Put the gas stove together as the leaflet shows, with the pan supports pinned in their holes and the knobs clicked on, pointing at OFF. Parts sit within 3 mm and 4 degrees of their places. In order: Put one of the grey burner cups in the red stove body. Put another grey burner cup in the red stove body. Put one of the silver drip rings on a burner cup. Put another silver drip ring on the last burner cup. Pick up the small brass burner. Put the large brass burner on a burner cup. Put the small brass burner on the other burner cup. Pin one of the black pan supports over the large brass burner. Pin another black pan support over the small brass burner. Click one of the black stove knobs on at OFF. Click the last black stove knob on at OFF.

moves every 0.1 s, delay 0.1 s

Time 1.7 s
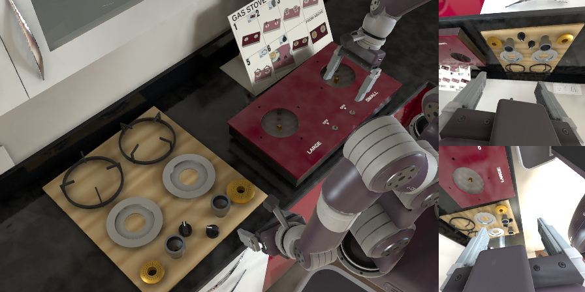C554 R583741473468590471568501427094e628639451 L528755379464573558413495451094e564646352

hold
B501505497
B503516489
B507530479
B510543471
R494499495 B512552465
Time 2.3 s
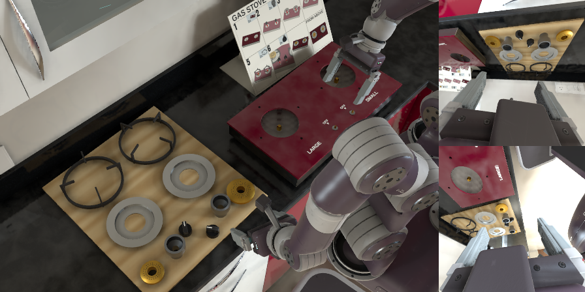C554 R580741468466590473564501423094e622639442 L520755377467573560410495456094e553646347

L495501497 B512553463
B512551465
B510543470
B507531478
B503516488
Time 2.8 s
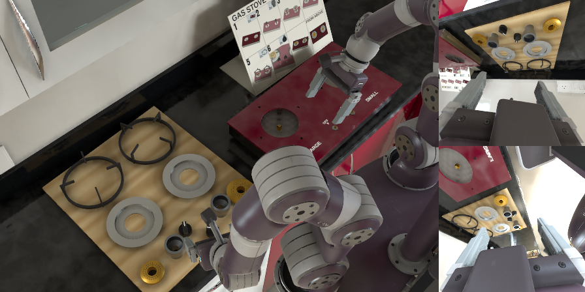C554 R568741455464590477555501416094e611639427 L498755372474573563406496467094e532646340

hold
hold
hold
hold
hold
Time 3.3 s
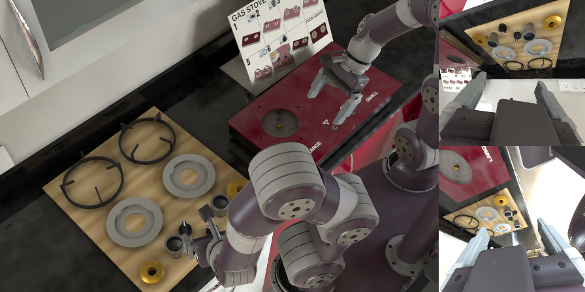C554 R569741455463590477554501416094e609639424 L498755373475573564405495468094e528646339

hold
hold
hold
R501500501500499500500 L502499501500501500500
R497500501503494501500 L506500503499505499500
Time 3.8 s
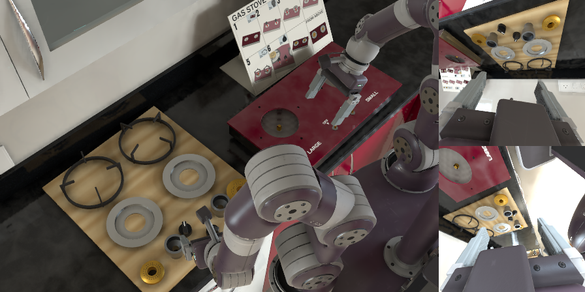C554 R569741454463590478554501416094e609639424 L497755373475573564405495468094e528646339

R492500501506488502500 L511500506498511498500
R485501501510479502500 L519501508496520496500
R480502502514472503500 L525503508493528495500e495496509
R477502502515468504500 L525504504490531496500e498496511
R476501501515467504500 L522504497488531498500e500496511
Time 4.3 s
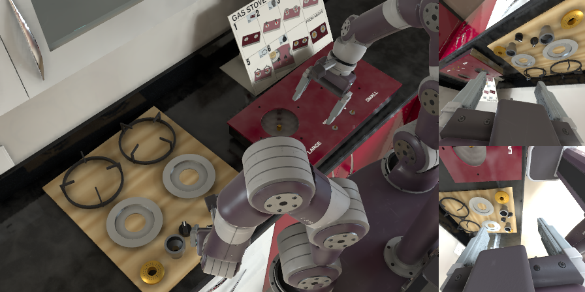C554 R561742455467593481580517442094e606639425 L506756376502579561400500503094e526645342

R475500499515468505500 L516503491487530500500e500496510
R473500497514467505500 L510503487485529502500e500496511
R472500496514467505500 L502503486484528504500e502497511
R471499495514467506500 L494502486484528506500e503497510
R470498492514467506500 L485499487484527510500e505497510
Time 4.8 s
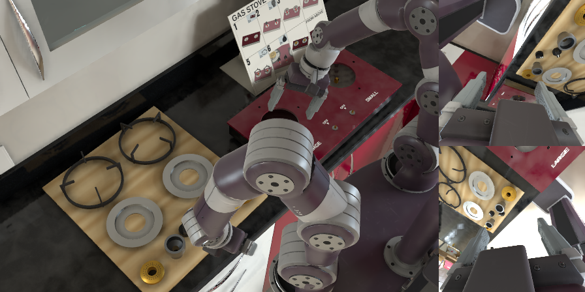C554 R544742454470594488594532513094e598641426 L511758370525594524419506558094e527642349

R470498490515467506500 L478496490485526513500e506496510
R470498487514467506500 L472493496486526515500
R469497485514467506500 L467491502488525517500
R469497483514467506500 L463487511490525519500
R469497481514467506500 L462483519492524520500
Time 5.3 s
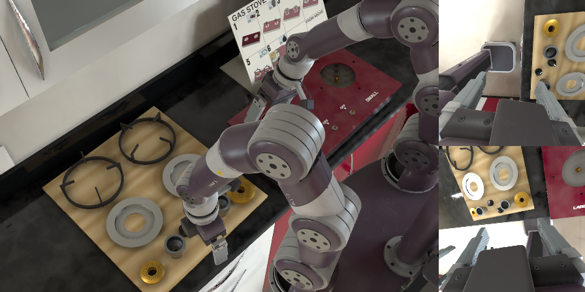C554 R527741446466594493563528573094e592643423 L495754370500600492454507588094e530641354

R469496479514467506500 L462479527495523521500
R470495476514467506500 L466477533498522521500
R470495473514467507500 L472476537499521519500
R471495472514468507500 L477476538501519518500
R478495477511476506500 L485480530502514513500
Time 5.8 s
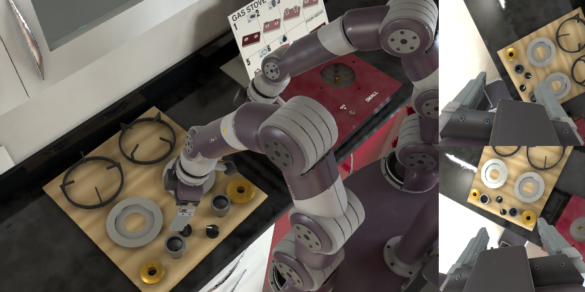C554 R510740433459591496505507600094e586644419 L477742388460592495491502600094e535641356

R487496484507484504500 L493486520502509508500
R494498491503491502500 L497493510501504504500
hold
L501500500500500501500
hold
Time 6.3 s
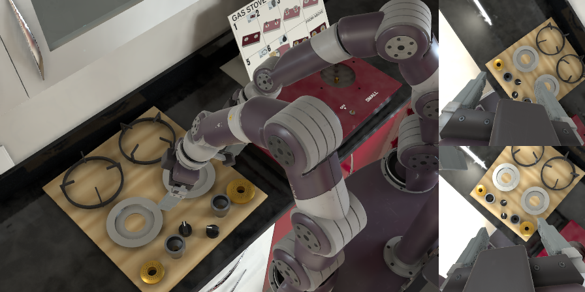C554 R506739428457590495489500599094e584645417 L474739394453588499499500600094e536641356

L502499499
hold
hold
R502498499 L502499499
L502498498
hold
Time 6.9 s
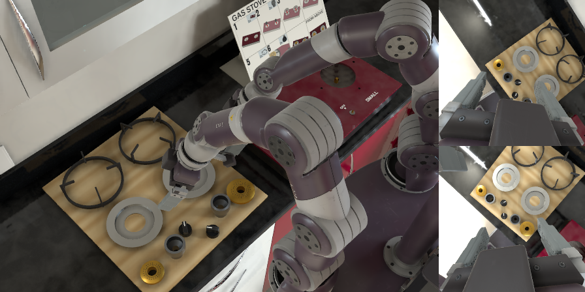C554 R506738428457590495489500599094e585645417 L474738393453588499499500600094e536641356

hold
hold
L501500500
R502502500 L501502500
R502506500e500505500 L501505500e499505501
R501510500e501511500 L501509500e500510500
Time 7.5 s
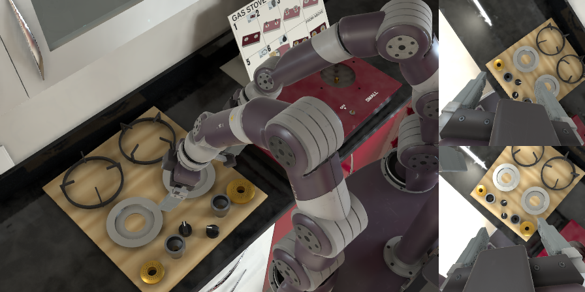C554 R506739428457590495489500599094e585645417 L474739393453588499499500600094e536641356

R501513500e501515500 L502514499e500515499
R501517500e500517500 L501518499e500517500
R501521499e498519500 L501521500e498519502
R501522499e498519500 L501522500e498519502
R501520500e499519500 L501520500e499519501
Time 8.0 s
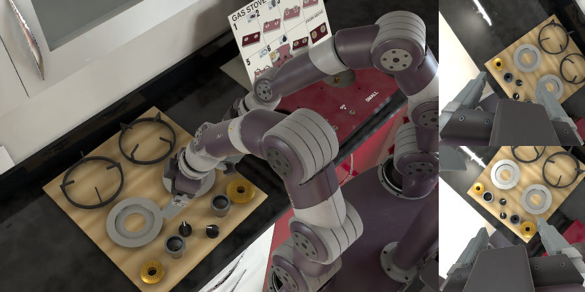C554 R506748428457590495489500599094e584653417 L474748393453588499499500600094e536649357

R501518500e500518500 L501518500e500519500
R501517500e501518500 L502517500e501518499
R501517499e501518500 L502517499e500518499
R501517499e501518500 L501517499e500518500
R501517500e501518500 L501517500e500518500
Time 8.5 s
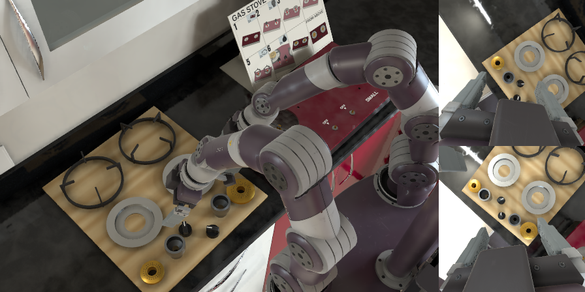C554 R506760428457590495489500599094e584666417 L475760393453588499499500600094e535661357

R501517500e501518500 L501517500e500518500
R501518500e500518500 L501518500e500519500
R501518500e500518500 L501517500e500519500
R501518500e501518500 L501517499e500518500
R501517499e501518500 L501518499e500519500
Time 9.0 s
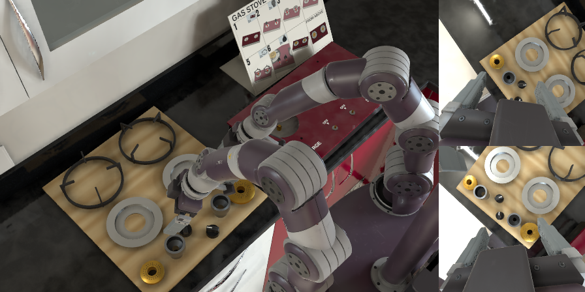C554 R506769428457590495489500599094e584674418 L474769393453588499499500600094e535669357

R502518499e501518500 L501518500e500519500
R502518500e500518500 L501518500e500519500
R501517500e500518500 L501518500e500518500
R501518499e500518500 L501517500e500518500
R501518499e500518500 L501517499e500518499
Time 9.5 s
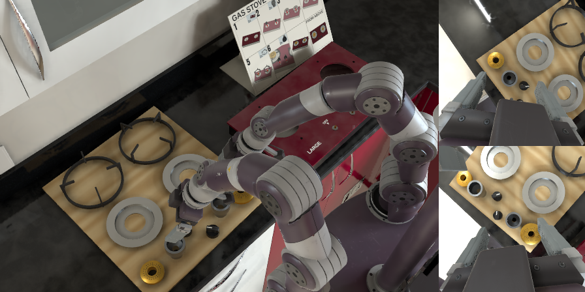C554 R506779428457590495489500599094e584684418 L474779393453588499499500600094e535680357

R501517500e501518500 L501517499e500518499
R501516500e501518500 L501517500e500518499
R501516500e501518500 L501516500e501518499
R501517500e501518500 L501517500e500518499
R501518500e500518500 L501517499e500518500
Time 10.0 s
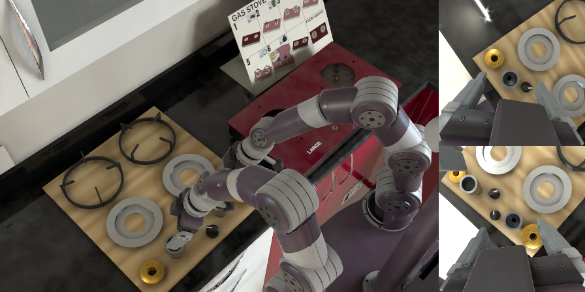C554 R506790428457590495489500599094e584696417 L474790393453588499499500600094e535692357

R501517499e500518500 L501517499e500517500
R501517499e500518500 L501517500e500518500
R501517500e500518500 L501517500e500519500
R501518500e500518500 L501517500e500518500
R501517500e500518500 L501517500e500517500
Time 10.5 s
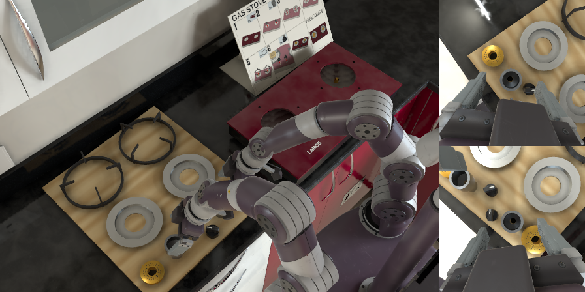C554 R506799428457590495489500599094e584704417 L474799393453588499499500600094e535700357

R501515500e501517500 L502516500e501517499
R501512500e503516499 L501512499e502516497
R501508499e503512499 L501507499e502512497
L501503500e501507498
L501500500e500502499
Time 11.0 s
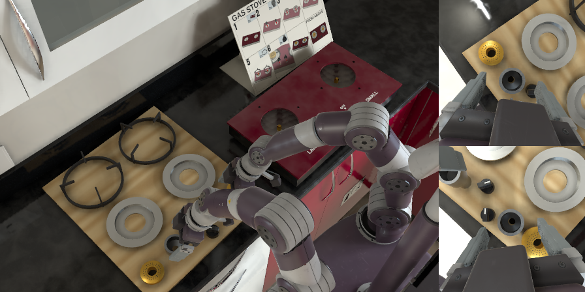C554 R507807428457590495489500599094e585713417 L475807393453588499499500600094e536708356

Le499500500
hold
hold
R498507499500500501488 L499508501500501500488
R495515498500501501500 L497516501
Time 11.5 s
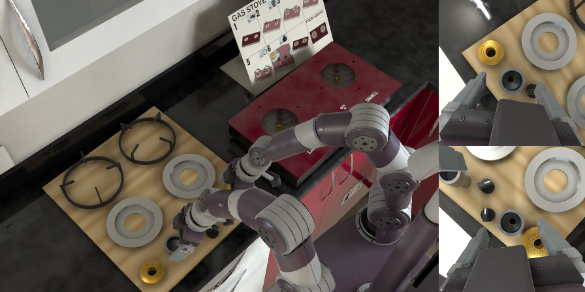C554 R507807428457590495489500599094e585713417 L475807393453588499499500600094e536709356

R492521498 L495521501
R491522498 L495523501
R493519499 L496520500
R496513500 L498513500
R499506499 L500506499500500500500
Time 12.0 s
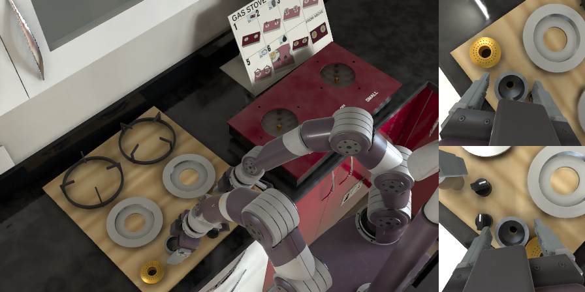C554 R502818427456590495490500600082e576719419 L471818394453588500500500600082e529714363

L501501499
R501499500
hold
hold
R501500499500499500460 L501499500500500500460
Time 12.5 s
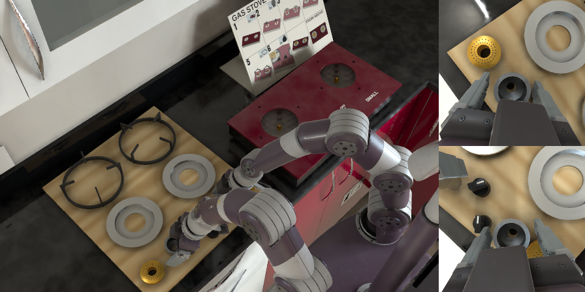C554 R501819427456590495490500600082e576719419 L471820394453588500500500600082e529714363

R501499499500499500460 L501499500500500500460
R501499500500500500460 L501499500500500500460
R501500500501500500490 L501500500500500500490
R501498500501500500490 L501499500500500500490
R502491501500501500490 L501492500500500500490
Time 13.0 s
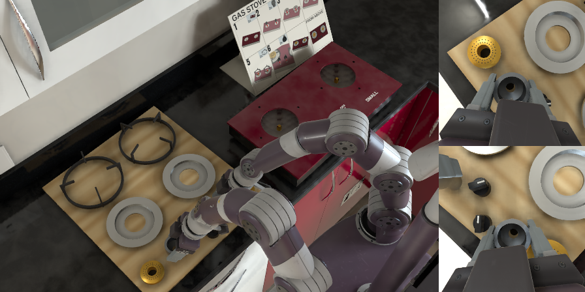C554 R501819427456590495489500599058e575719418 L471819394453588499499500600058e529714363

R502480502 L502484501
R507469507500502501500 L507477508500504500500
R513462514500505500500 L513474516500509500500
R520464524500509500500 L518478524500513500500
R526471533500512500500 L521484529501516500500
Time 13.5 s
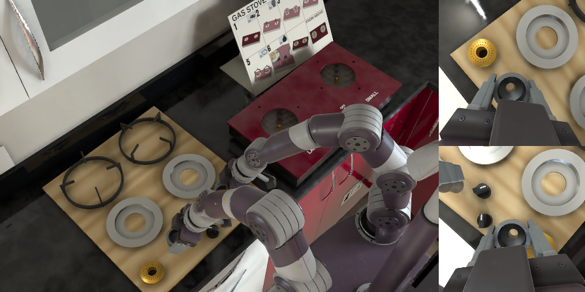C554 R504807431456590497494500600058e583714418 L474811397453588502506500600058e533710360

R530479539500515500500 L522488531501517500500
R533486542500516499500 L523490531500517500500
R535492543501517499500 L523492532500517500500
R535496544501518499500 L523493532501517500500
R535499544500519499500 L524494532501517499500
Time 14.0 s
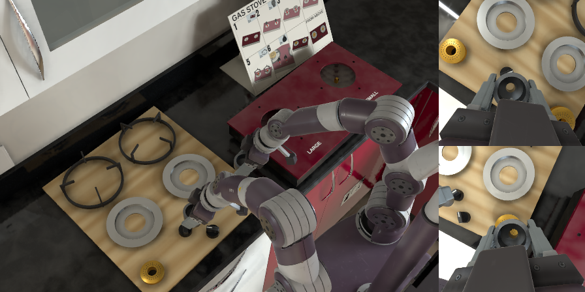C554 R520797452456590509520501598058e597709419 L485805414456588516536501593058e538709360

R535500543500519500500 L525494533501517499500
R535501543501519500500 L525495533501517500500
R536500543501519499500 L526494533501517500500
R536499543501519499500 L527494534500517500500
R536499544501519499500 L527494536500517500500
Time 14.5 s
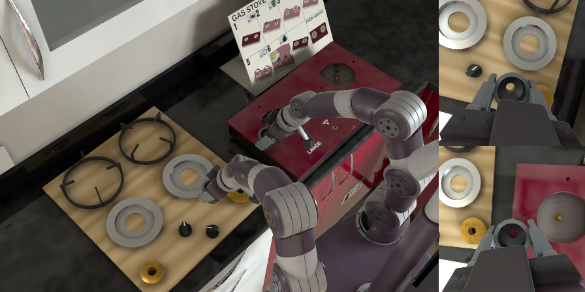C554 R538797476462590522552501585058e602708422 L498802432463588529563500578058e539709364

R536500544501518499500 L528495537501517499500
R536500543501518499500 L529495537501517499500
R536500543501518500500 L530494538501517500500
R536500543501517500500 L531493539501517500500
R536499543501516499500 L531493539501516499500
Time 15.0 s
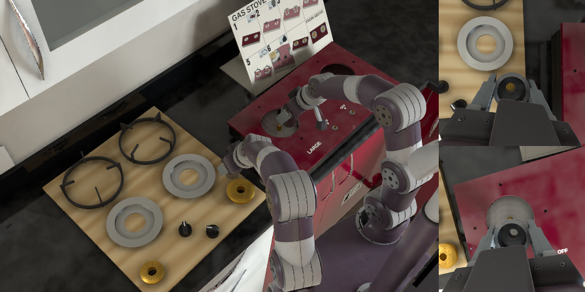C554 R557797500471590533577501563058e603709429 L513800452474589539584501555058e541711373

R536499542501516499500 L531493538501516499500
R536499542501516500500 L531493538501515500500
R535499542501515500500 L530494538501514500500
R536499542500514499500 L531494538501514500500
R535499542501513499500 L530494538501514500500
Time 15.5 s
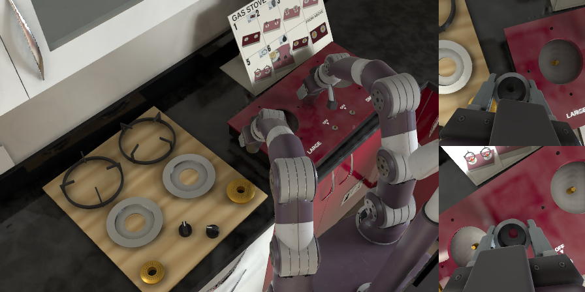C554 R578797526483590540593501536058e605715445 L531796476487589544596500527058e544718389

R535499541501513500500 L530495538501514499500
R535499540501512500500 L530496537501513499500
R532499538501511499500 L527499533501511500500
R529499534501510499500 L524502529502510500500
R522499526501507500500 L516504520502507499500
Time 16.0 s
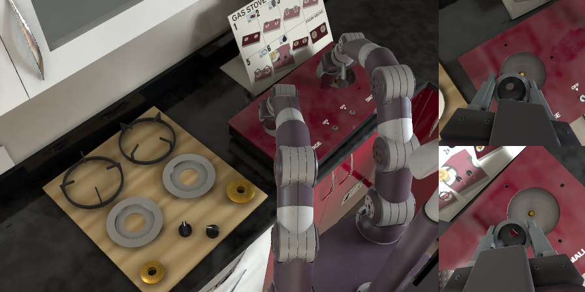C554 R594798547492590542599501517058e608721457 L545795495497589545600500506058e547727401

R515498517501504500500 L509506510501504499500
R508497507 L504503504501502500500
R502498501501501500500
hold
hold
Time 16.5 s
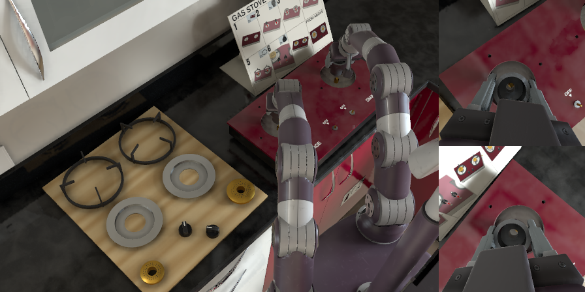C554 R602798555495590543600501509058e610726464 L550798501501588547600500498058e548733406

R500498498
hold
hold
L499498498
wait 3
R505502498 L503503497
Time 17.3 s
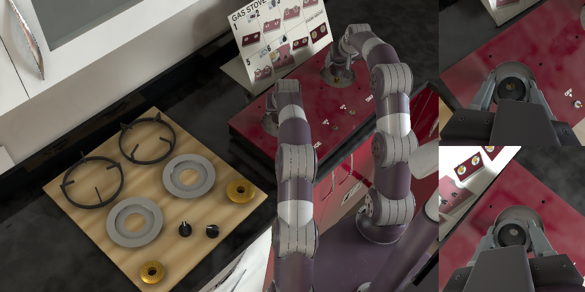C554 R601798555495590543600501509058e610726464 L549798501501588547600500498058e548733406

R509506497501500501500 L506509497
R507513497 L505515497
R502518498 L502519498
R499516499 L499516499
R499512498 L499512498
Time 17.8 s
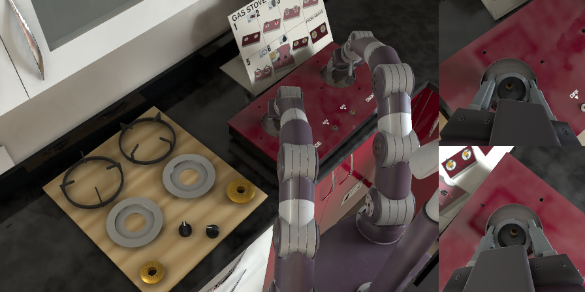C554 R604805555494590544600502509058e611727465 L551805501501588547600500498058e549735407

R500508497 L500510497
R500506497 L500508497
R500503498 L500504498
R500501499
hold
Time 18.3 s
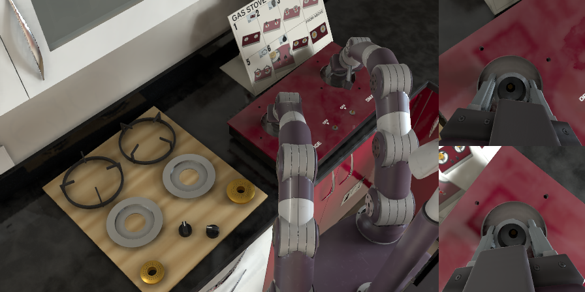C554 R604810555494590544600502509058e611729466 L551810501501588547600500498058e549736408

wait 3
R499498498
hold
R499498498
hold
hold
R500499498500500500518 L500499499500500500518
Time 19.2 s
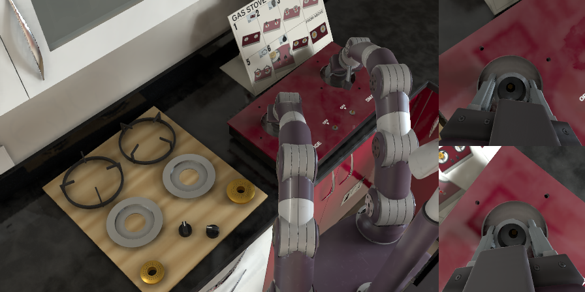C554 R604810555494590544600502509058e611729466 L551810501501588547600500498058e549736408

hold
hold
R500498499
R500497499 L500497498
R500490499 L500489498
R499480498 L499480498
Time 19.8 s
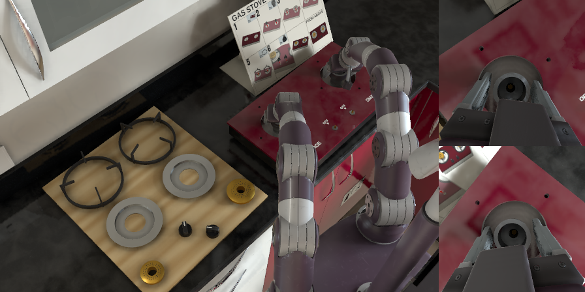C554 R604809555494590544600502509076e611729466 L551810501501588547600500498076e549736408

R493469494500499500500 L492471493501499500500
R486463489500497500500 L483467485500497500500
R475466481501495500500 L471476475500495500500
R464475474501493500470 L461489467500494500470
R458485470500491500500 L457498464499493500500
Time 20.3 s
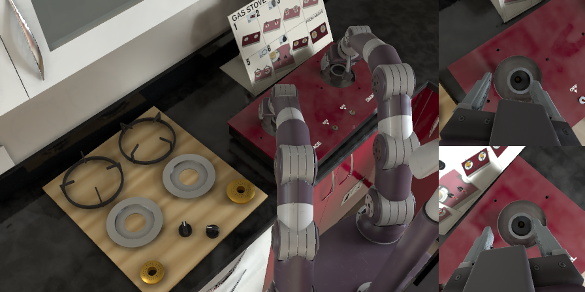C554 R597795550493589544599501514076e609722459 L544797495499588547600500502076e546727401

R456493469500490500500 L457503463499492500500
R456500469500490500500 L457505464499491501500
R455504468500490501500 L456507463499491501500
R455505468500489501500 L456508464499490500500
R455506467500488500500 L456508463500490500500
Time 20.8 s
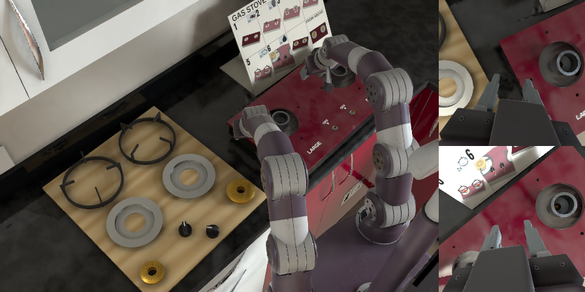C554 R574792534485589544595501530046e602716447 L521799476492588547599500517046e538718387

R455506467500488500500 L457508463500490501500
R455506468501489501500 L457508464499489501500
R455507468501489501500 L456508464499488500500
R455507467500488501500 L455509463499488500500
R455507467500488501500 L456508463499488501500
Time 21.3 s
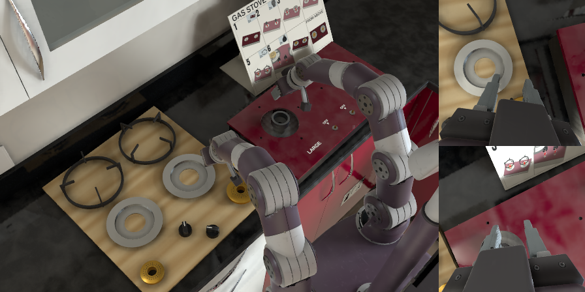C554 R550795517476588541587500550046e596714440 L497803456483588544593499536046e531715378

R455507467500487501500 L456508462499487501500
R456507468500487501500 L456508463500487500500
R455507467500488501500 L456509463500487500500
R455507467500489501500e490504497 L456509463499487501500e482500495
R455506468500488501500e479504497 L456509463499487501500e489500499
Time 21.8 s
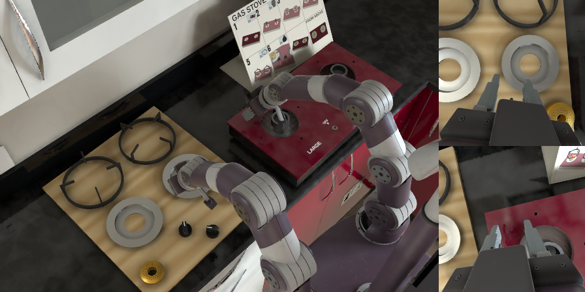C554 R523799498467588535572500569046e586717435 L471808434473588539581499558046e522714371

R456507469500489501500 L456508463499487501500
R456510468500489502500 L456508462499487500500
R457511468500489502500 L457508463500487500500
R458514469500490501500 L457509463500488501500
R462518472501491501500 L460508465499489501500
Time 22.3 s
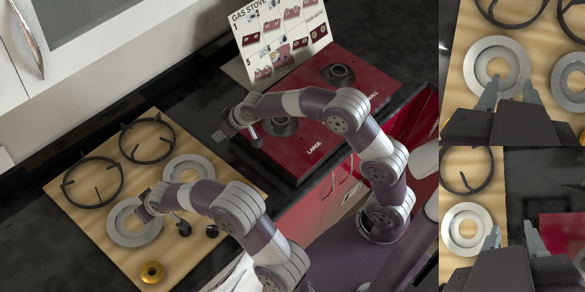C554 R501804482460587529558500581046e576720434 L450812416466589532567499574046e514717367

R469521477500493501500 L464507468499490501500
R481520485500496501500 L473505476500492501500
R491518492500498501500 L482503484500495501500
R497510497 L492501491499497501500
R501503499500499501500
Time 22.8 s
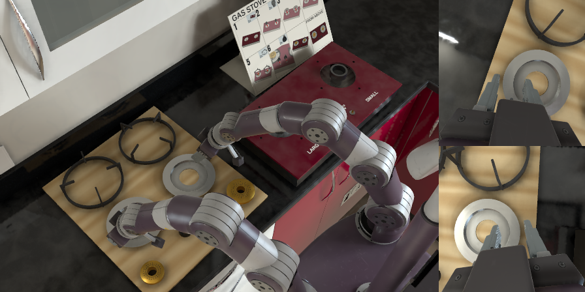C554 R487814472457587525550499587046e565727432 L433816402462588526555499583046e505721364

hold
L501499500500500500500
hold
hold
hold
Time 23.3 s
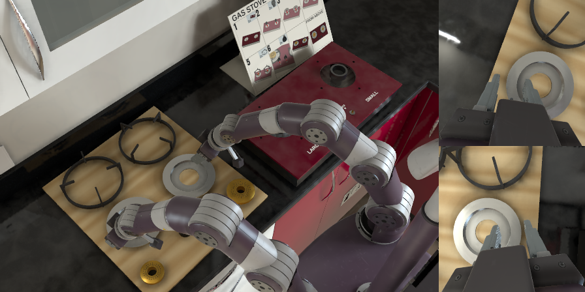C554 R487815472456586525549500587046e565728432 L432816401461588525554500584046e504721364

hold
R502500500 L502499500
R502500501 L502499501
R502499501 L502499501
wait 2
R501504501 L500504501
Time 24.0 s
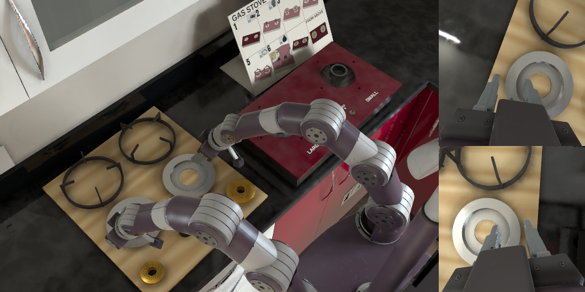C554 R487815472456586525549500587046e565728433 L433816401461588525554500584046e504721364

R500509503499500500500 L499509503
R498513504 L498513504
R497514504 L497513503
R498511503 L498511502
R499507502 L499507501
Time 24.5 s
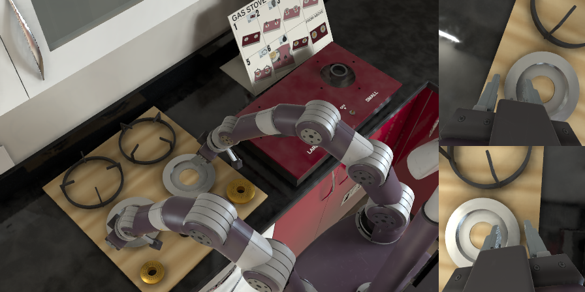C554 R486821474456587524549501587046e563731435 L431822403461589525554500584046e501725366

R501503500
L501500500
R501499500
hold
hold
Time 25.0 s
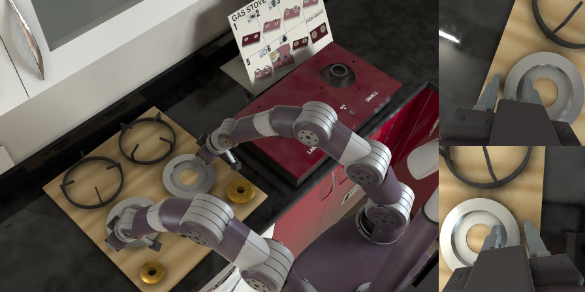C554 R485823474456587524549501587046e562733435 L431824403461588525554500584046e500726366

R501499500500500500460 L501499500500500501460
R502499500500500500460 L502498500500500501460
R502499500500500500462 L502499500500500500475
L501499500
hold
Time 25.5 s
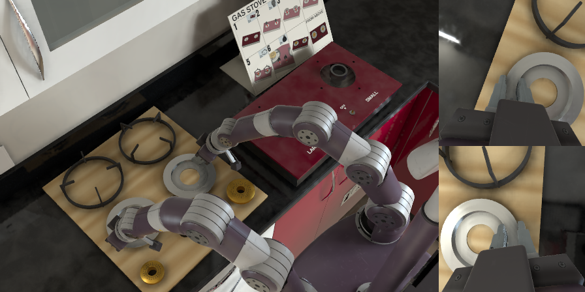C554 R485823474456587524549501587024e562733435 L431824403460588525554500584024e500726366

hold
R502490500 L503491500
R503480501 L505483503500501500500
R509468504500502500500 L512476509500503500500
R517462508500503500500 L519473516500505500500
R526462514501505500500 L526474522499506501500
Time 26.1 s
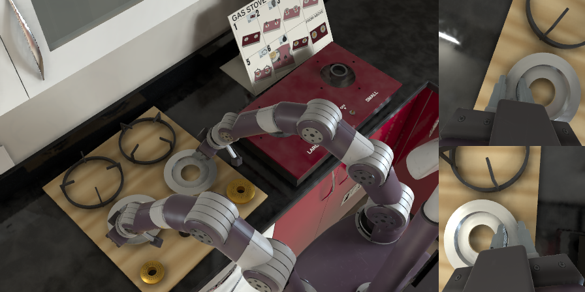C554 R488813475457587525551500586025e567726434 L434817406461588527557500582025e506721366

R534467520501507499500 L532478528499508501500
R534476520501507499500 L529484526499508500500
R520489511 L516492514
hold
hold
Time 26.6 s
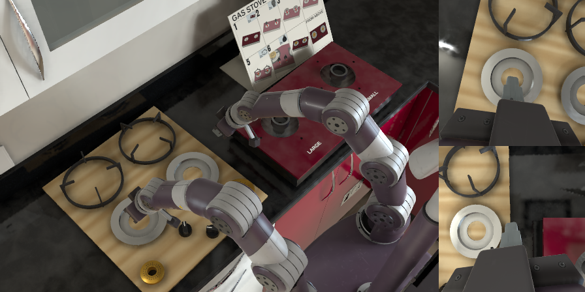C554 R501801483459586530558499582000e576719433 L445808417463588529565503576000e513717368

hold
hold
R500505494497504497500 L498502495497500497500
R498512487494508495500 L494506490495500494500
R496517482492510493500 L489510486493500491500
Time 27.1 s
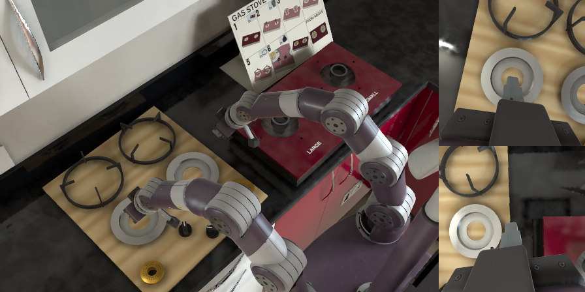C554 R501803481463588529561499579000e574721433 L444809415466590526565502576000e510718368

R495519480490511491540 L487511482491499489540
R495520479489512491540 L487512481490500489540
R496519479490512491540 L488511482491500489540
R497516482492510492500 L491509485493499491512
R498512485493508494500 L494506489495500493500
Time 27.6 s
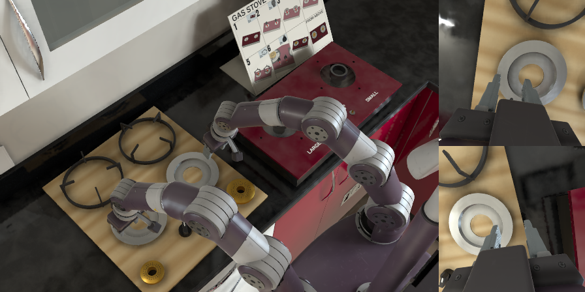C554 R498814471484597518577501564046e563729433 L437816406486598512565500576046e498727370

R500506491496504497500 L497502494497500497500
R501502497499501499500
L502499500500500500500
L502499500
hold
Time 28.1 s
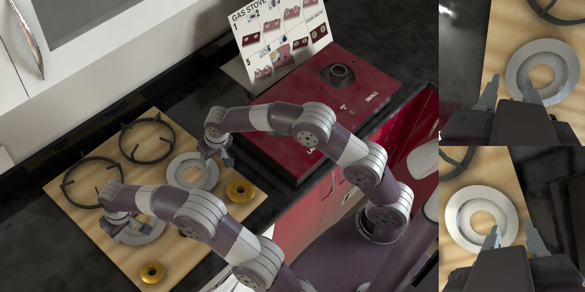C554 R497816467490598514580500560046e561731433 L436817404491599508565500576046e496729370

hold
hold
R501504502498500499500 L500504501
R499510503496500498500 L498509503
R497514505 L497513504
R498515505498500499500 L497514504
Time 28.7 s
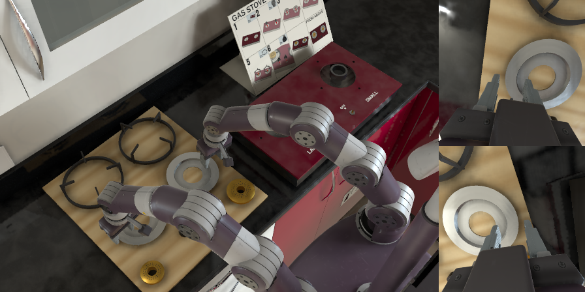C554 R496819468491599511580500560046e559734435 L435820404491599508565500576046e495730371

R499512504 L498511503500500501500
R499508503 L499508502
R500503501500500500500
hold
hold
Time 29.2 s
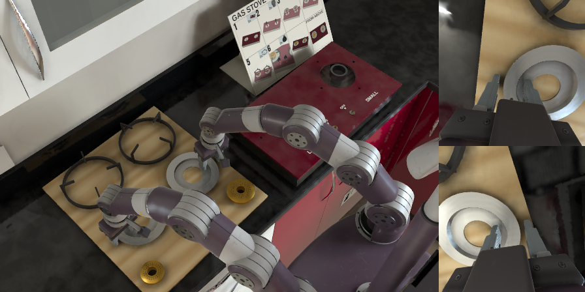C554 R495825470493599509580500560046e556739437 L434825406490599508565500576046e492734373

R502499500500500500460 L501499500500500500460
R502500500500500500460 L501499500500500500460
R501500500500500500460 L501499500500500500469
R501499500500501500490
R501499500500501500490
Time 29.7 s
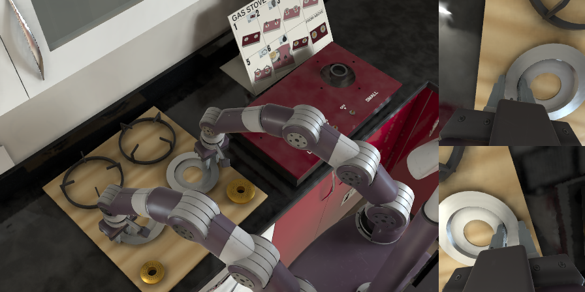C554 R495825470493599509580500560026e556739437 L434825406490599508565500576027e492734373

R501500500500500500490
hold
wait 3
R502497500 L501496500
R502491500e499492500 L501490500e499492501
R501482500e499483500 L502481500e499483501
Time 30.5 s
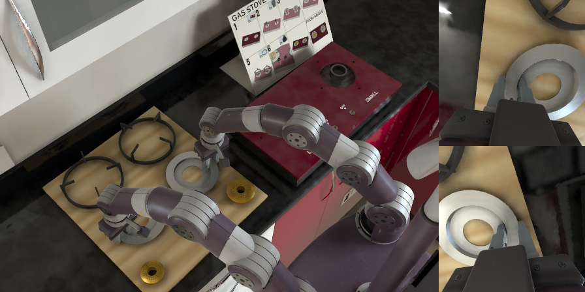C554 R495823470493599509580500559026e556737437 L433824406491599508565500576027e492732373

R501475499e499478500 L502475500e500478501
R502473499e500478500 L502473500e500478501
R501474500e500478500 L501474500e500479501
R501480500e499481501 L501480500e498481501
R501489500e498488501 L501488500e498488502
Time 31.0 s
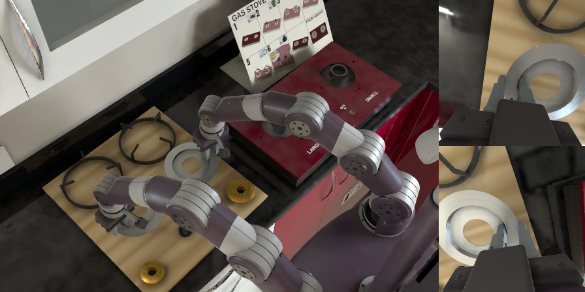C554 R495810470493599509580500559026e556725437 L434811406490599508565500576027e493720373

hold
hold
hold
hold
hold
R502490500501500502500 L502494500
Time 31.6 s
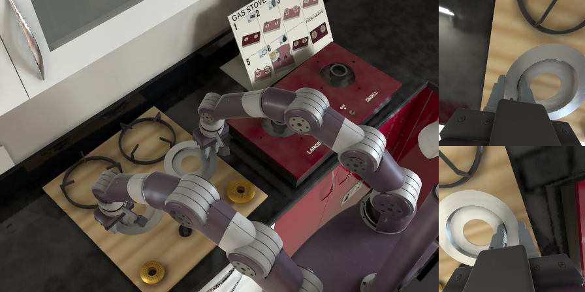C554 R495810470493599509580500559026e556724437 L434810406490599508565500576027e492719373

R502481499502500504500 L502490500
R504472496503500506500 L502485499
R506468493503500507500 L501483499
R508473492502500505500 L501485500
R507481494501500504500 L501490500
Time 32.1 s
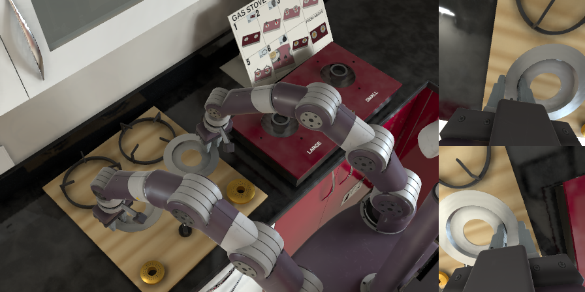C554 R496799469485598514580504559026e562715434 L434805406490599508565500576027e494716372

R504491497501500502500 L501495501
R503497499
hold
hold
hold
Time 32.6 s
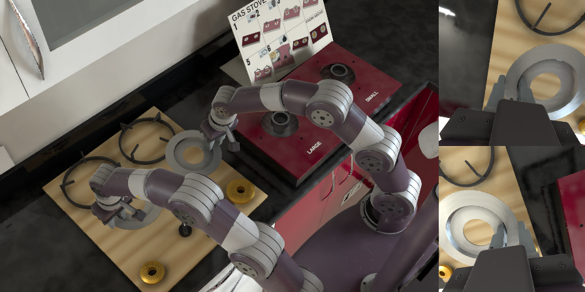C554 R498795467482597515580506560026e566711432 L433803406490599508565500576027e494716372

B500494500
B500485500
B500474500
B500464500
B500455500
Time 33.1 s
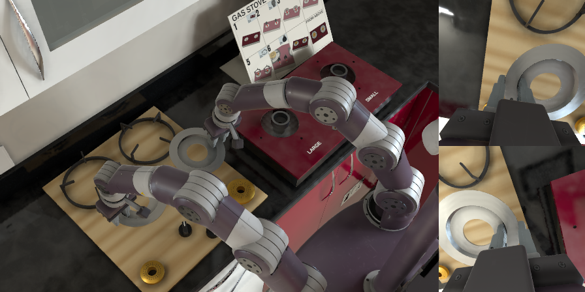C554 R502795471482597515580505560026e570710436 L437803410491599508565500576027e499716376

B500448500
B500441500
B500436500
B500434500
B500434500
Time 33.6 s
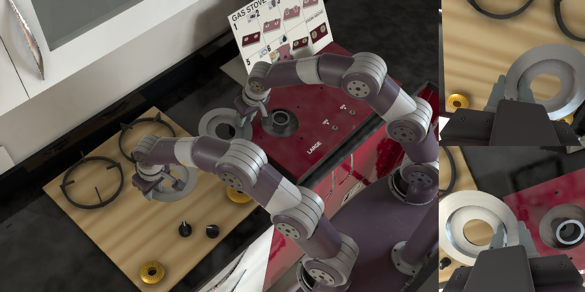C554 R526795494482597515580506560026e597710462 L462803433490599508565500576027e525716402

B500435500
B500438500
B500442500
B500448500
B500457500
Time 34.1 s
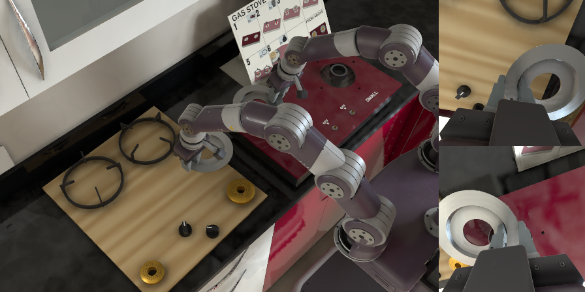C554 R548795516482597515580506560026e616711480 L484803455490599508565500576027e545716421

B500466500
L499500497 B500476500
B500487500
hold
hold
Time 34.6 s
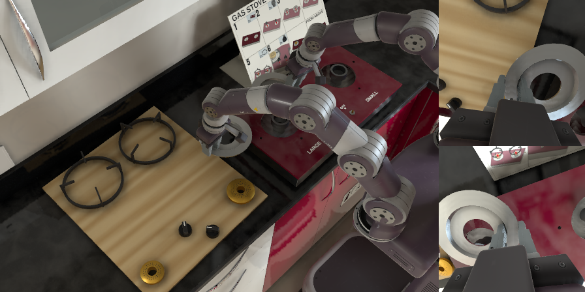C554 R561795528482597515580506560026e628711492 L497803467490599508565501576027e557716432

hold
hold
hold
R511499505500500500500 L506493502
R520499510501500498500 L511487504500501501500
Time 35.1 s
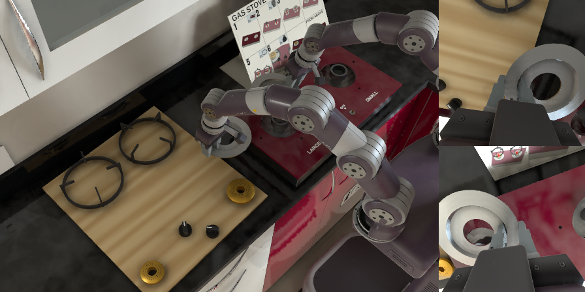C554 R561795528482597515580506560026e629710492 L496803466490599508565500576027e557715432

R530498515501500497500 L520485508499501501500
R540499520501500496500 L528486512498502501500
R546499524501501495500 L536487516497503501500
R549499525501501495500 L540488518497504502500
R550499526501502495500 L542490518498504502500
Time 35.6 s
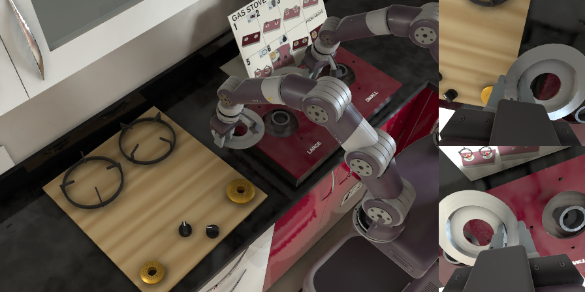C554 R577795537488598517580500559026e636706495 L508797472488599505567504574027e566709434

R550499526500503494500 L542492518498504502500
R550499525500503494500 L542493518497505502500
R549500525500503494500 L541495518498506501500
R546499524500503494500 L537498517498505501500
R541499521500503495500 L532502514499504501500
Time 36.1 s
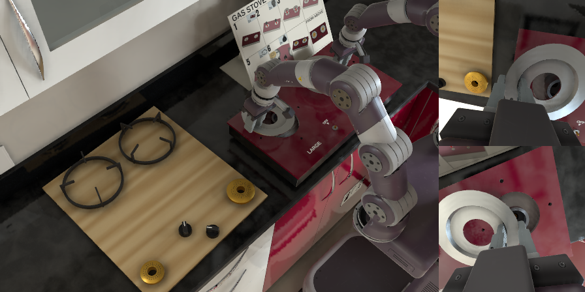C554 R604795552498598517582492556026e647703500 L530793482483599502573511567027e580703436

R531499515500502496500 L522505509499503501500
R521499510500502497500 L513507505500502501500
R510499505 L505505502
R503499501
L501499498
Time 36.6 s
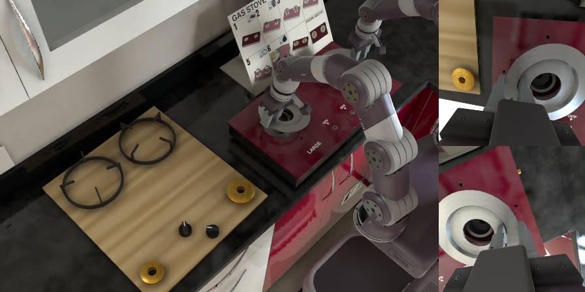C554 R619795560505598517584487553026e651702503 L540796487481598501576514563027e585702439

hold
hold
hold
L500499499
R499498498
L500499499
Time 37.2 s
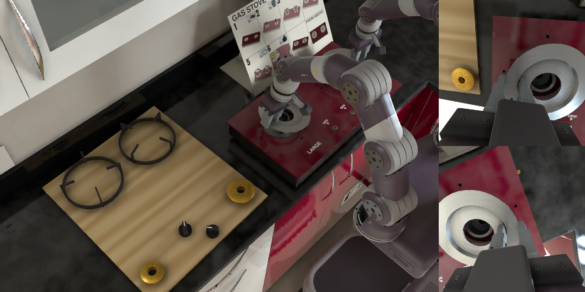C554 R619795560505598517584487553025e651702503 L540796487481598501576514563027e585702439

hold
R501499499
hold
R499501501 L499501500
R496504504501500499500 L497505502
R495506505 L496507503
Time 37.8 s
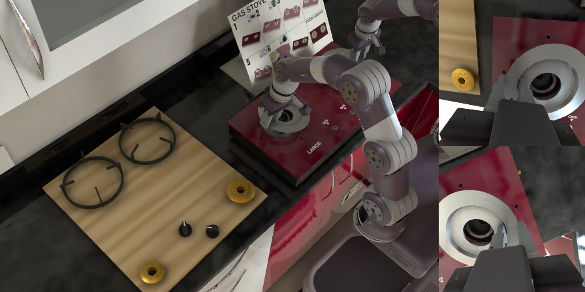C554 R618796560505598517584486553026e651703503 L540797487481598501576514563027e585702439

R498506503 L498507501
R501504500 L499505498
R504502500 L499502497
R504503500 L498502497
R502506499 L499506498
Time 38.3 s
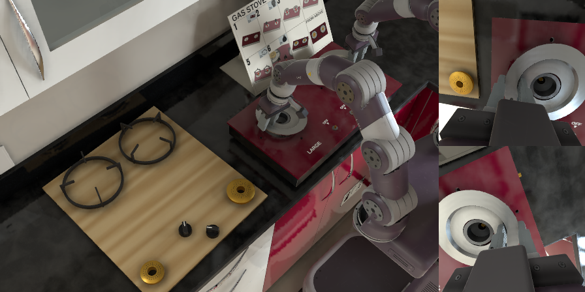C554 R618799562506598518584485553025e649705505 L538800488481598501576514563027e583704441

R500509499 L500509499
R500510499 L501510499
R500509499499500502500 L502509499501500499500
R499507498498500504500 L502508500503501497500
R499508498496500506500 L502508500504500495500
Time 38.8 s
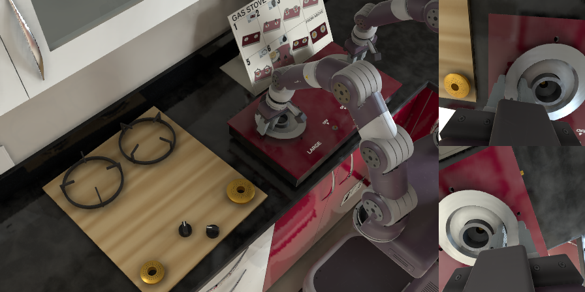C554 R617804562504599517584487553025e648706507 L538805488482598502576512563027e581706442

R501510499495500507500 L500509499504500494500
R502509500497500506500 L500507499504500495500
L500503499
R501499499 L500500498
hold
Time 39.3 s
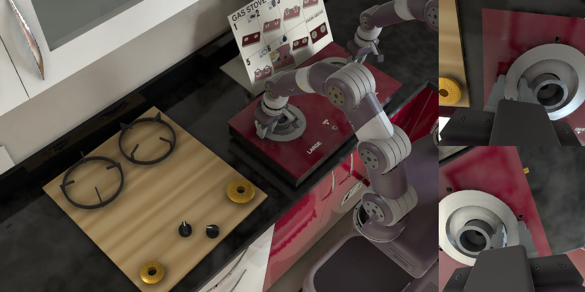C554 R618808562496599511585498553026e650708510 L538809488490599508577503564027e578708442

hold
R500499499500500500514 L500500499500500500512
hold
hold
hold
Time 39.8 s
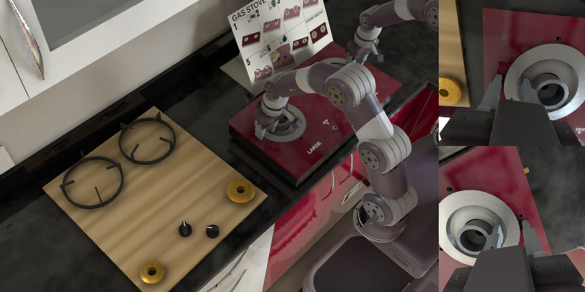C554 R617808562496599511585497553040e650708510 L538809488490599508577503564038e578708442

R500495499 L500496499
R499486498 L499490497
R495477492500498500500 L495484492500498501500
R489471484501495501500 L490481484501495501500
R480472475502491502500 L484483476502492501500
R472477467502488502500 L477488469503490502500
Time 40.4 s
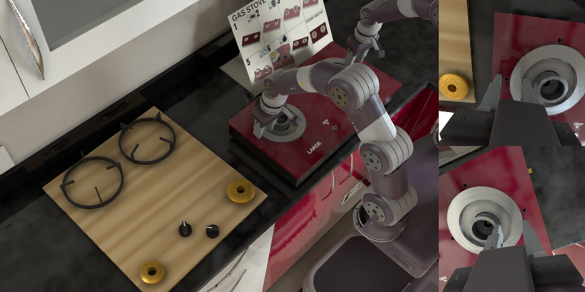C554 R615800559495599512583498556040e651704505 L536803484489599508575503566039e579705438

R468486462501487502540 L474495465502489503540
R466492460501486502540 L474499464502488503540
R466498460501485502540 L474501464502487503539
R466501460501485503519 L474503464502487503500
R466502459501485503500 L474505464502488503500
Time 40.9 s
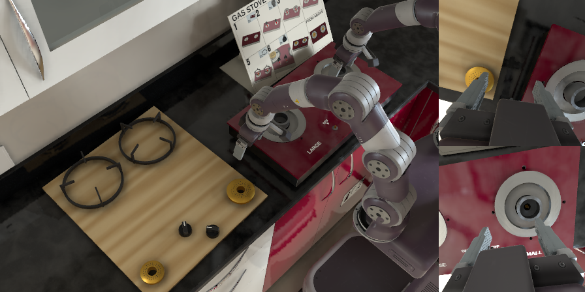C554 R598793538489598514566497575085e649699493 L522801466483598510559502581086e577702428

R466502458501485503500 L474506463501488503500
R466503459501486504500 L474506463501488503500
R466503460501486504500 L474506464501488504500
R466503459500486504500 L475506464501488504500
R466504458500486504500 L475506464501488504500
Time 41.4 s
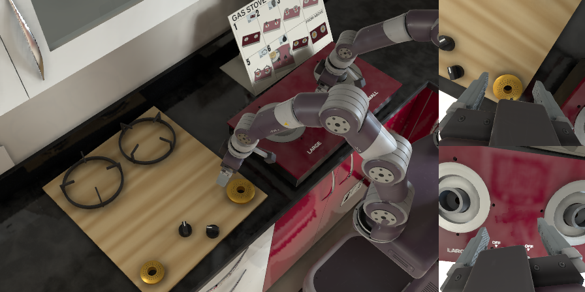C554 R577794514479597512542497591094e642701484 L506804444475596508537502593086e569704419

R466504458500486504500 L474506463501489504500
R466503459500487504500 L474505463501489504500
R466503459500488503500 L474505464500489504500
R466503458499488503500 L474505464500490504500
R466503459499488504500 L474506464500490504500
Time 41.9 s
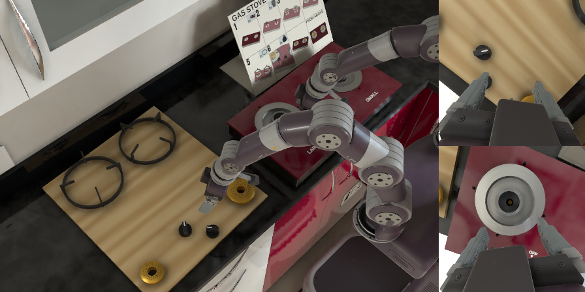C554 R560796493473596508521498598094e634704478 L493808426468595505519501598086e563707413

R466503458499489505500 L474506463500490504500
R467503459499490504500 L475505463500491504500
R466504458499490504500 L474505463500491505500
R466505459499491504500 L474505464500492505500
R467506460499491504500 L475505464500492504500
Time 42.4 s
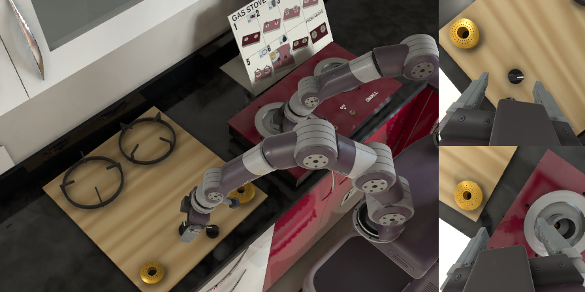C554 R540799468466594500499499600094e621714468 L478812404461592499500500600086e553715403

R467510460499492504500 L475505463500492504500
R468515461499493504500 L475505464500492505500
R472520465499494504500 L476505467499493504500
R478526471499495504500 L479504470499494504500
R485527480499496503500 L484503476499496503500
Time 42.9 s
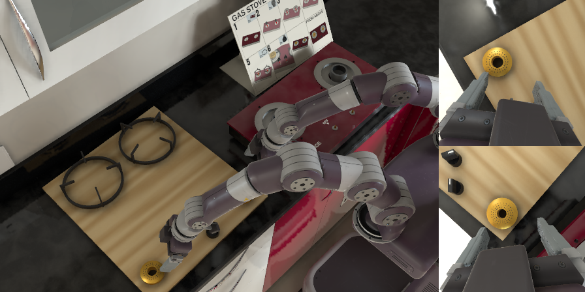C554 R523807448461592495486500599094e609730459 L464815384456590494486500599086e546724395

R493522491 L490501484499497502500
R499515497 L494500490500498502500
L498499496
hold
R501499500
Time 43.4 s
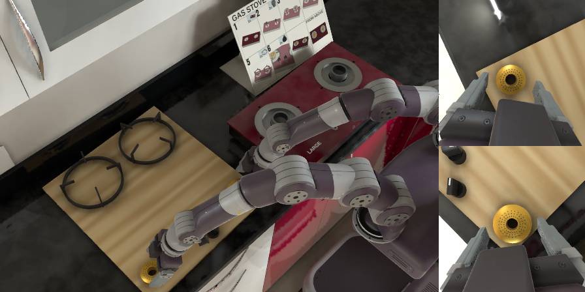C554 R520815444460591493484500599094e607735458 L460816378454588492482500598086e544727392

hold
hold
hold
R503499501 L502498501
hold
hold
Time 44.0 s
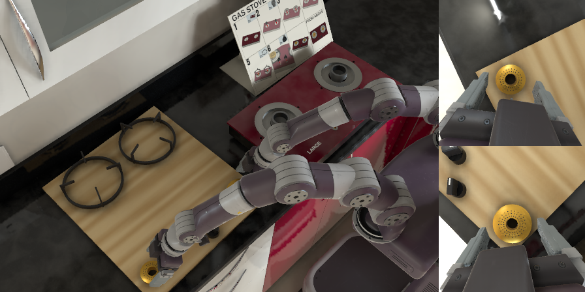C554 R520815444460591493484500599094e607735458 L460816378454588492482500598086e544727393

hold
R499504499 L499504500
R496510498 L497510499
R494514498501499500500 L496514498
R494515498 L495514498499500500500
R495513499 L496511499
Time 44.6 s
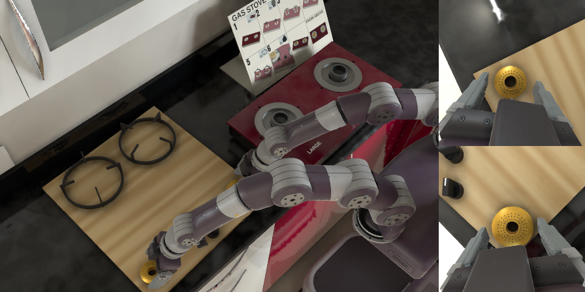C554 R518819443460591493483500599094e605740457 L458820378454588492482500598086e542730392

R497508500 L498507500
R500503500 L500503500
hold
hold
R501499500
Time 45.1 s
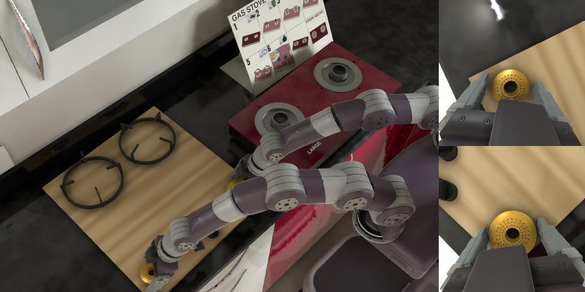C554 R516824443460591494483499599094e603744457 L457825377454588491482501598086e540734392

R501499500500500500460 L501499500500500500460
R501499500500500500460 L501499500500500500460
R502499500500500500460 L501498500500500500460
R502499500500500500490 L501498500500500500490
R502495500500500500490 L502497500500500501490
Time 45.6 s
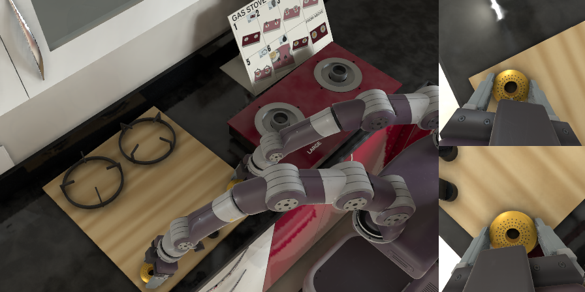C554 R516824443460591493483500599085e603745457 L456825377454589491482501598064e540734392

R502487501500500501490 L502496500500500501490
R503475504500501501500 L503494500
R506466508500502501500 L504492501
R511461515499503501500 L505491501
R516460523499504501500 L507491501
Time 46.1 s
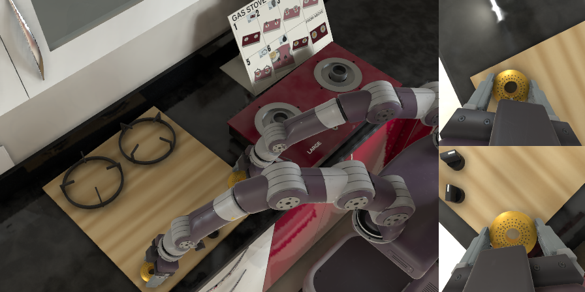C554 R518811447458591494486500599085e607734459 L457822377454588491482501598064e541732392

R520466531500505502500 L508491501
R523471537500506503500 L510492501
R525478540500507502500 L511493502
R526483541500508502500 L512493502
R526487542501509503500 L512493502
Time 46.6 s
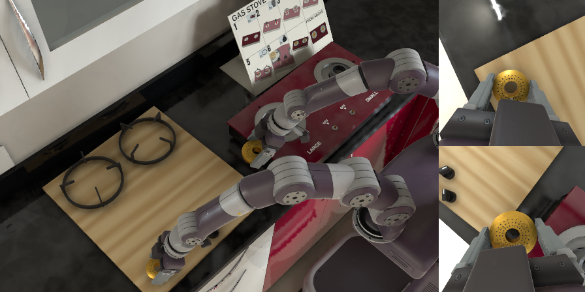C554 R528798464454589498496501600085e617719467 L461819378453588491482501598064e544728393

R526490543501509503500 L512495501
R527491544501509503500 L511496501
R527493544500510503500 L510496501
R526495542500510502500 L509496502
R524498538501509502500 L508497501
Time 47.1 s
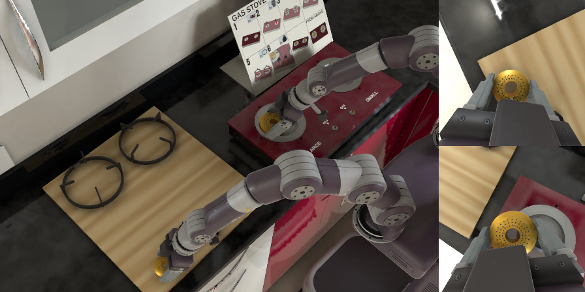C554 R542794488449586506513501599085e629708475 L467817379453588491482501598064e547723393

R519501530501507502500 L506497501
R514505521501505501500 L505497500
R508505511501503501500 L504498500
R504502504
hold
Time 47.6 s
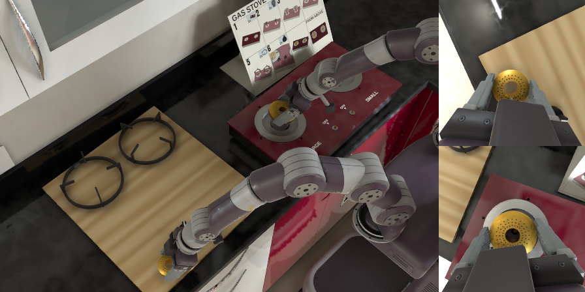C554 R548796499447584512522500597085e633706480 L469817379454588491482501598064e549722394

hold
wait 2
R499501501
R497504501500500499500
R498505500
R500505500
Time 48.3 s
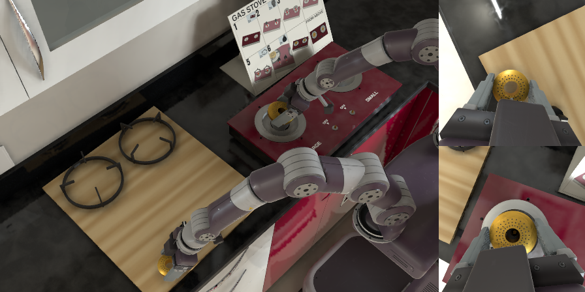C554 R547798500448585512522500597085e632707480 L469817379454588491482501598064e549722394

R502504500
R503502500
R505501499
R506500499
R505502499498500495500
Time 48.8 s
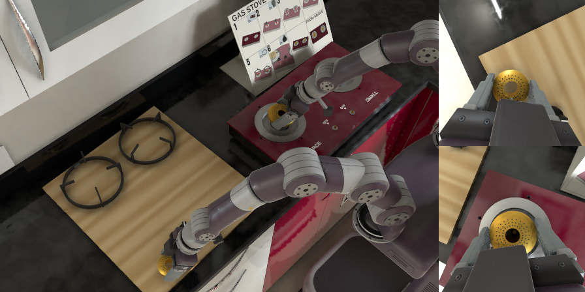C554 R548800500448585512523500597085e631708480 L469817379454588491482501598064e549722394

R502504500497500489500
R499504501498500490500
R499503501499500493500
R501501500499500497500
R502499500
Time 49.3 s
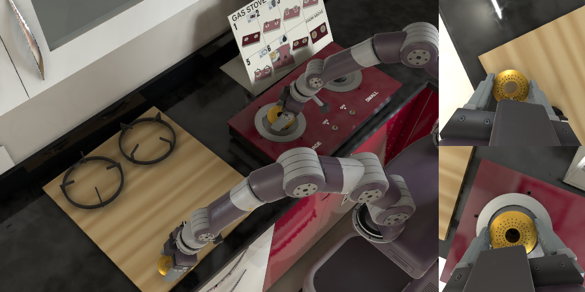C554 R548802500461592509523500597085e627711481 L469817379454588491482501598064e549722394

hold
hold
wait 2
R501500500500500500510
hold
hold
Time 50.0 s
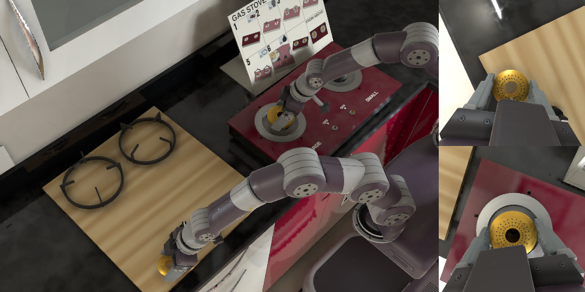C554 R548803500461592509522500597094e627711481 L469817379454588491482501598064e549722394

R502499500
R502497500 L503493502
R501494500 L506486506500501500500
R501491500 L512480514500503500500
R502489500 L521478525501505499500
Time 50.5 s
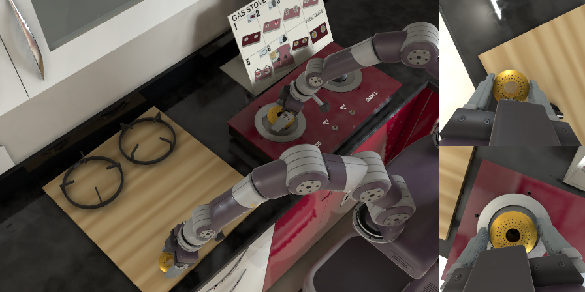C554 R548801500461592509522500597094e627711481 L470814381454588492484501599064e550720394

R504487501 L529479535501507499500
R508485502 L534483541500508498500
R512486504 L536487544500509497500
R517489506 L536490544500510496500
R521492507 L537492545501511496500
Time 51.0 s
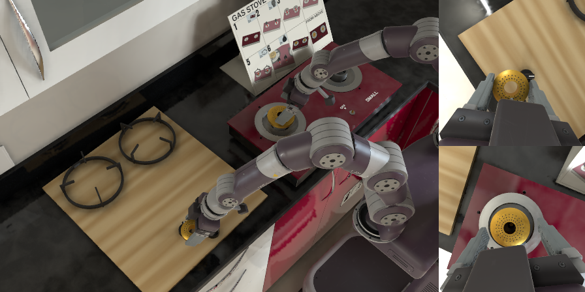C554 R551795501461592509522500597094e631707481 L486805402455589498498501600064e562708403

R523494507 L537493545501512496500
R525495508 L537493546500513497500
R525496509 L537492546500513498500
R525498509 L537492546500514499500
R525499508500500499500 L537493545501515499500
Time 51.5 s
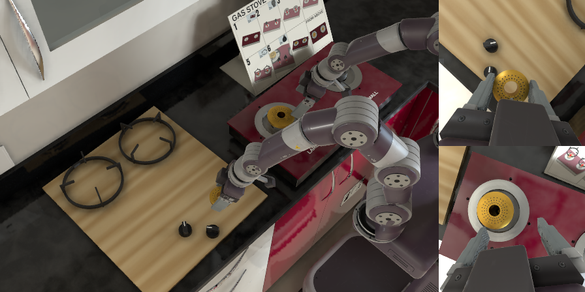C554 R564792506461591509522500597094e640702482 L505801427459591507520501598064e575700411

R525499508500500499460 L537493545501516500500
R524500508500501500460 L536492546501516500500
R524501508500501500460 L537492546501516500500
R524501509500501499475 L537492546501517500500
R525500508500501499500 L537493546501517500500
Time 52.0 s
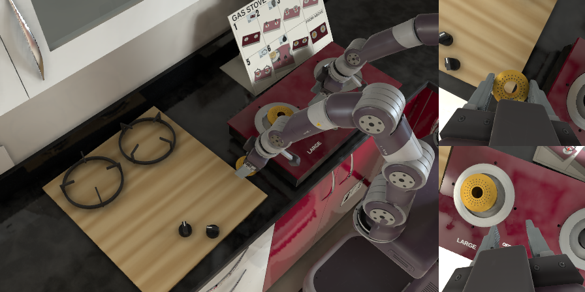C554 R577793511461592509523500597038e649699482 L523798451463591519548501588064e587696416

R525501508500501500500 L537492546502517500500
R525501508500502500500 L538492546502518500500
R524501508e512495500 L538492546502518501500
R524501508500502499500e511495500 L538492546502517501500
R524502508500503499500e512497499 L538492546502517500500
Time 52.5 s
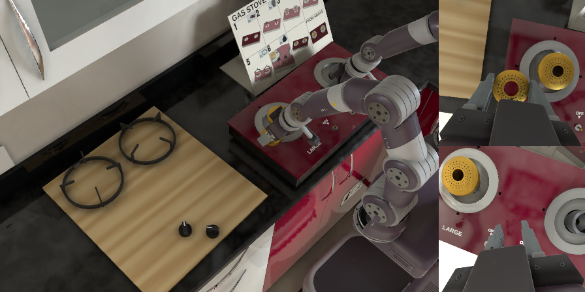C554 R589794516461592510525500597036e656696482 L542794476469590531573502569064e594695420

R525502508500503500500e513498499 L539492547503517501500
R525501508500502500500e512498498 L538492546504516501500
R525501508500503500500e511497499 L538492546504515501500
R524502508501503499500e509497499 L538492545505514501500
R524502508501503499500e507495500 L538492545505514501500e504502509
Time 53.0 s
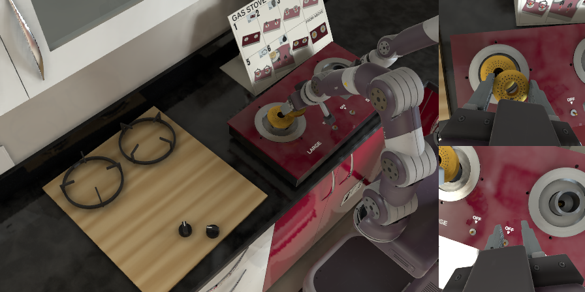C554 R603795521462592512530501595036e663695481 L561790502477587543589501545064e597696427

R524501508500504499500e507495500 L538492545505513501500
R524501508500504500500e507496500 L538491546505513501500e504505511
R524502508500504500500e506496500 L538491545505512501500
R524502508500504499500e506497500 L538493544504511500500
R522502507500505499500 L538494544504510500500
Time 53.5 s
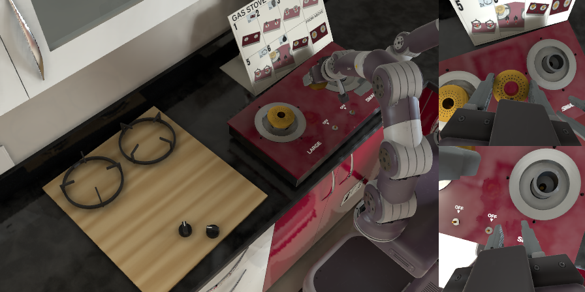C554 R617796526463592514537501593036e668692481 L583786529487583555598501522064e602701441

R520502507500505499500 L537498543503509500500
R518501506500504500500 L537501543502509500500
R515500504501503500500 L534509540502508500500
R513500503501503499500 L529518534503507499500
R510500502500502499500 L521522523502505499500
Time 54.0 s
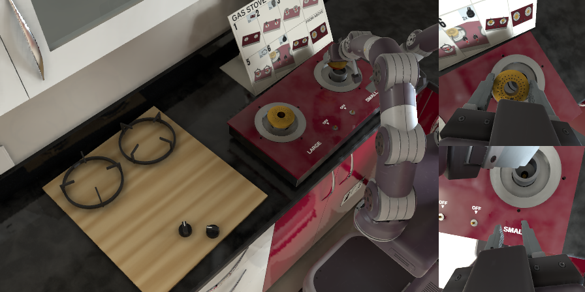C554 R625797530464592517544500590036e671693480 L599789550495581558600501508064e606708454

R507500501 L510520511
R504500500500501500500 L504515503
hold
hold
hold
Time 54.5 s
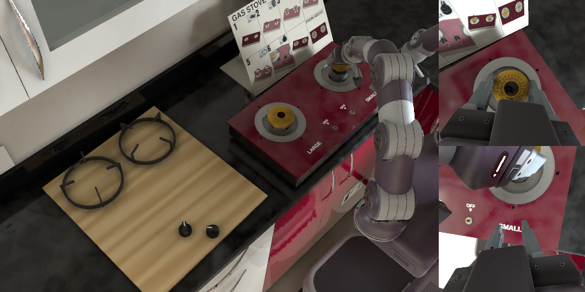C554 R628797531464592518545500589036e672693480 L603797555497581559600500505064e607715461

L500499499
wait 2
R499499497 L499499497
hold
L499498497
hold
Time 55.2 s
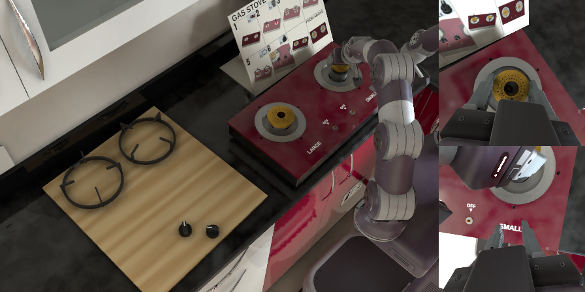C554 R628797530465592518545500589036e672693480 L603797555497581559600500505064e607715461

hold
L502505498
L502510498
L501509498
L501503497
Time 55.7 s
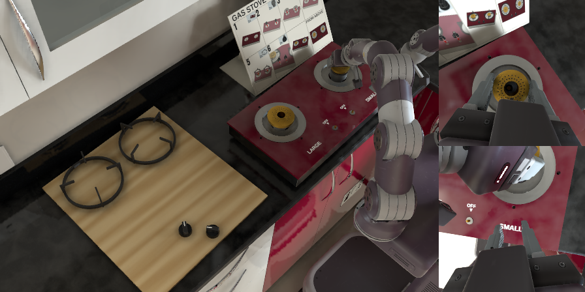C554 R628797530465592518545500589036e672693480 L603799555497581559600500505064e607716462

L501500495
L500500494499500501500
L500502496494500501500
L500505499490500500500
L500505501490500499500
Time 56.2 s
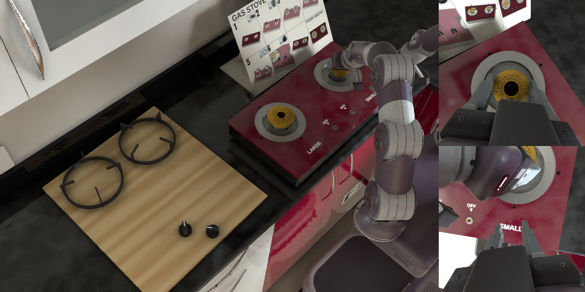C554 R628797530465592518545500589036e672693480 L604802554496584554600501505064e607718464

L500503501493500499500
hold
L500500498499500500500
hold
hold
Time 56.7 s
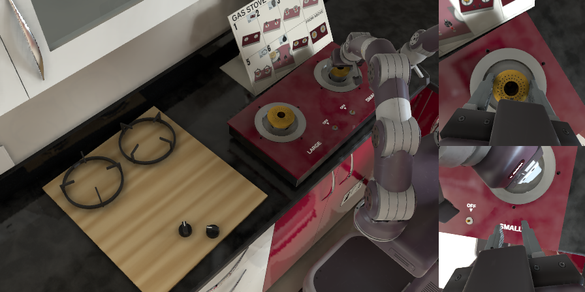C554 R628797530465592518545500589036e672693480 L604803554497589546600500505064e607720466

L500500499500500500517
hold
hold
hold
L500498498
L500493498
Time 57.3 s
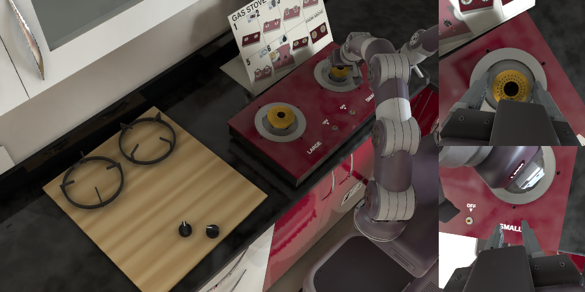C554 R628797530465592518545500589036e672693480 L604803554497589546600501505081e607720466

L500486498
L503480495
L506477492
L508482491
L508489491
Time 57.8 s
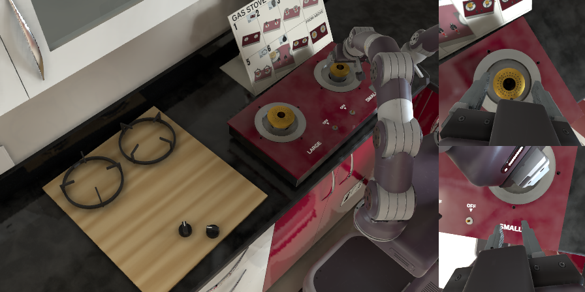C554 R628797530465592518545500589036e672693480 L605795552497589546600501505081e608715462

L504495494
hold
hold
hold
B500505500
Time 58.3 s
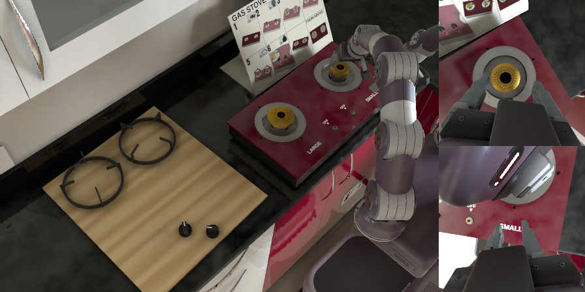C554 R628797530465592518545500589036e672693480 L607793551497589546600501505081e609714461

B500514500
B500523500
B500533500
B500542500
B500549500
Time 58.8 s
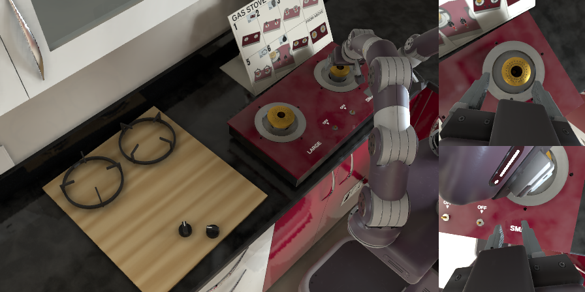C554 R621797524464592518545500589036e665693473 L600793544497589546600501505081e602713454

L500499498 B500555501
B500561501
B500565500
B500567500
B500568501
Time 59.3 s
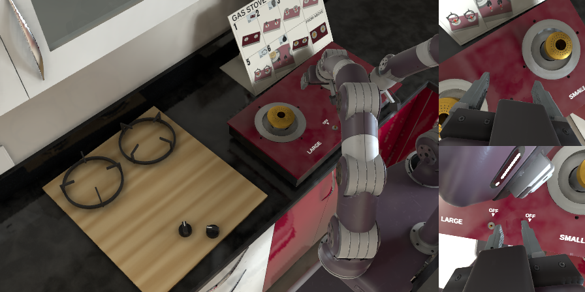C554 R599797502464592518545500589036e642693452 L578794523497589546600501505081e580714432

B500568501
B500565500
B500562500
B500559500
B500553500
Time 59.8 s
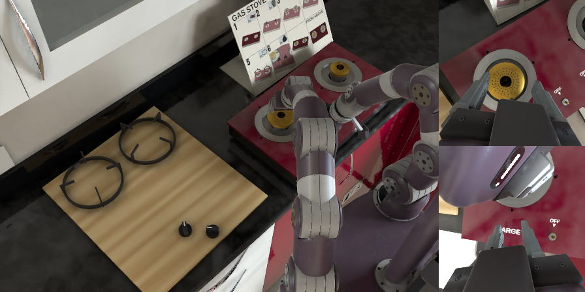C554 R572797477465592518545500589036e616693427 L551793497497589546600500505081e554714407

B500545501
B500537501
B500528500
B500519500
B500509500
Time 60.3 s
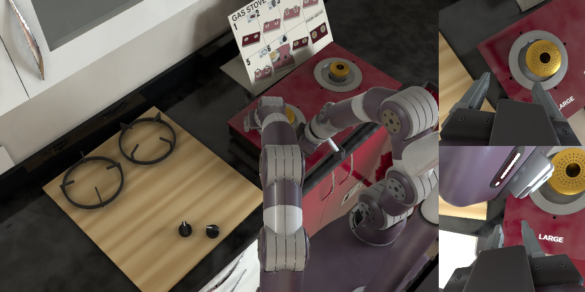C554 R555797460465592518545500589036e600693410 L534793480497589546600500505081e537714391

hold
hold
R495500501500499500500 L493500496500499500500
R486500502501498500500e492500509 L480501490500498500500
R477501503501497501500e488501513 L467502485501497500500
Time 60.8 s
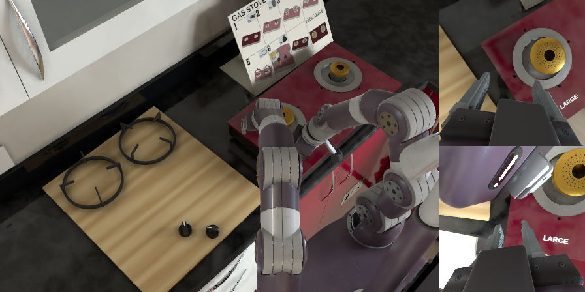C554 R553797460464592517544500590036e597693409 L532794479497589546600501506081e535713389

R471502506501497501500e484504515 L458504482501496500500
R466503508501497501500e481506517 L453505480500495500500
R461502509501497502500e478508517 L451505479500495500460
R459502509501497502500e476508517 L450505479500494500460e488499494
R459502509501497502500 L448505478500494500472
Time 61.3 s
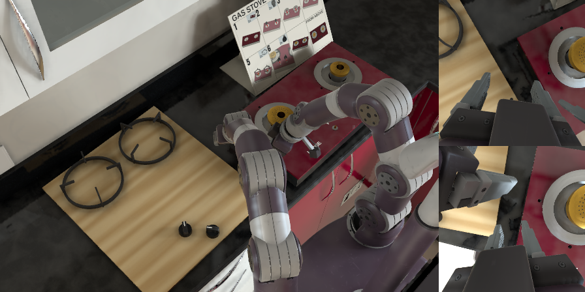C554 R537799463462591516539500592036e588695418 L510796469494588547599500513064e525710384

R458502510501498502500 L448504478501494500500
R458503510501498503500 L449504478501493501500
R458503510 L448506478500493501500
R458502510501499502500 L449505478500494501500
R458502510501500503500 L449505478500494501500
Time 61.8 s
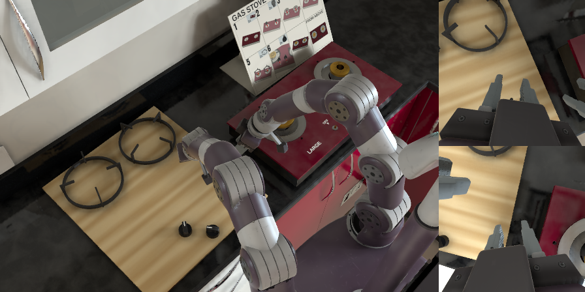C554 R514802469460590516536500593036e573701426 L481799458488588547597500525036e514710379

R458502510501500503500 L449506478500493501500
R458502510 L449506478500493500500
R457503510501500502500 L448505478500494501500
R458503511501501503500 L449505478500495501500
R458503511501501503500 L449505479501494501500
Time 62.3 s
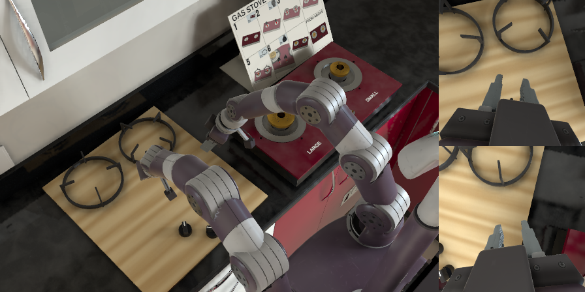C554 R488804475457589516535500594036e557713433 L450803444483587545593500536036e498716374

R459503511501501503500 L449505479501494501500
R460503510501501503500 L450505479500495501500
R464502509 L453505480500496501500
R470501508501501502500 L458504482500496501500
R478500506 L468502486500497501500
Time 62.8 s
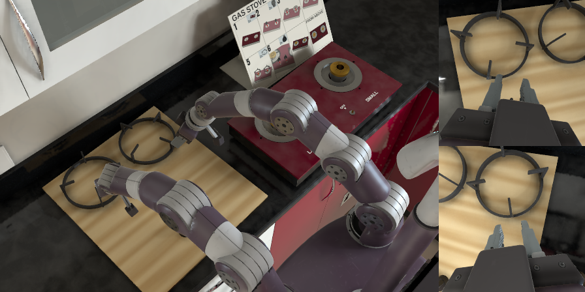C554 R469806480455588517537500593036e547724435 L426806434479587545590500544036e487723371

R486500504501501502500 L479501491
R494499502 L490499496501499501500
hold
hold
L502499500
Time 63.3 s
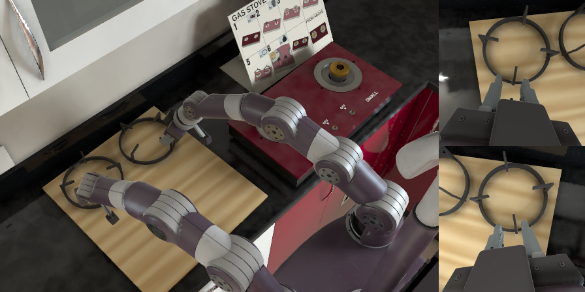C554 R462807482454587519538500592036e543731436 L415807429477587545589500546036e481727369

hold
hold
R501499500
R501499501 L502499500
hold
hold
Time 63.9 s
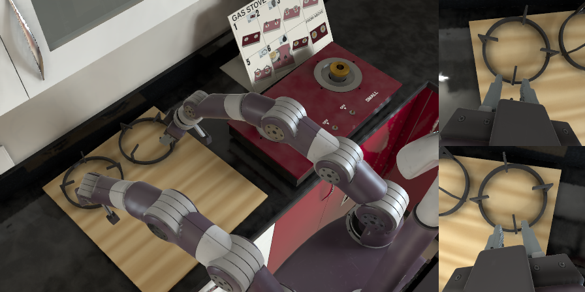C554 R462807482454587519538500592036e543731436 L415807430477586544589500546036e481727369

hold
R502505502500501500500 L502505503
R501511504 L503512506
R500517504500501500500 L502517507499501500500
R499518502500501500500 L499519506
R499516501 L499516505
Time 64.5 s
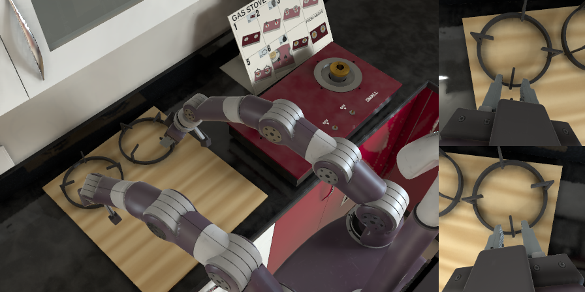C554 R461813484454587520540500592036e542734438 L415813432477587544589500546036e480731371

R500511500 L500511503
R501505499 L501505501
hold
hold
L501498500
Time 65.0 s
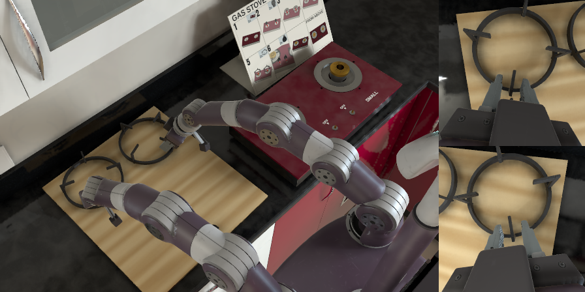C554 R461817484454587520540500592036e540738438 L415818433477587544589500546036e479735373

R501499500500500500464 L501498500500500500464
hold
hold
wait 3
R502494500 L504496500
R503486500 L508491501500499500500
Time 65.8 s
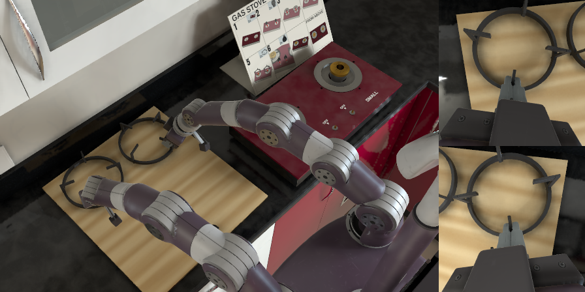C554 R461817484454587520540500592005e540738438 L415818434477587544589500545005e479735373

R509474501 L517485502501498500500
R519464502 L528481503501496501500
R530461504e523469498 L538480504501495501500
R540466507500501501500 L544482505501495500500
R546472508 L547484506500495499500
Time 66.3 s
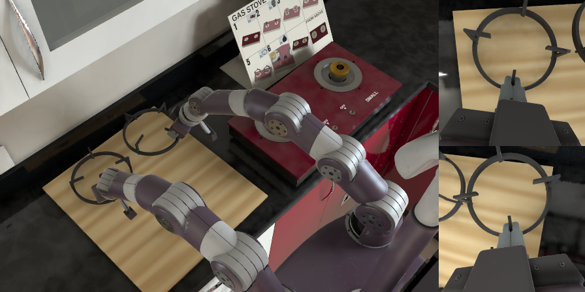C554 R468804485455587520540500592005e547726437 L426811435474587542586501551005e487725373

R549477508500502501500 L547484507500495500500
R552482508500502500500 L547487507501495500500
R553484508501502500500 L548487507501495500500
R553487508501503500500 L549487506500496500500
R553488508500504500500 L548487506500497500500
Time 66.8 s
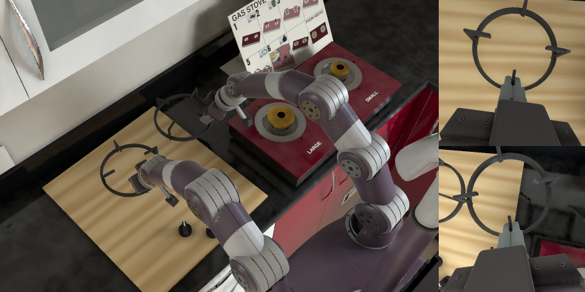C554 R494793490454586521542500591005e565710435 L451805439470587539580501560005e504712373

R554488509500504500500 L549488507501497500500
R554488509500504500500 L548488507501497500500
R553488508500504500500 L548488506501497499500
R553488508501505500500 L549488506501497499500
R553489508501506500500 L548488506501498500500
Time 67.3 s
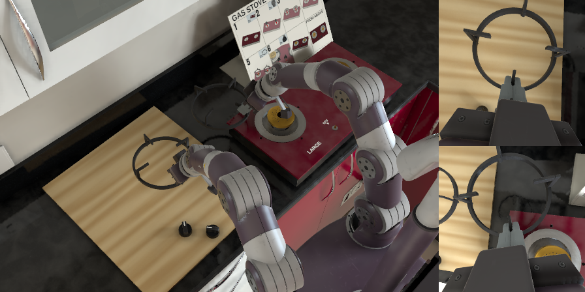C554 R526787495456587524549501587005e584700431 L479798443467587537575500566005e522706370

R553489508500507500500 L547488506501498500500
R553488509500507500500 L547488506501498500500
R554489509501507500500 L548488506
R554491508501508500500 L548488506500499500500
R554493508501508500500 L547488506501498500500
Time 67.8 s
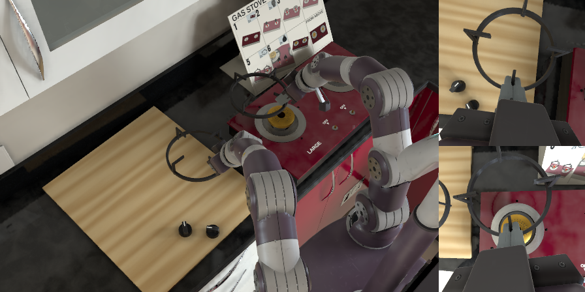C554 R555782501459586529559501581005e596696427 L505793447465587535572501570005e533705369

R551498508500508499500 L545488506
R546505507500508499500 L540489506501500500500
R535509505501506500500 L532491504501499500500
R521513503501504500500 L523493503
R509511500 L514495501
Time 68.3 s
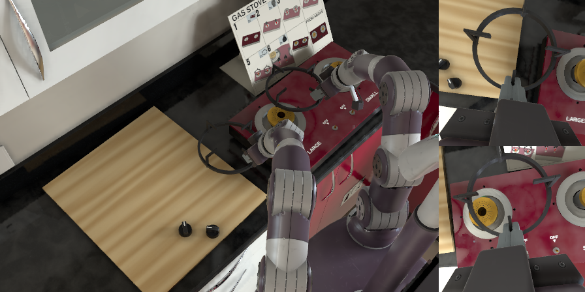C554 R577783505463587534568501573005e602696427 L525788450464587534570501572005e540705370

R503504499
hold
R500497498501500501500
hold
hold
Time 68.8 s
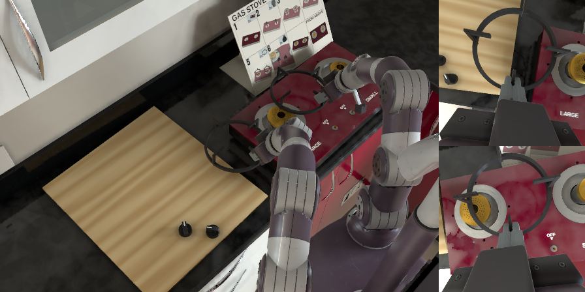C554 R579787506464587534570500572005e602697429 L529787451464587535570500572005e541705370

hold
hold
R499497498501500501500 L499498498
L499498497501500501500
hold
R499498498
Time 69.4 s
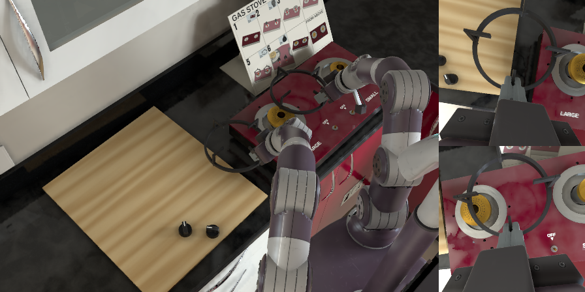C554 R579787506464587534570500572005e602697429 L528787451464587535570500572005e541705370

hold
hold
B500493500
B500481500
L502498501 B500468500
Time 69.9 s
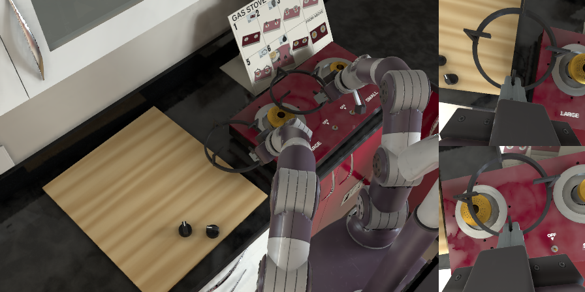C554 R579786506464587535570500572005e603697429 L529787451464587535570500572005e542705370

B500457499
B500448499
B500443500
B500443500
R500497498 B500446499
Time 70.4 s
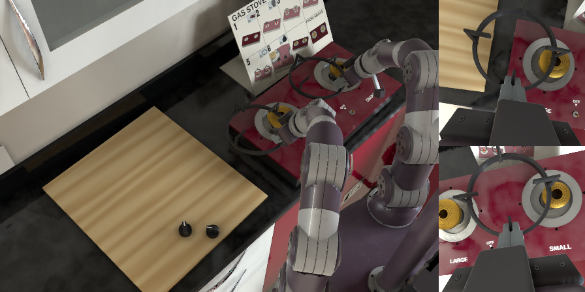C554 R598787523464587534570501572005e621697446 L547787469464587535570500572005e559705388

B500452499
B500461500
B500474500
B500487500
hold
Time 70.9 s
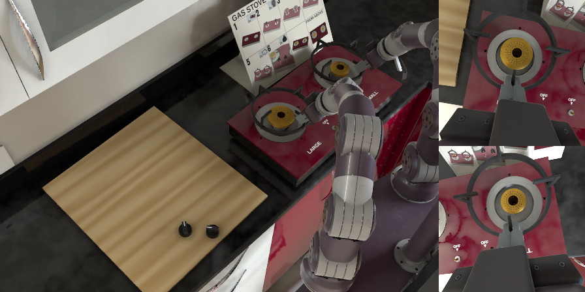C554 R615787540464587534570501572005e637697462 L564787485464587535570501571005e576705403

hold
hold
hold
hold
hold
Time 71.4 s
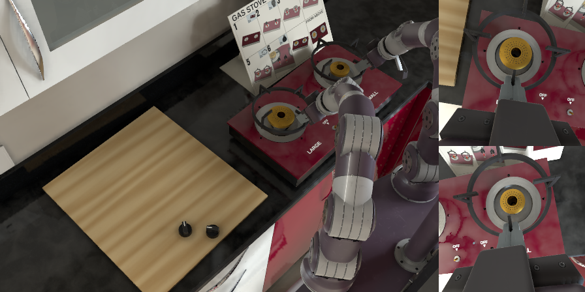C554 R615787540464587535570500572005e638697463 L564787485464587535570500571005e577705404

hold
R503505496501501500500 L499506498
R507514496 L500514499
R506520498501501500500 L500520500
R502521498 L500521499
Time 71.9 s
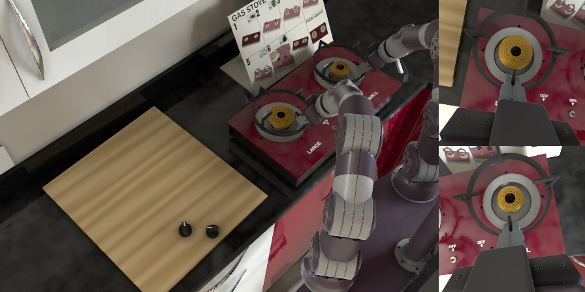C554 R617790539464587535570500571005e639698464 L564791485464587535570500571005e577706406

R500517498 L500519498
R500512498 L500513498
R500509498 L500510497
R500507498 L500508498
R500503498 L500504498
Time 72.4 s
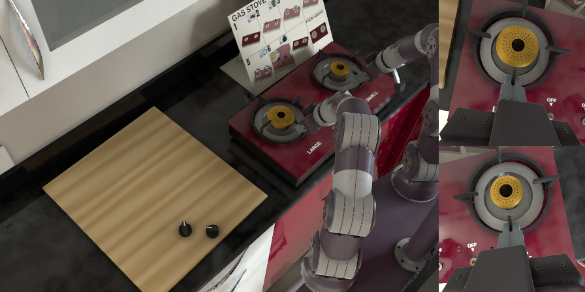C554 R617801540465587535571500571005e638702470 L564801486464587535570500571005e577711410

hold
L500499499
hold
R500499499500500500527 L500500499500500500527
hold
hold
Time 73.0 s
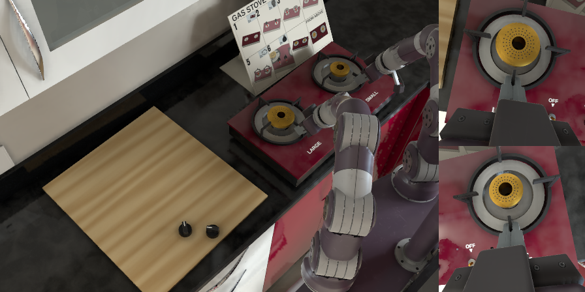C554 R617801540465587535571500571010e638702470 L564802486464587535570500571010e577711410

hold
R500497498 L500498498
R500490498 L500493498
R499480498 L500487499
R496468496 L499480498
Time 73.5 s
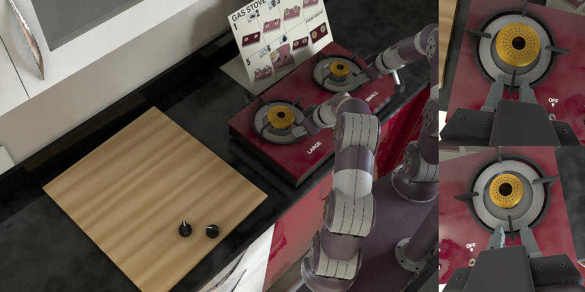C554 R617800539465587535571500571032e639702469 L564801486464587535570500571032e577710410

R492460491500499500500 L498475497
R483461481499497499500 L492472491500501500500
R474467472499496499500 L484473484500502500500
R467478465499495500500 L478478478500502500500
R464488461499494500500 L475484474500502500500
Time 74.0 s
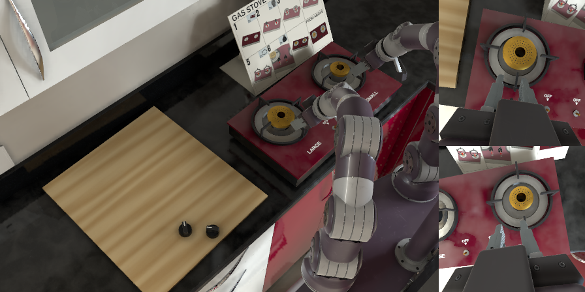C554 R609780530465587534568499573032e637693451 L560787481465587536572500570032e574702399

R463497459498493500500 L474487473500502500500
R462502459498492500500e499499489 L473489472500502500500e491485475
R463506459498491500500 L472491472
R463508459499491499500 L472493472499501500500
R463508458499490499500 L472494471
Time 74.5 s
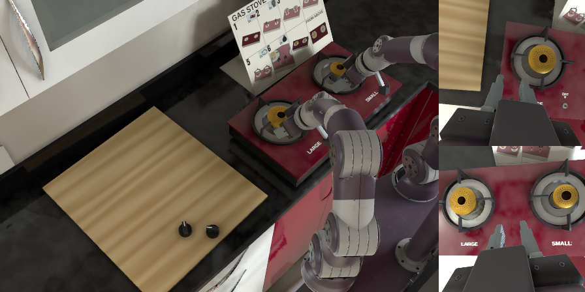C554 R591780511462588528559500581032e636691442 L547781468467586538574499567032e570696387

R463508459498489500500 L472494472
R463508459498489500500 L472495472500499501500
R463508459499489500500 L472495472
R464508459499490500500 L472494472
R464509459498490499500 L472495471499498500500
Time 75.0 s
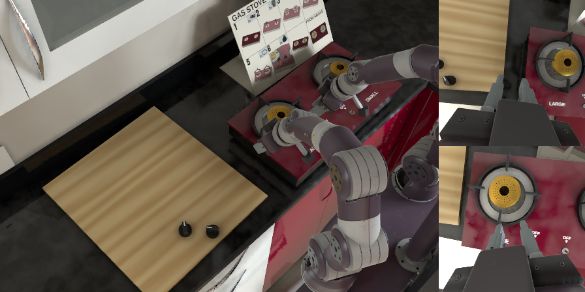C554 R571785489459589519543500590032e633691440 L532779452467586538575499567032e570693374

R463508459498490499500 L471495471499497500500
R463508459499490500500 L471495472499497501500
R464508459499491500500 L471494472500497501500
R463508459499492500500 L471494471500497501500
R463508458499493500500 L471495471499497501500
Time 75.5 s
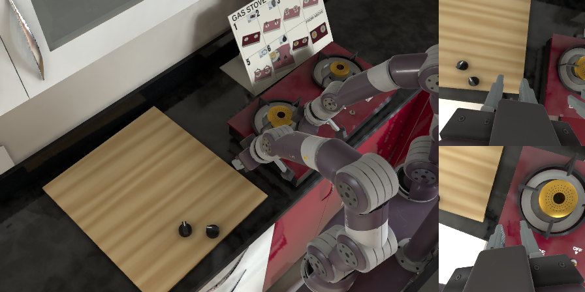C554 R551790467459591512527500596032e622692441 L517776437466587537572499569032e572691368

R463508459499493499500 L471495472499497500500
R464509459499494499500 L471495472499496500500
R464510459499495500500 L471495471
R464509459499496500500 L472495471499497501500
R464509459499497499500 L472496471500497501500
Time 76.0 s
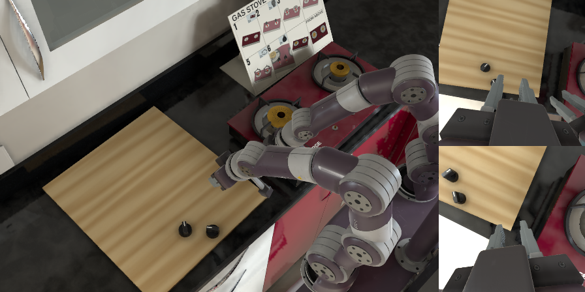C554 R531795445460591507517500599032e606697436 L502773421464587535569499572032e573690367

R464510460499497499500 L472497471500497500500
R465512461 L472497471
R465514461 L472498472499498501500
R466516462500499500500 L473499473
R470520467 L477501477
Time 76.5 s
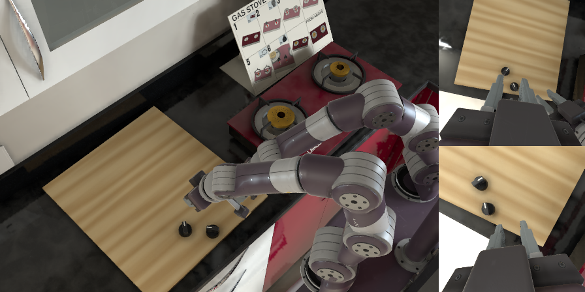C554 R512801424462592505514500599032e590707427 L486771406463586534566499575032e568691369

R476523473500500500500 L482503481499499500500
R485522482 L488505487
R493517491 L494506493
R499510496 L499503497
hold
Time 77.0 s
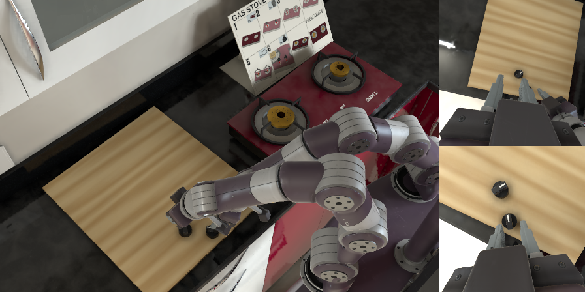C554 R501812412463593506514499599032e578720420 L477774397463587533566499575032e560692369

R501500500
R501500500
hold
hold
R502499501
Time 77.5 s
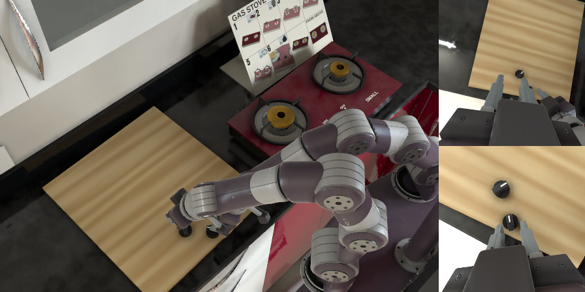C554 R500813411463593506514499599032e578721420 L477774396463587533565500576032e560692369

R503499502 L503499502
R503500502
hold
hold
hold
R498504497499499500493
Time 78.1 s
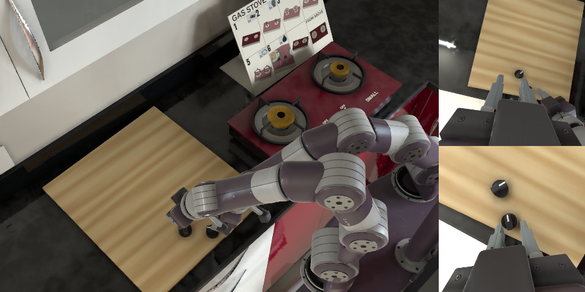C554 R501813412463593506514499599032e578720420 L478774397463587533566500576032e560692369

R495510495
R493514497
R493516499
R494514501
R496509501
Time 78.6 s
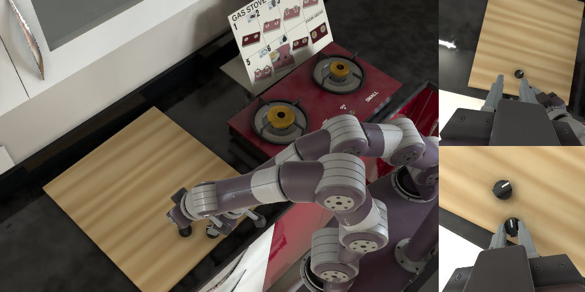C554 R498820410463593505513500599025e574726419 L478774397463587533565500576032e560692369

R499504501
hold
R501501500500500500475
hold
hold
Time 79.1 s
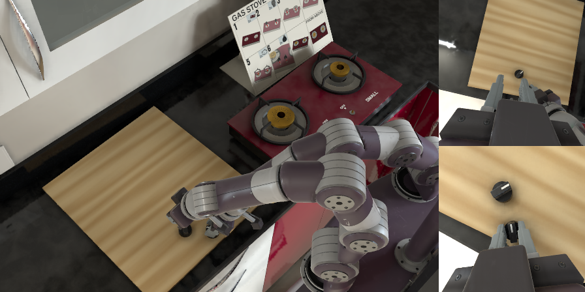C554 R496822410463593504513500599014e573728419 L478774397462587533565500576032e560692369

hold
R502500500
R503492501 L501501501
R505482503 L501503502500501500500
R510470508 L502504502500502500500
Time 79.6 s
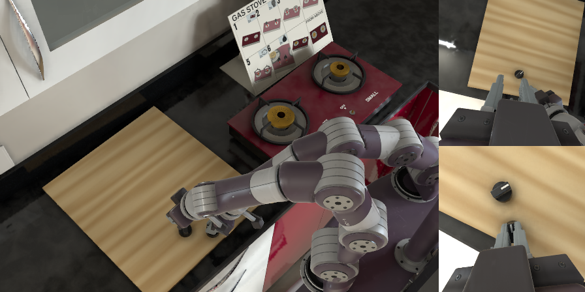C554 R497820411463593504513500599012e574727419 L478775397463587533566500575032e560692369

R518464515 L503504502500503500500
R528465522500499500500e513481506 L503506503500503500500e493497501
R534470528e530468516 L502507503499503500500e492498502
R538475532e531467517 L502509504499503500500e492501502
R541480534e532471517 L502510504500504500500e492501502
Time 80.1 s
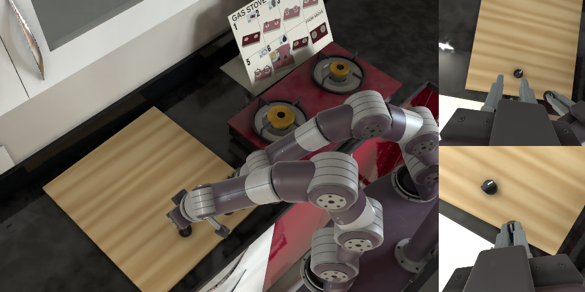C554 R509803422462592504512501599012e586712426 L478779398465587534570500572032e557692370

R542485535e532477516 L502511504500504500500e491502502
R541487535501501499500e531480515 L502512504499504500500e491503502
R541488535501502499500e532482513 L502513505499505500500e490504502
R542489535500503499500e532484512 L502514505500506500500e489505502
R542489535500504499500e532486510 L502515505500506500500e489506503
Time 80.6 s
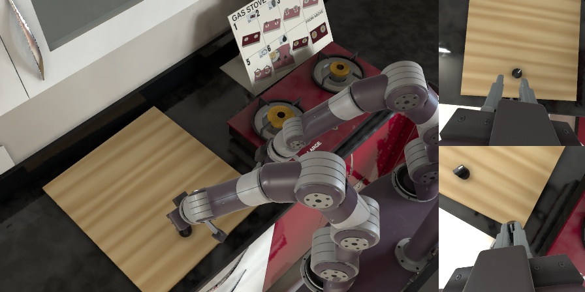C554 R531796441462592505513501599012e604699435 L478786401469588536576500565032e552693371

R542489536501505499500e533488508 L502515506499505500500e489506503
R542489536501506499500e533490506 L503515506499505499500e489506503
R542489536500506499500e532491504 L503515506500506500500e489507503
R542489536500507499500e531493501 L502515505500506500500e489507503
R542489537501509499500e528493499 L502515505499506500500e488507504
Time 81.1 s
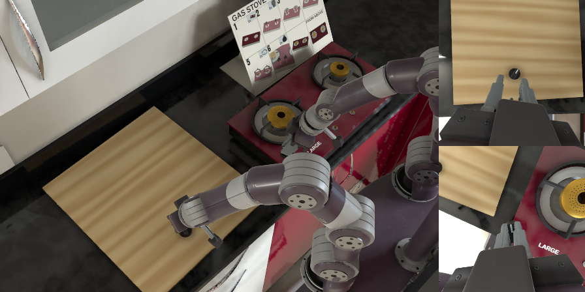C554 R555789463462592508524501597012e626691439 L479796405474588539583500556032e544698373

R542489537501510499500e524493497 L502515505499506500500e489507504
R542490536501510498500e520493496 L502515505500505500500e488507504
R542490536501511498500 L502515505500505500500
R542490536501512499500 L502513505499505500500
R542490537501513499500 L502513505499505500500
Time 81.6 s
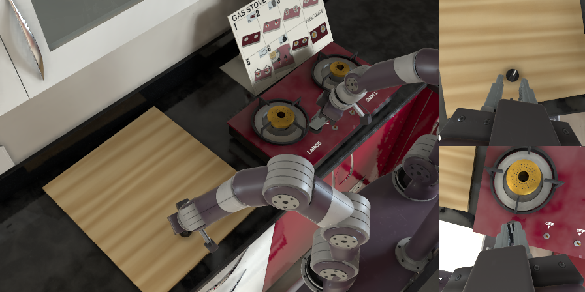C554 R574784481465592514540501592012e635689437 L479804407478589540588500547032e538701374

R542491537501513499500 L502512504500505500500
R542494537501513499500 L502511504500504500500
R543497537500514499500 L501509503499503500500
R542505536500513498500 L501508503499503500500
R540515534501511498500 L501507503500503500500
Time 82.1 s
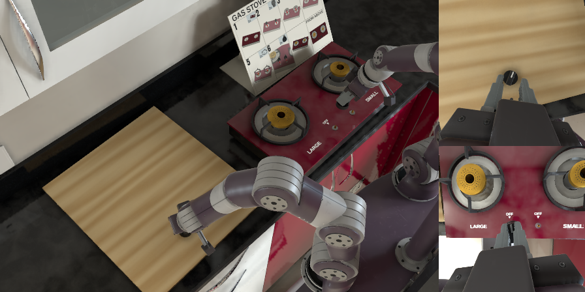C554 R597781501469592522561502580012e638689436 L480810409482590540592500540032e534705376

R532525527501509499500 L501506502500503500500
R523532518501507499500 L501505501
R513529509 L501504501500501500500
R506521503 L501502501500501500500
R503511500 L501501500
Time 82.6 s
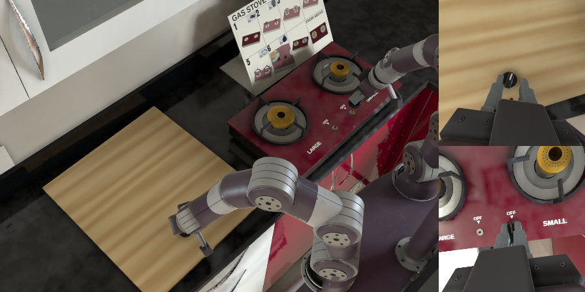C554 R609796512473593526569500572012e636693450 L480814411484590541593500536032e531708377

hold
hold
hold
R500500500
hold
hold
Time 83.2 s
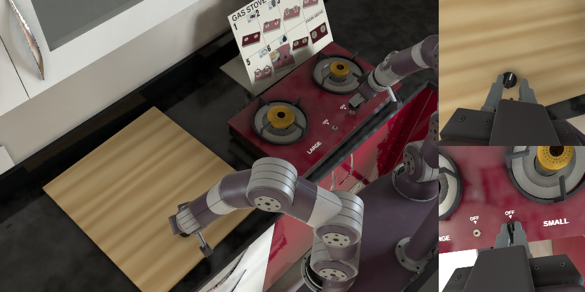C554 R609797512473593526569500572012e635693451 L480814411484590541593500536032e531708377

L500499499
hold
hold
hold
R500502498500502500500e500505495 Le504504499
R500505496e500505496
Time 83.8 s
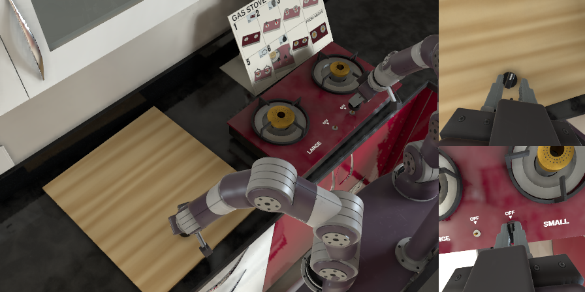C554 R609797512473593526570500571012e635694450 L480814411484590541593500536032e532709377

R501507497500501500500e499503502
R501508499e498501508
R501509499e498503507
R501508500e498503505
R501507499e498503505
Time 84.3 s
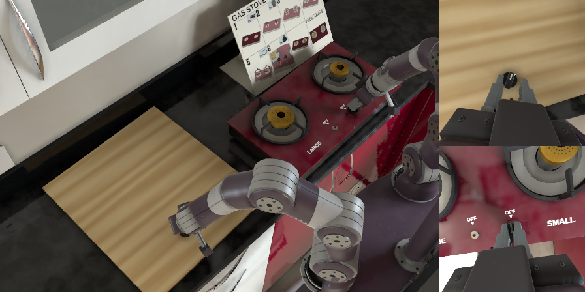C554 R609801511474593527571500571012e635695452 L480814411484590541593500536032e532709377

R501505499
R501502499
R501500500
hold
hold
R501503500
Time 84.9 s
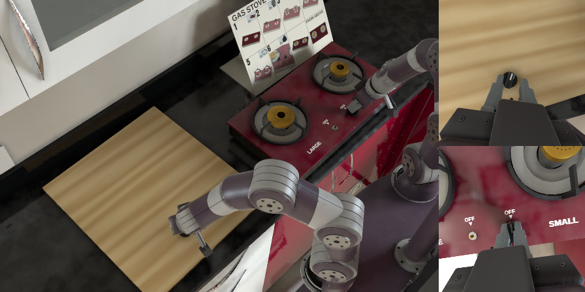C554 R609803511474593527571500571012e634696454 L480814411484590541593500536032e532709377

R501505500
R501508500
R501510500
hold
hold
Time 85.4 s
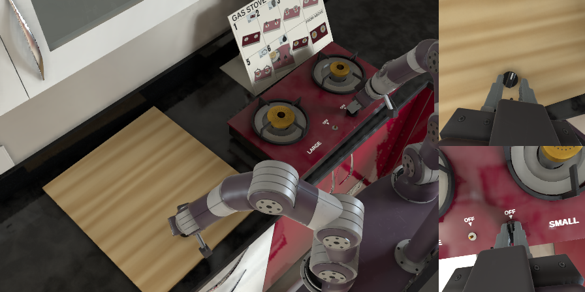C554 R609804511473592527571499571012e634696454 L480814410484590541593500536032e532709377

R501506500
R501502500
R501499500
R501497499
hold
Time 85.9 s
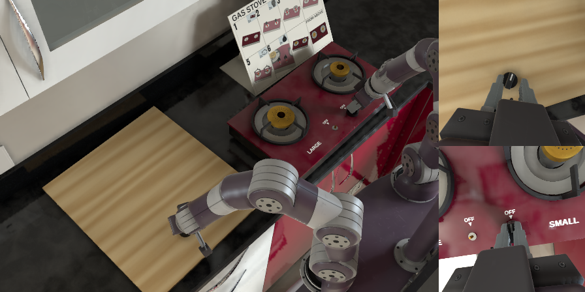C554 R609804511474593526571500571012e634696454 L480814411484590541593500536032e532709377

hold
hold
R501497500501500501513 L500504500500507500493
L498510501500513500500
R501497499 L498514501500512500500
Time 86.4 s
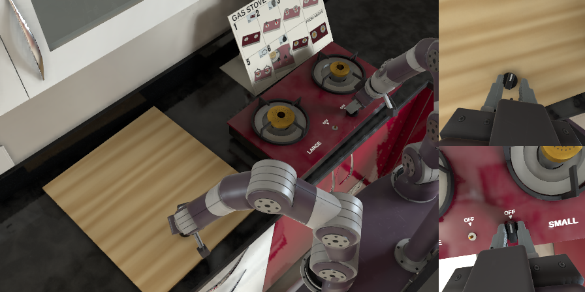C554 R609803511474593527571499571025e634696454 L479815411487590542596500529032e531710377

L499516502500508500500
L501514502500504500500
L501511502500502500500
hold
hold
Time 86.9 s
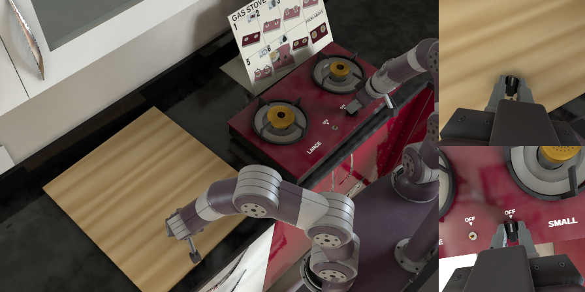C554 R609803511474593527571500571025e635696453 L479822412492590543598500518025e525716378

L501501499500500500475
hold
hold
hold
L502497501500499500500
R501498499 L505489503
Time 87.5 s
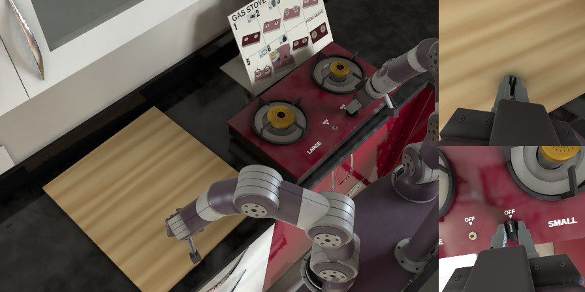C554 R609803511474593527571500571025e635696453 L479822412492590543598500518012e525716378

R501496500 L513480508500498500500
R501495500 L524475516500496500500
R502494500500501500500 L533475522500495500500
R502493501 L538477526500495500500
R501493502 L541479528501495499500
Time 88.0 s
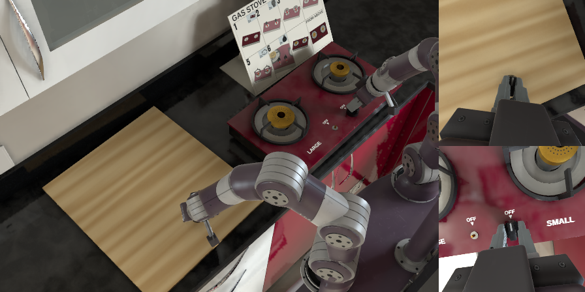C554 R609801511474593527571499570025e635695452 L490812420488590542597501525012e536708380

R501492502 L542482529501496499500
R502491503 L543484530500497499500
R502491504500501500500 L543484530500497499500
R502491505 L543485529500497499500
R502490506500501500500 L543485530500497499500
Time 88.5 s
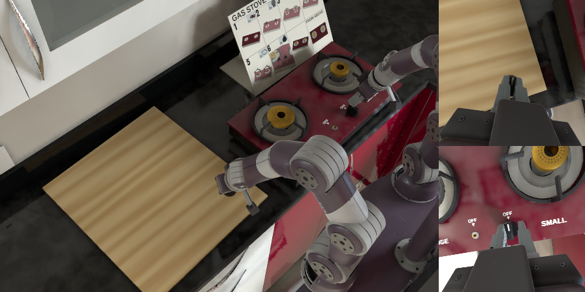C554 R610796513475593527572499570025e635693451 L513803437485590540594501533012e553699383

R502490506500501500500 L541485529501497499500
R502491506500502500500 L537487526501498499500
R502492506 L534487524501498499500
R502492506500501500500 L533487524501497499500
R503492507 L534487524501497500500
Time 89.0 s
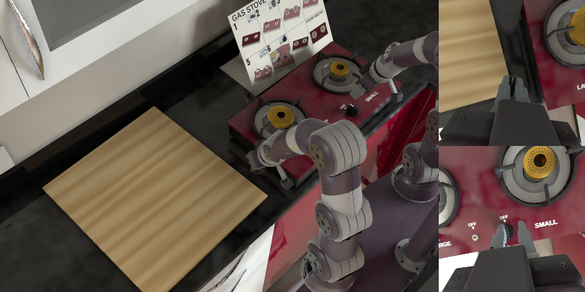C554 R611792517475593528574499568025e636692450 L532796451483590540592500538012e561692388

R503491507500501500500 L536487525501497500500
R503491508500502500500 L540487527501496500500
R503491508 L543487529501495499500
R503491508500501500500 L543486529501494499500
R503492508500502500500 L542486529500493499500
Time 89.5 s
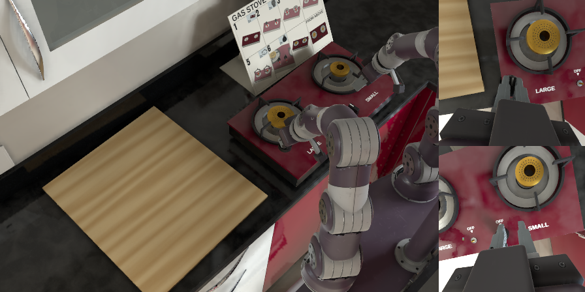C554 R613787522476593528575500566025e636692451 L555788468479590538588500548012e570692393

R503493508 L543486530500492499500
R502494506501501501500 L543487530501492500500
R502494506 L543489530501491500500
R502494505500501500500 L543494530501490499500
R502495504 L542502529501490499500
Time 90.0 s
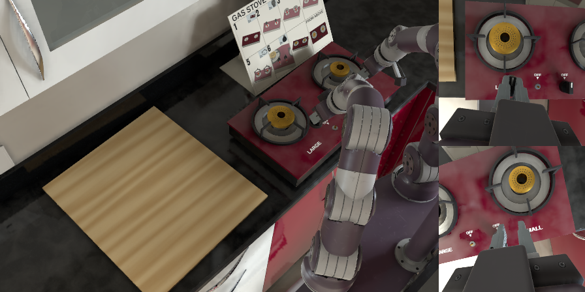C554 R614784526476593529577500564025e636692453 L578782485473590534578500562012e580698406

R501495504 L539512527501490500500
R501496503 L530524520501492500500
R501496502501501500500 L520531513501495500500
R500497501 L510527506501498499500
R500497500 L503519501501499499500
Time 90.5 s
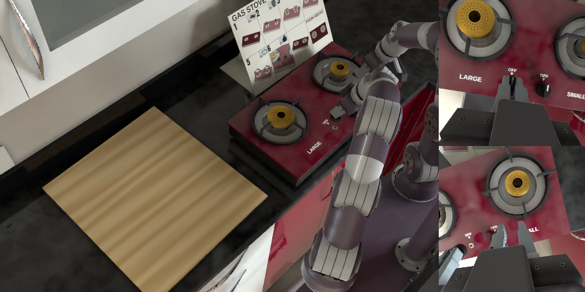C554 R615782528477593529578500563025e637692453 L592793495468590530570501572012e589709419

L500510499
hold
hold
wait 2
R499499498
R498498497 L499499498
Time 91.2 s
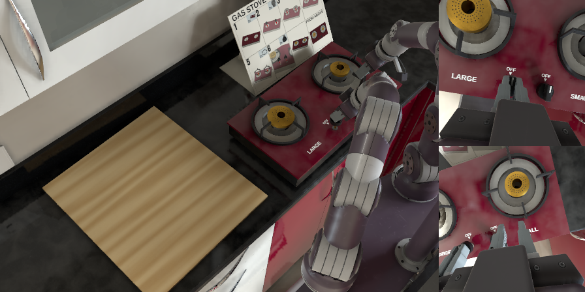C554 R615782529477593530578500563025e637692453 L593797495469590531570500572012e591711421

hold
hold
hold
L501501496500501501500
L502504494
L501507496
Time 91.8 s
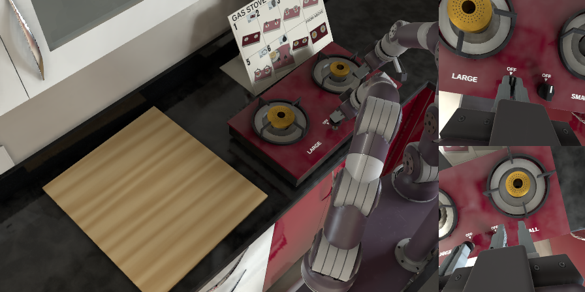C554 R615782528477593530578499563025e637692453 L593797495469590531570500571012e591711421

L500509498
L500509499
L500508499
L500507499
L499505499
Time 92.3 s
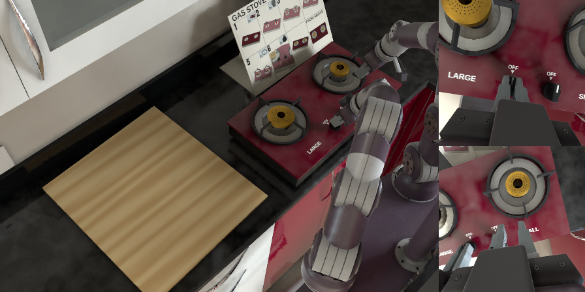C554 R615782528477593530578499563025e637692453 L593803494468590531570500571012e592713422

L499502499
hold
hold
L499503498
L499505498
L499508498
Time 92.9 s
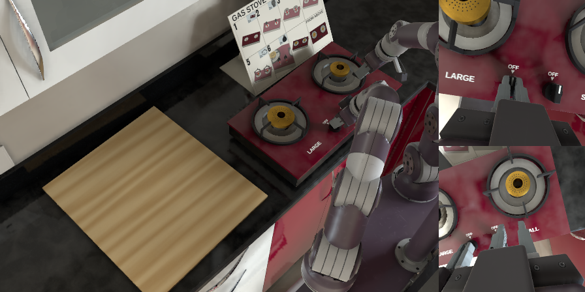C554 R615782528477593530578499563025e637692453 L593803494468590531570500571012e592713422

L499510499
R499500500 L499510499
L499509499
L499506499
L499502499
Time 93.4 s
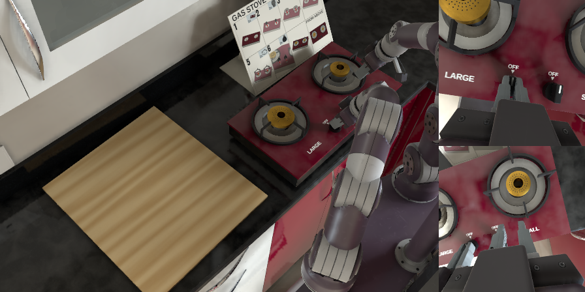C554 R614782528477593530578499563025e636692453 L593804494468590531570500571012e592713423

L499499499
L499497499
hold
hold
L499497499500500500513
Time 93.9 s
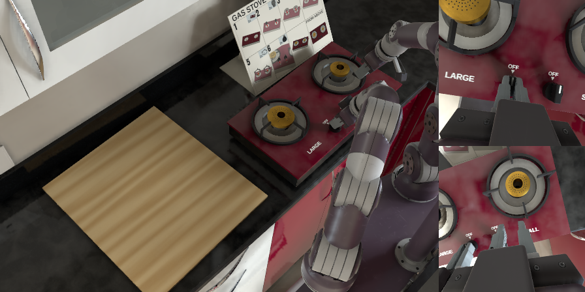C554 R615782528477593530578500563025e637692453 L593804494469590531570500571012e592713422

hold
hold
hold
L500495497500501500500
L500488495500502500500
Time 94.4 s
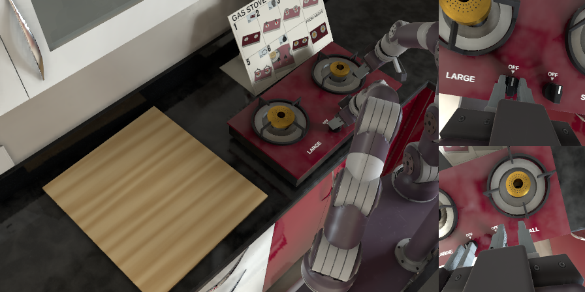C554 R614782528477593530578499563025e636692453 L593803494469590531570500571025e591713422

L499481490500506500500
L497476483501511501500
L495475477501514501500
L496477474501515500500
L496479473501516500535
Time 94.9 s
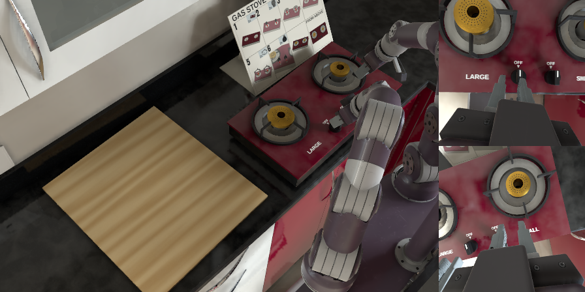C554 R614782528477593529578500563025e636692453 L592792486474589537582500557025e588704412

L496482473501517500500
L496484474500517500500
R500499499 L496484474500516501500
L496486476501514501500
L497490481500511500500
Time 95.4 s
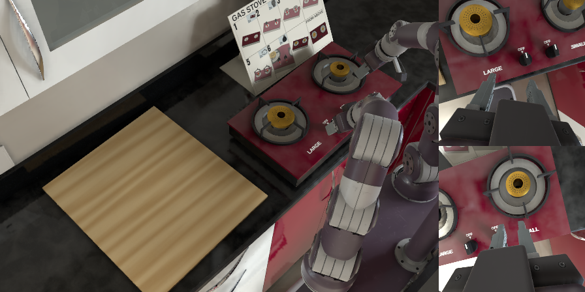C554 R614782528477593529578500563025e637692453 L590783472487588546596499529060e580693394

L498494487500507500500
L499497494500503500500
hold
hold
hold
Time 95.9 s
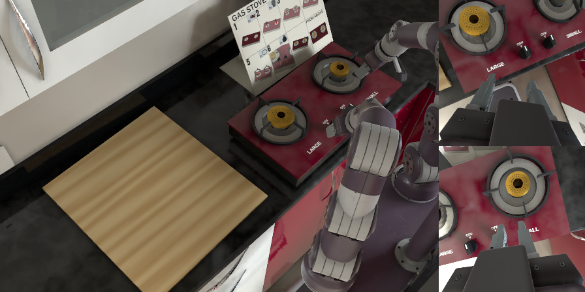C554 R615782528477593530578500563025e637692453 L590780468491588547598499520060e578691386

hold
hold
hold
hold
hold
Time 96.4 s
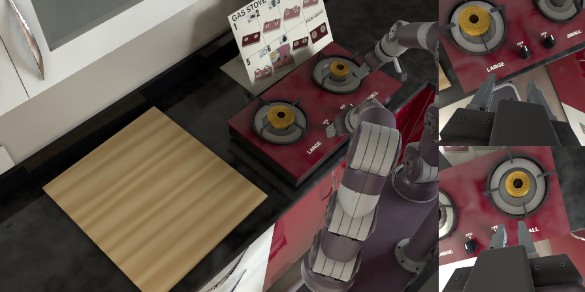C554 R615782528477593530578500563025e637692453 L590781468491588547598499521060e578691387

hold
hold
hold
hold
hold
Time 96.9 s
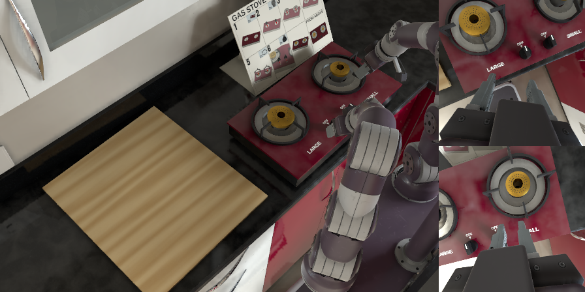C554 R615782528477593530578500563025e637692453 L590781468491588547598499521060e578691387

done
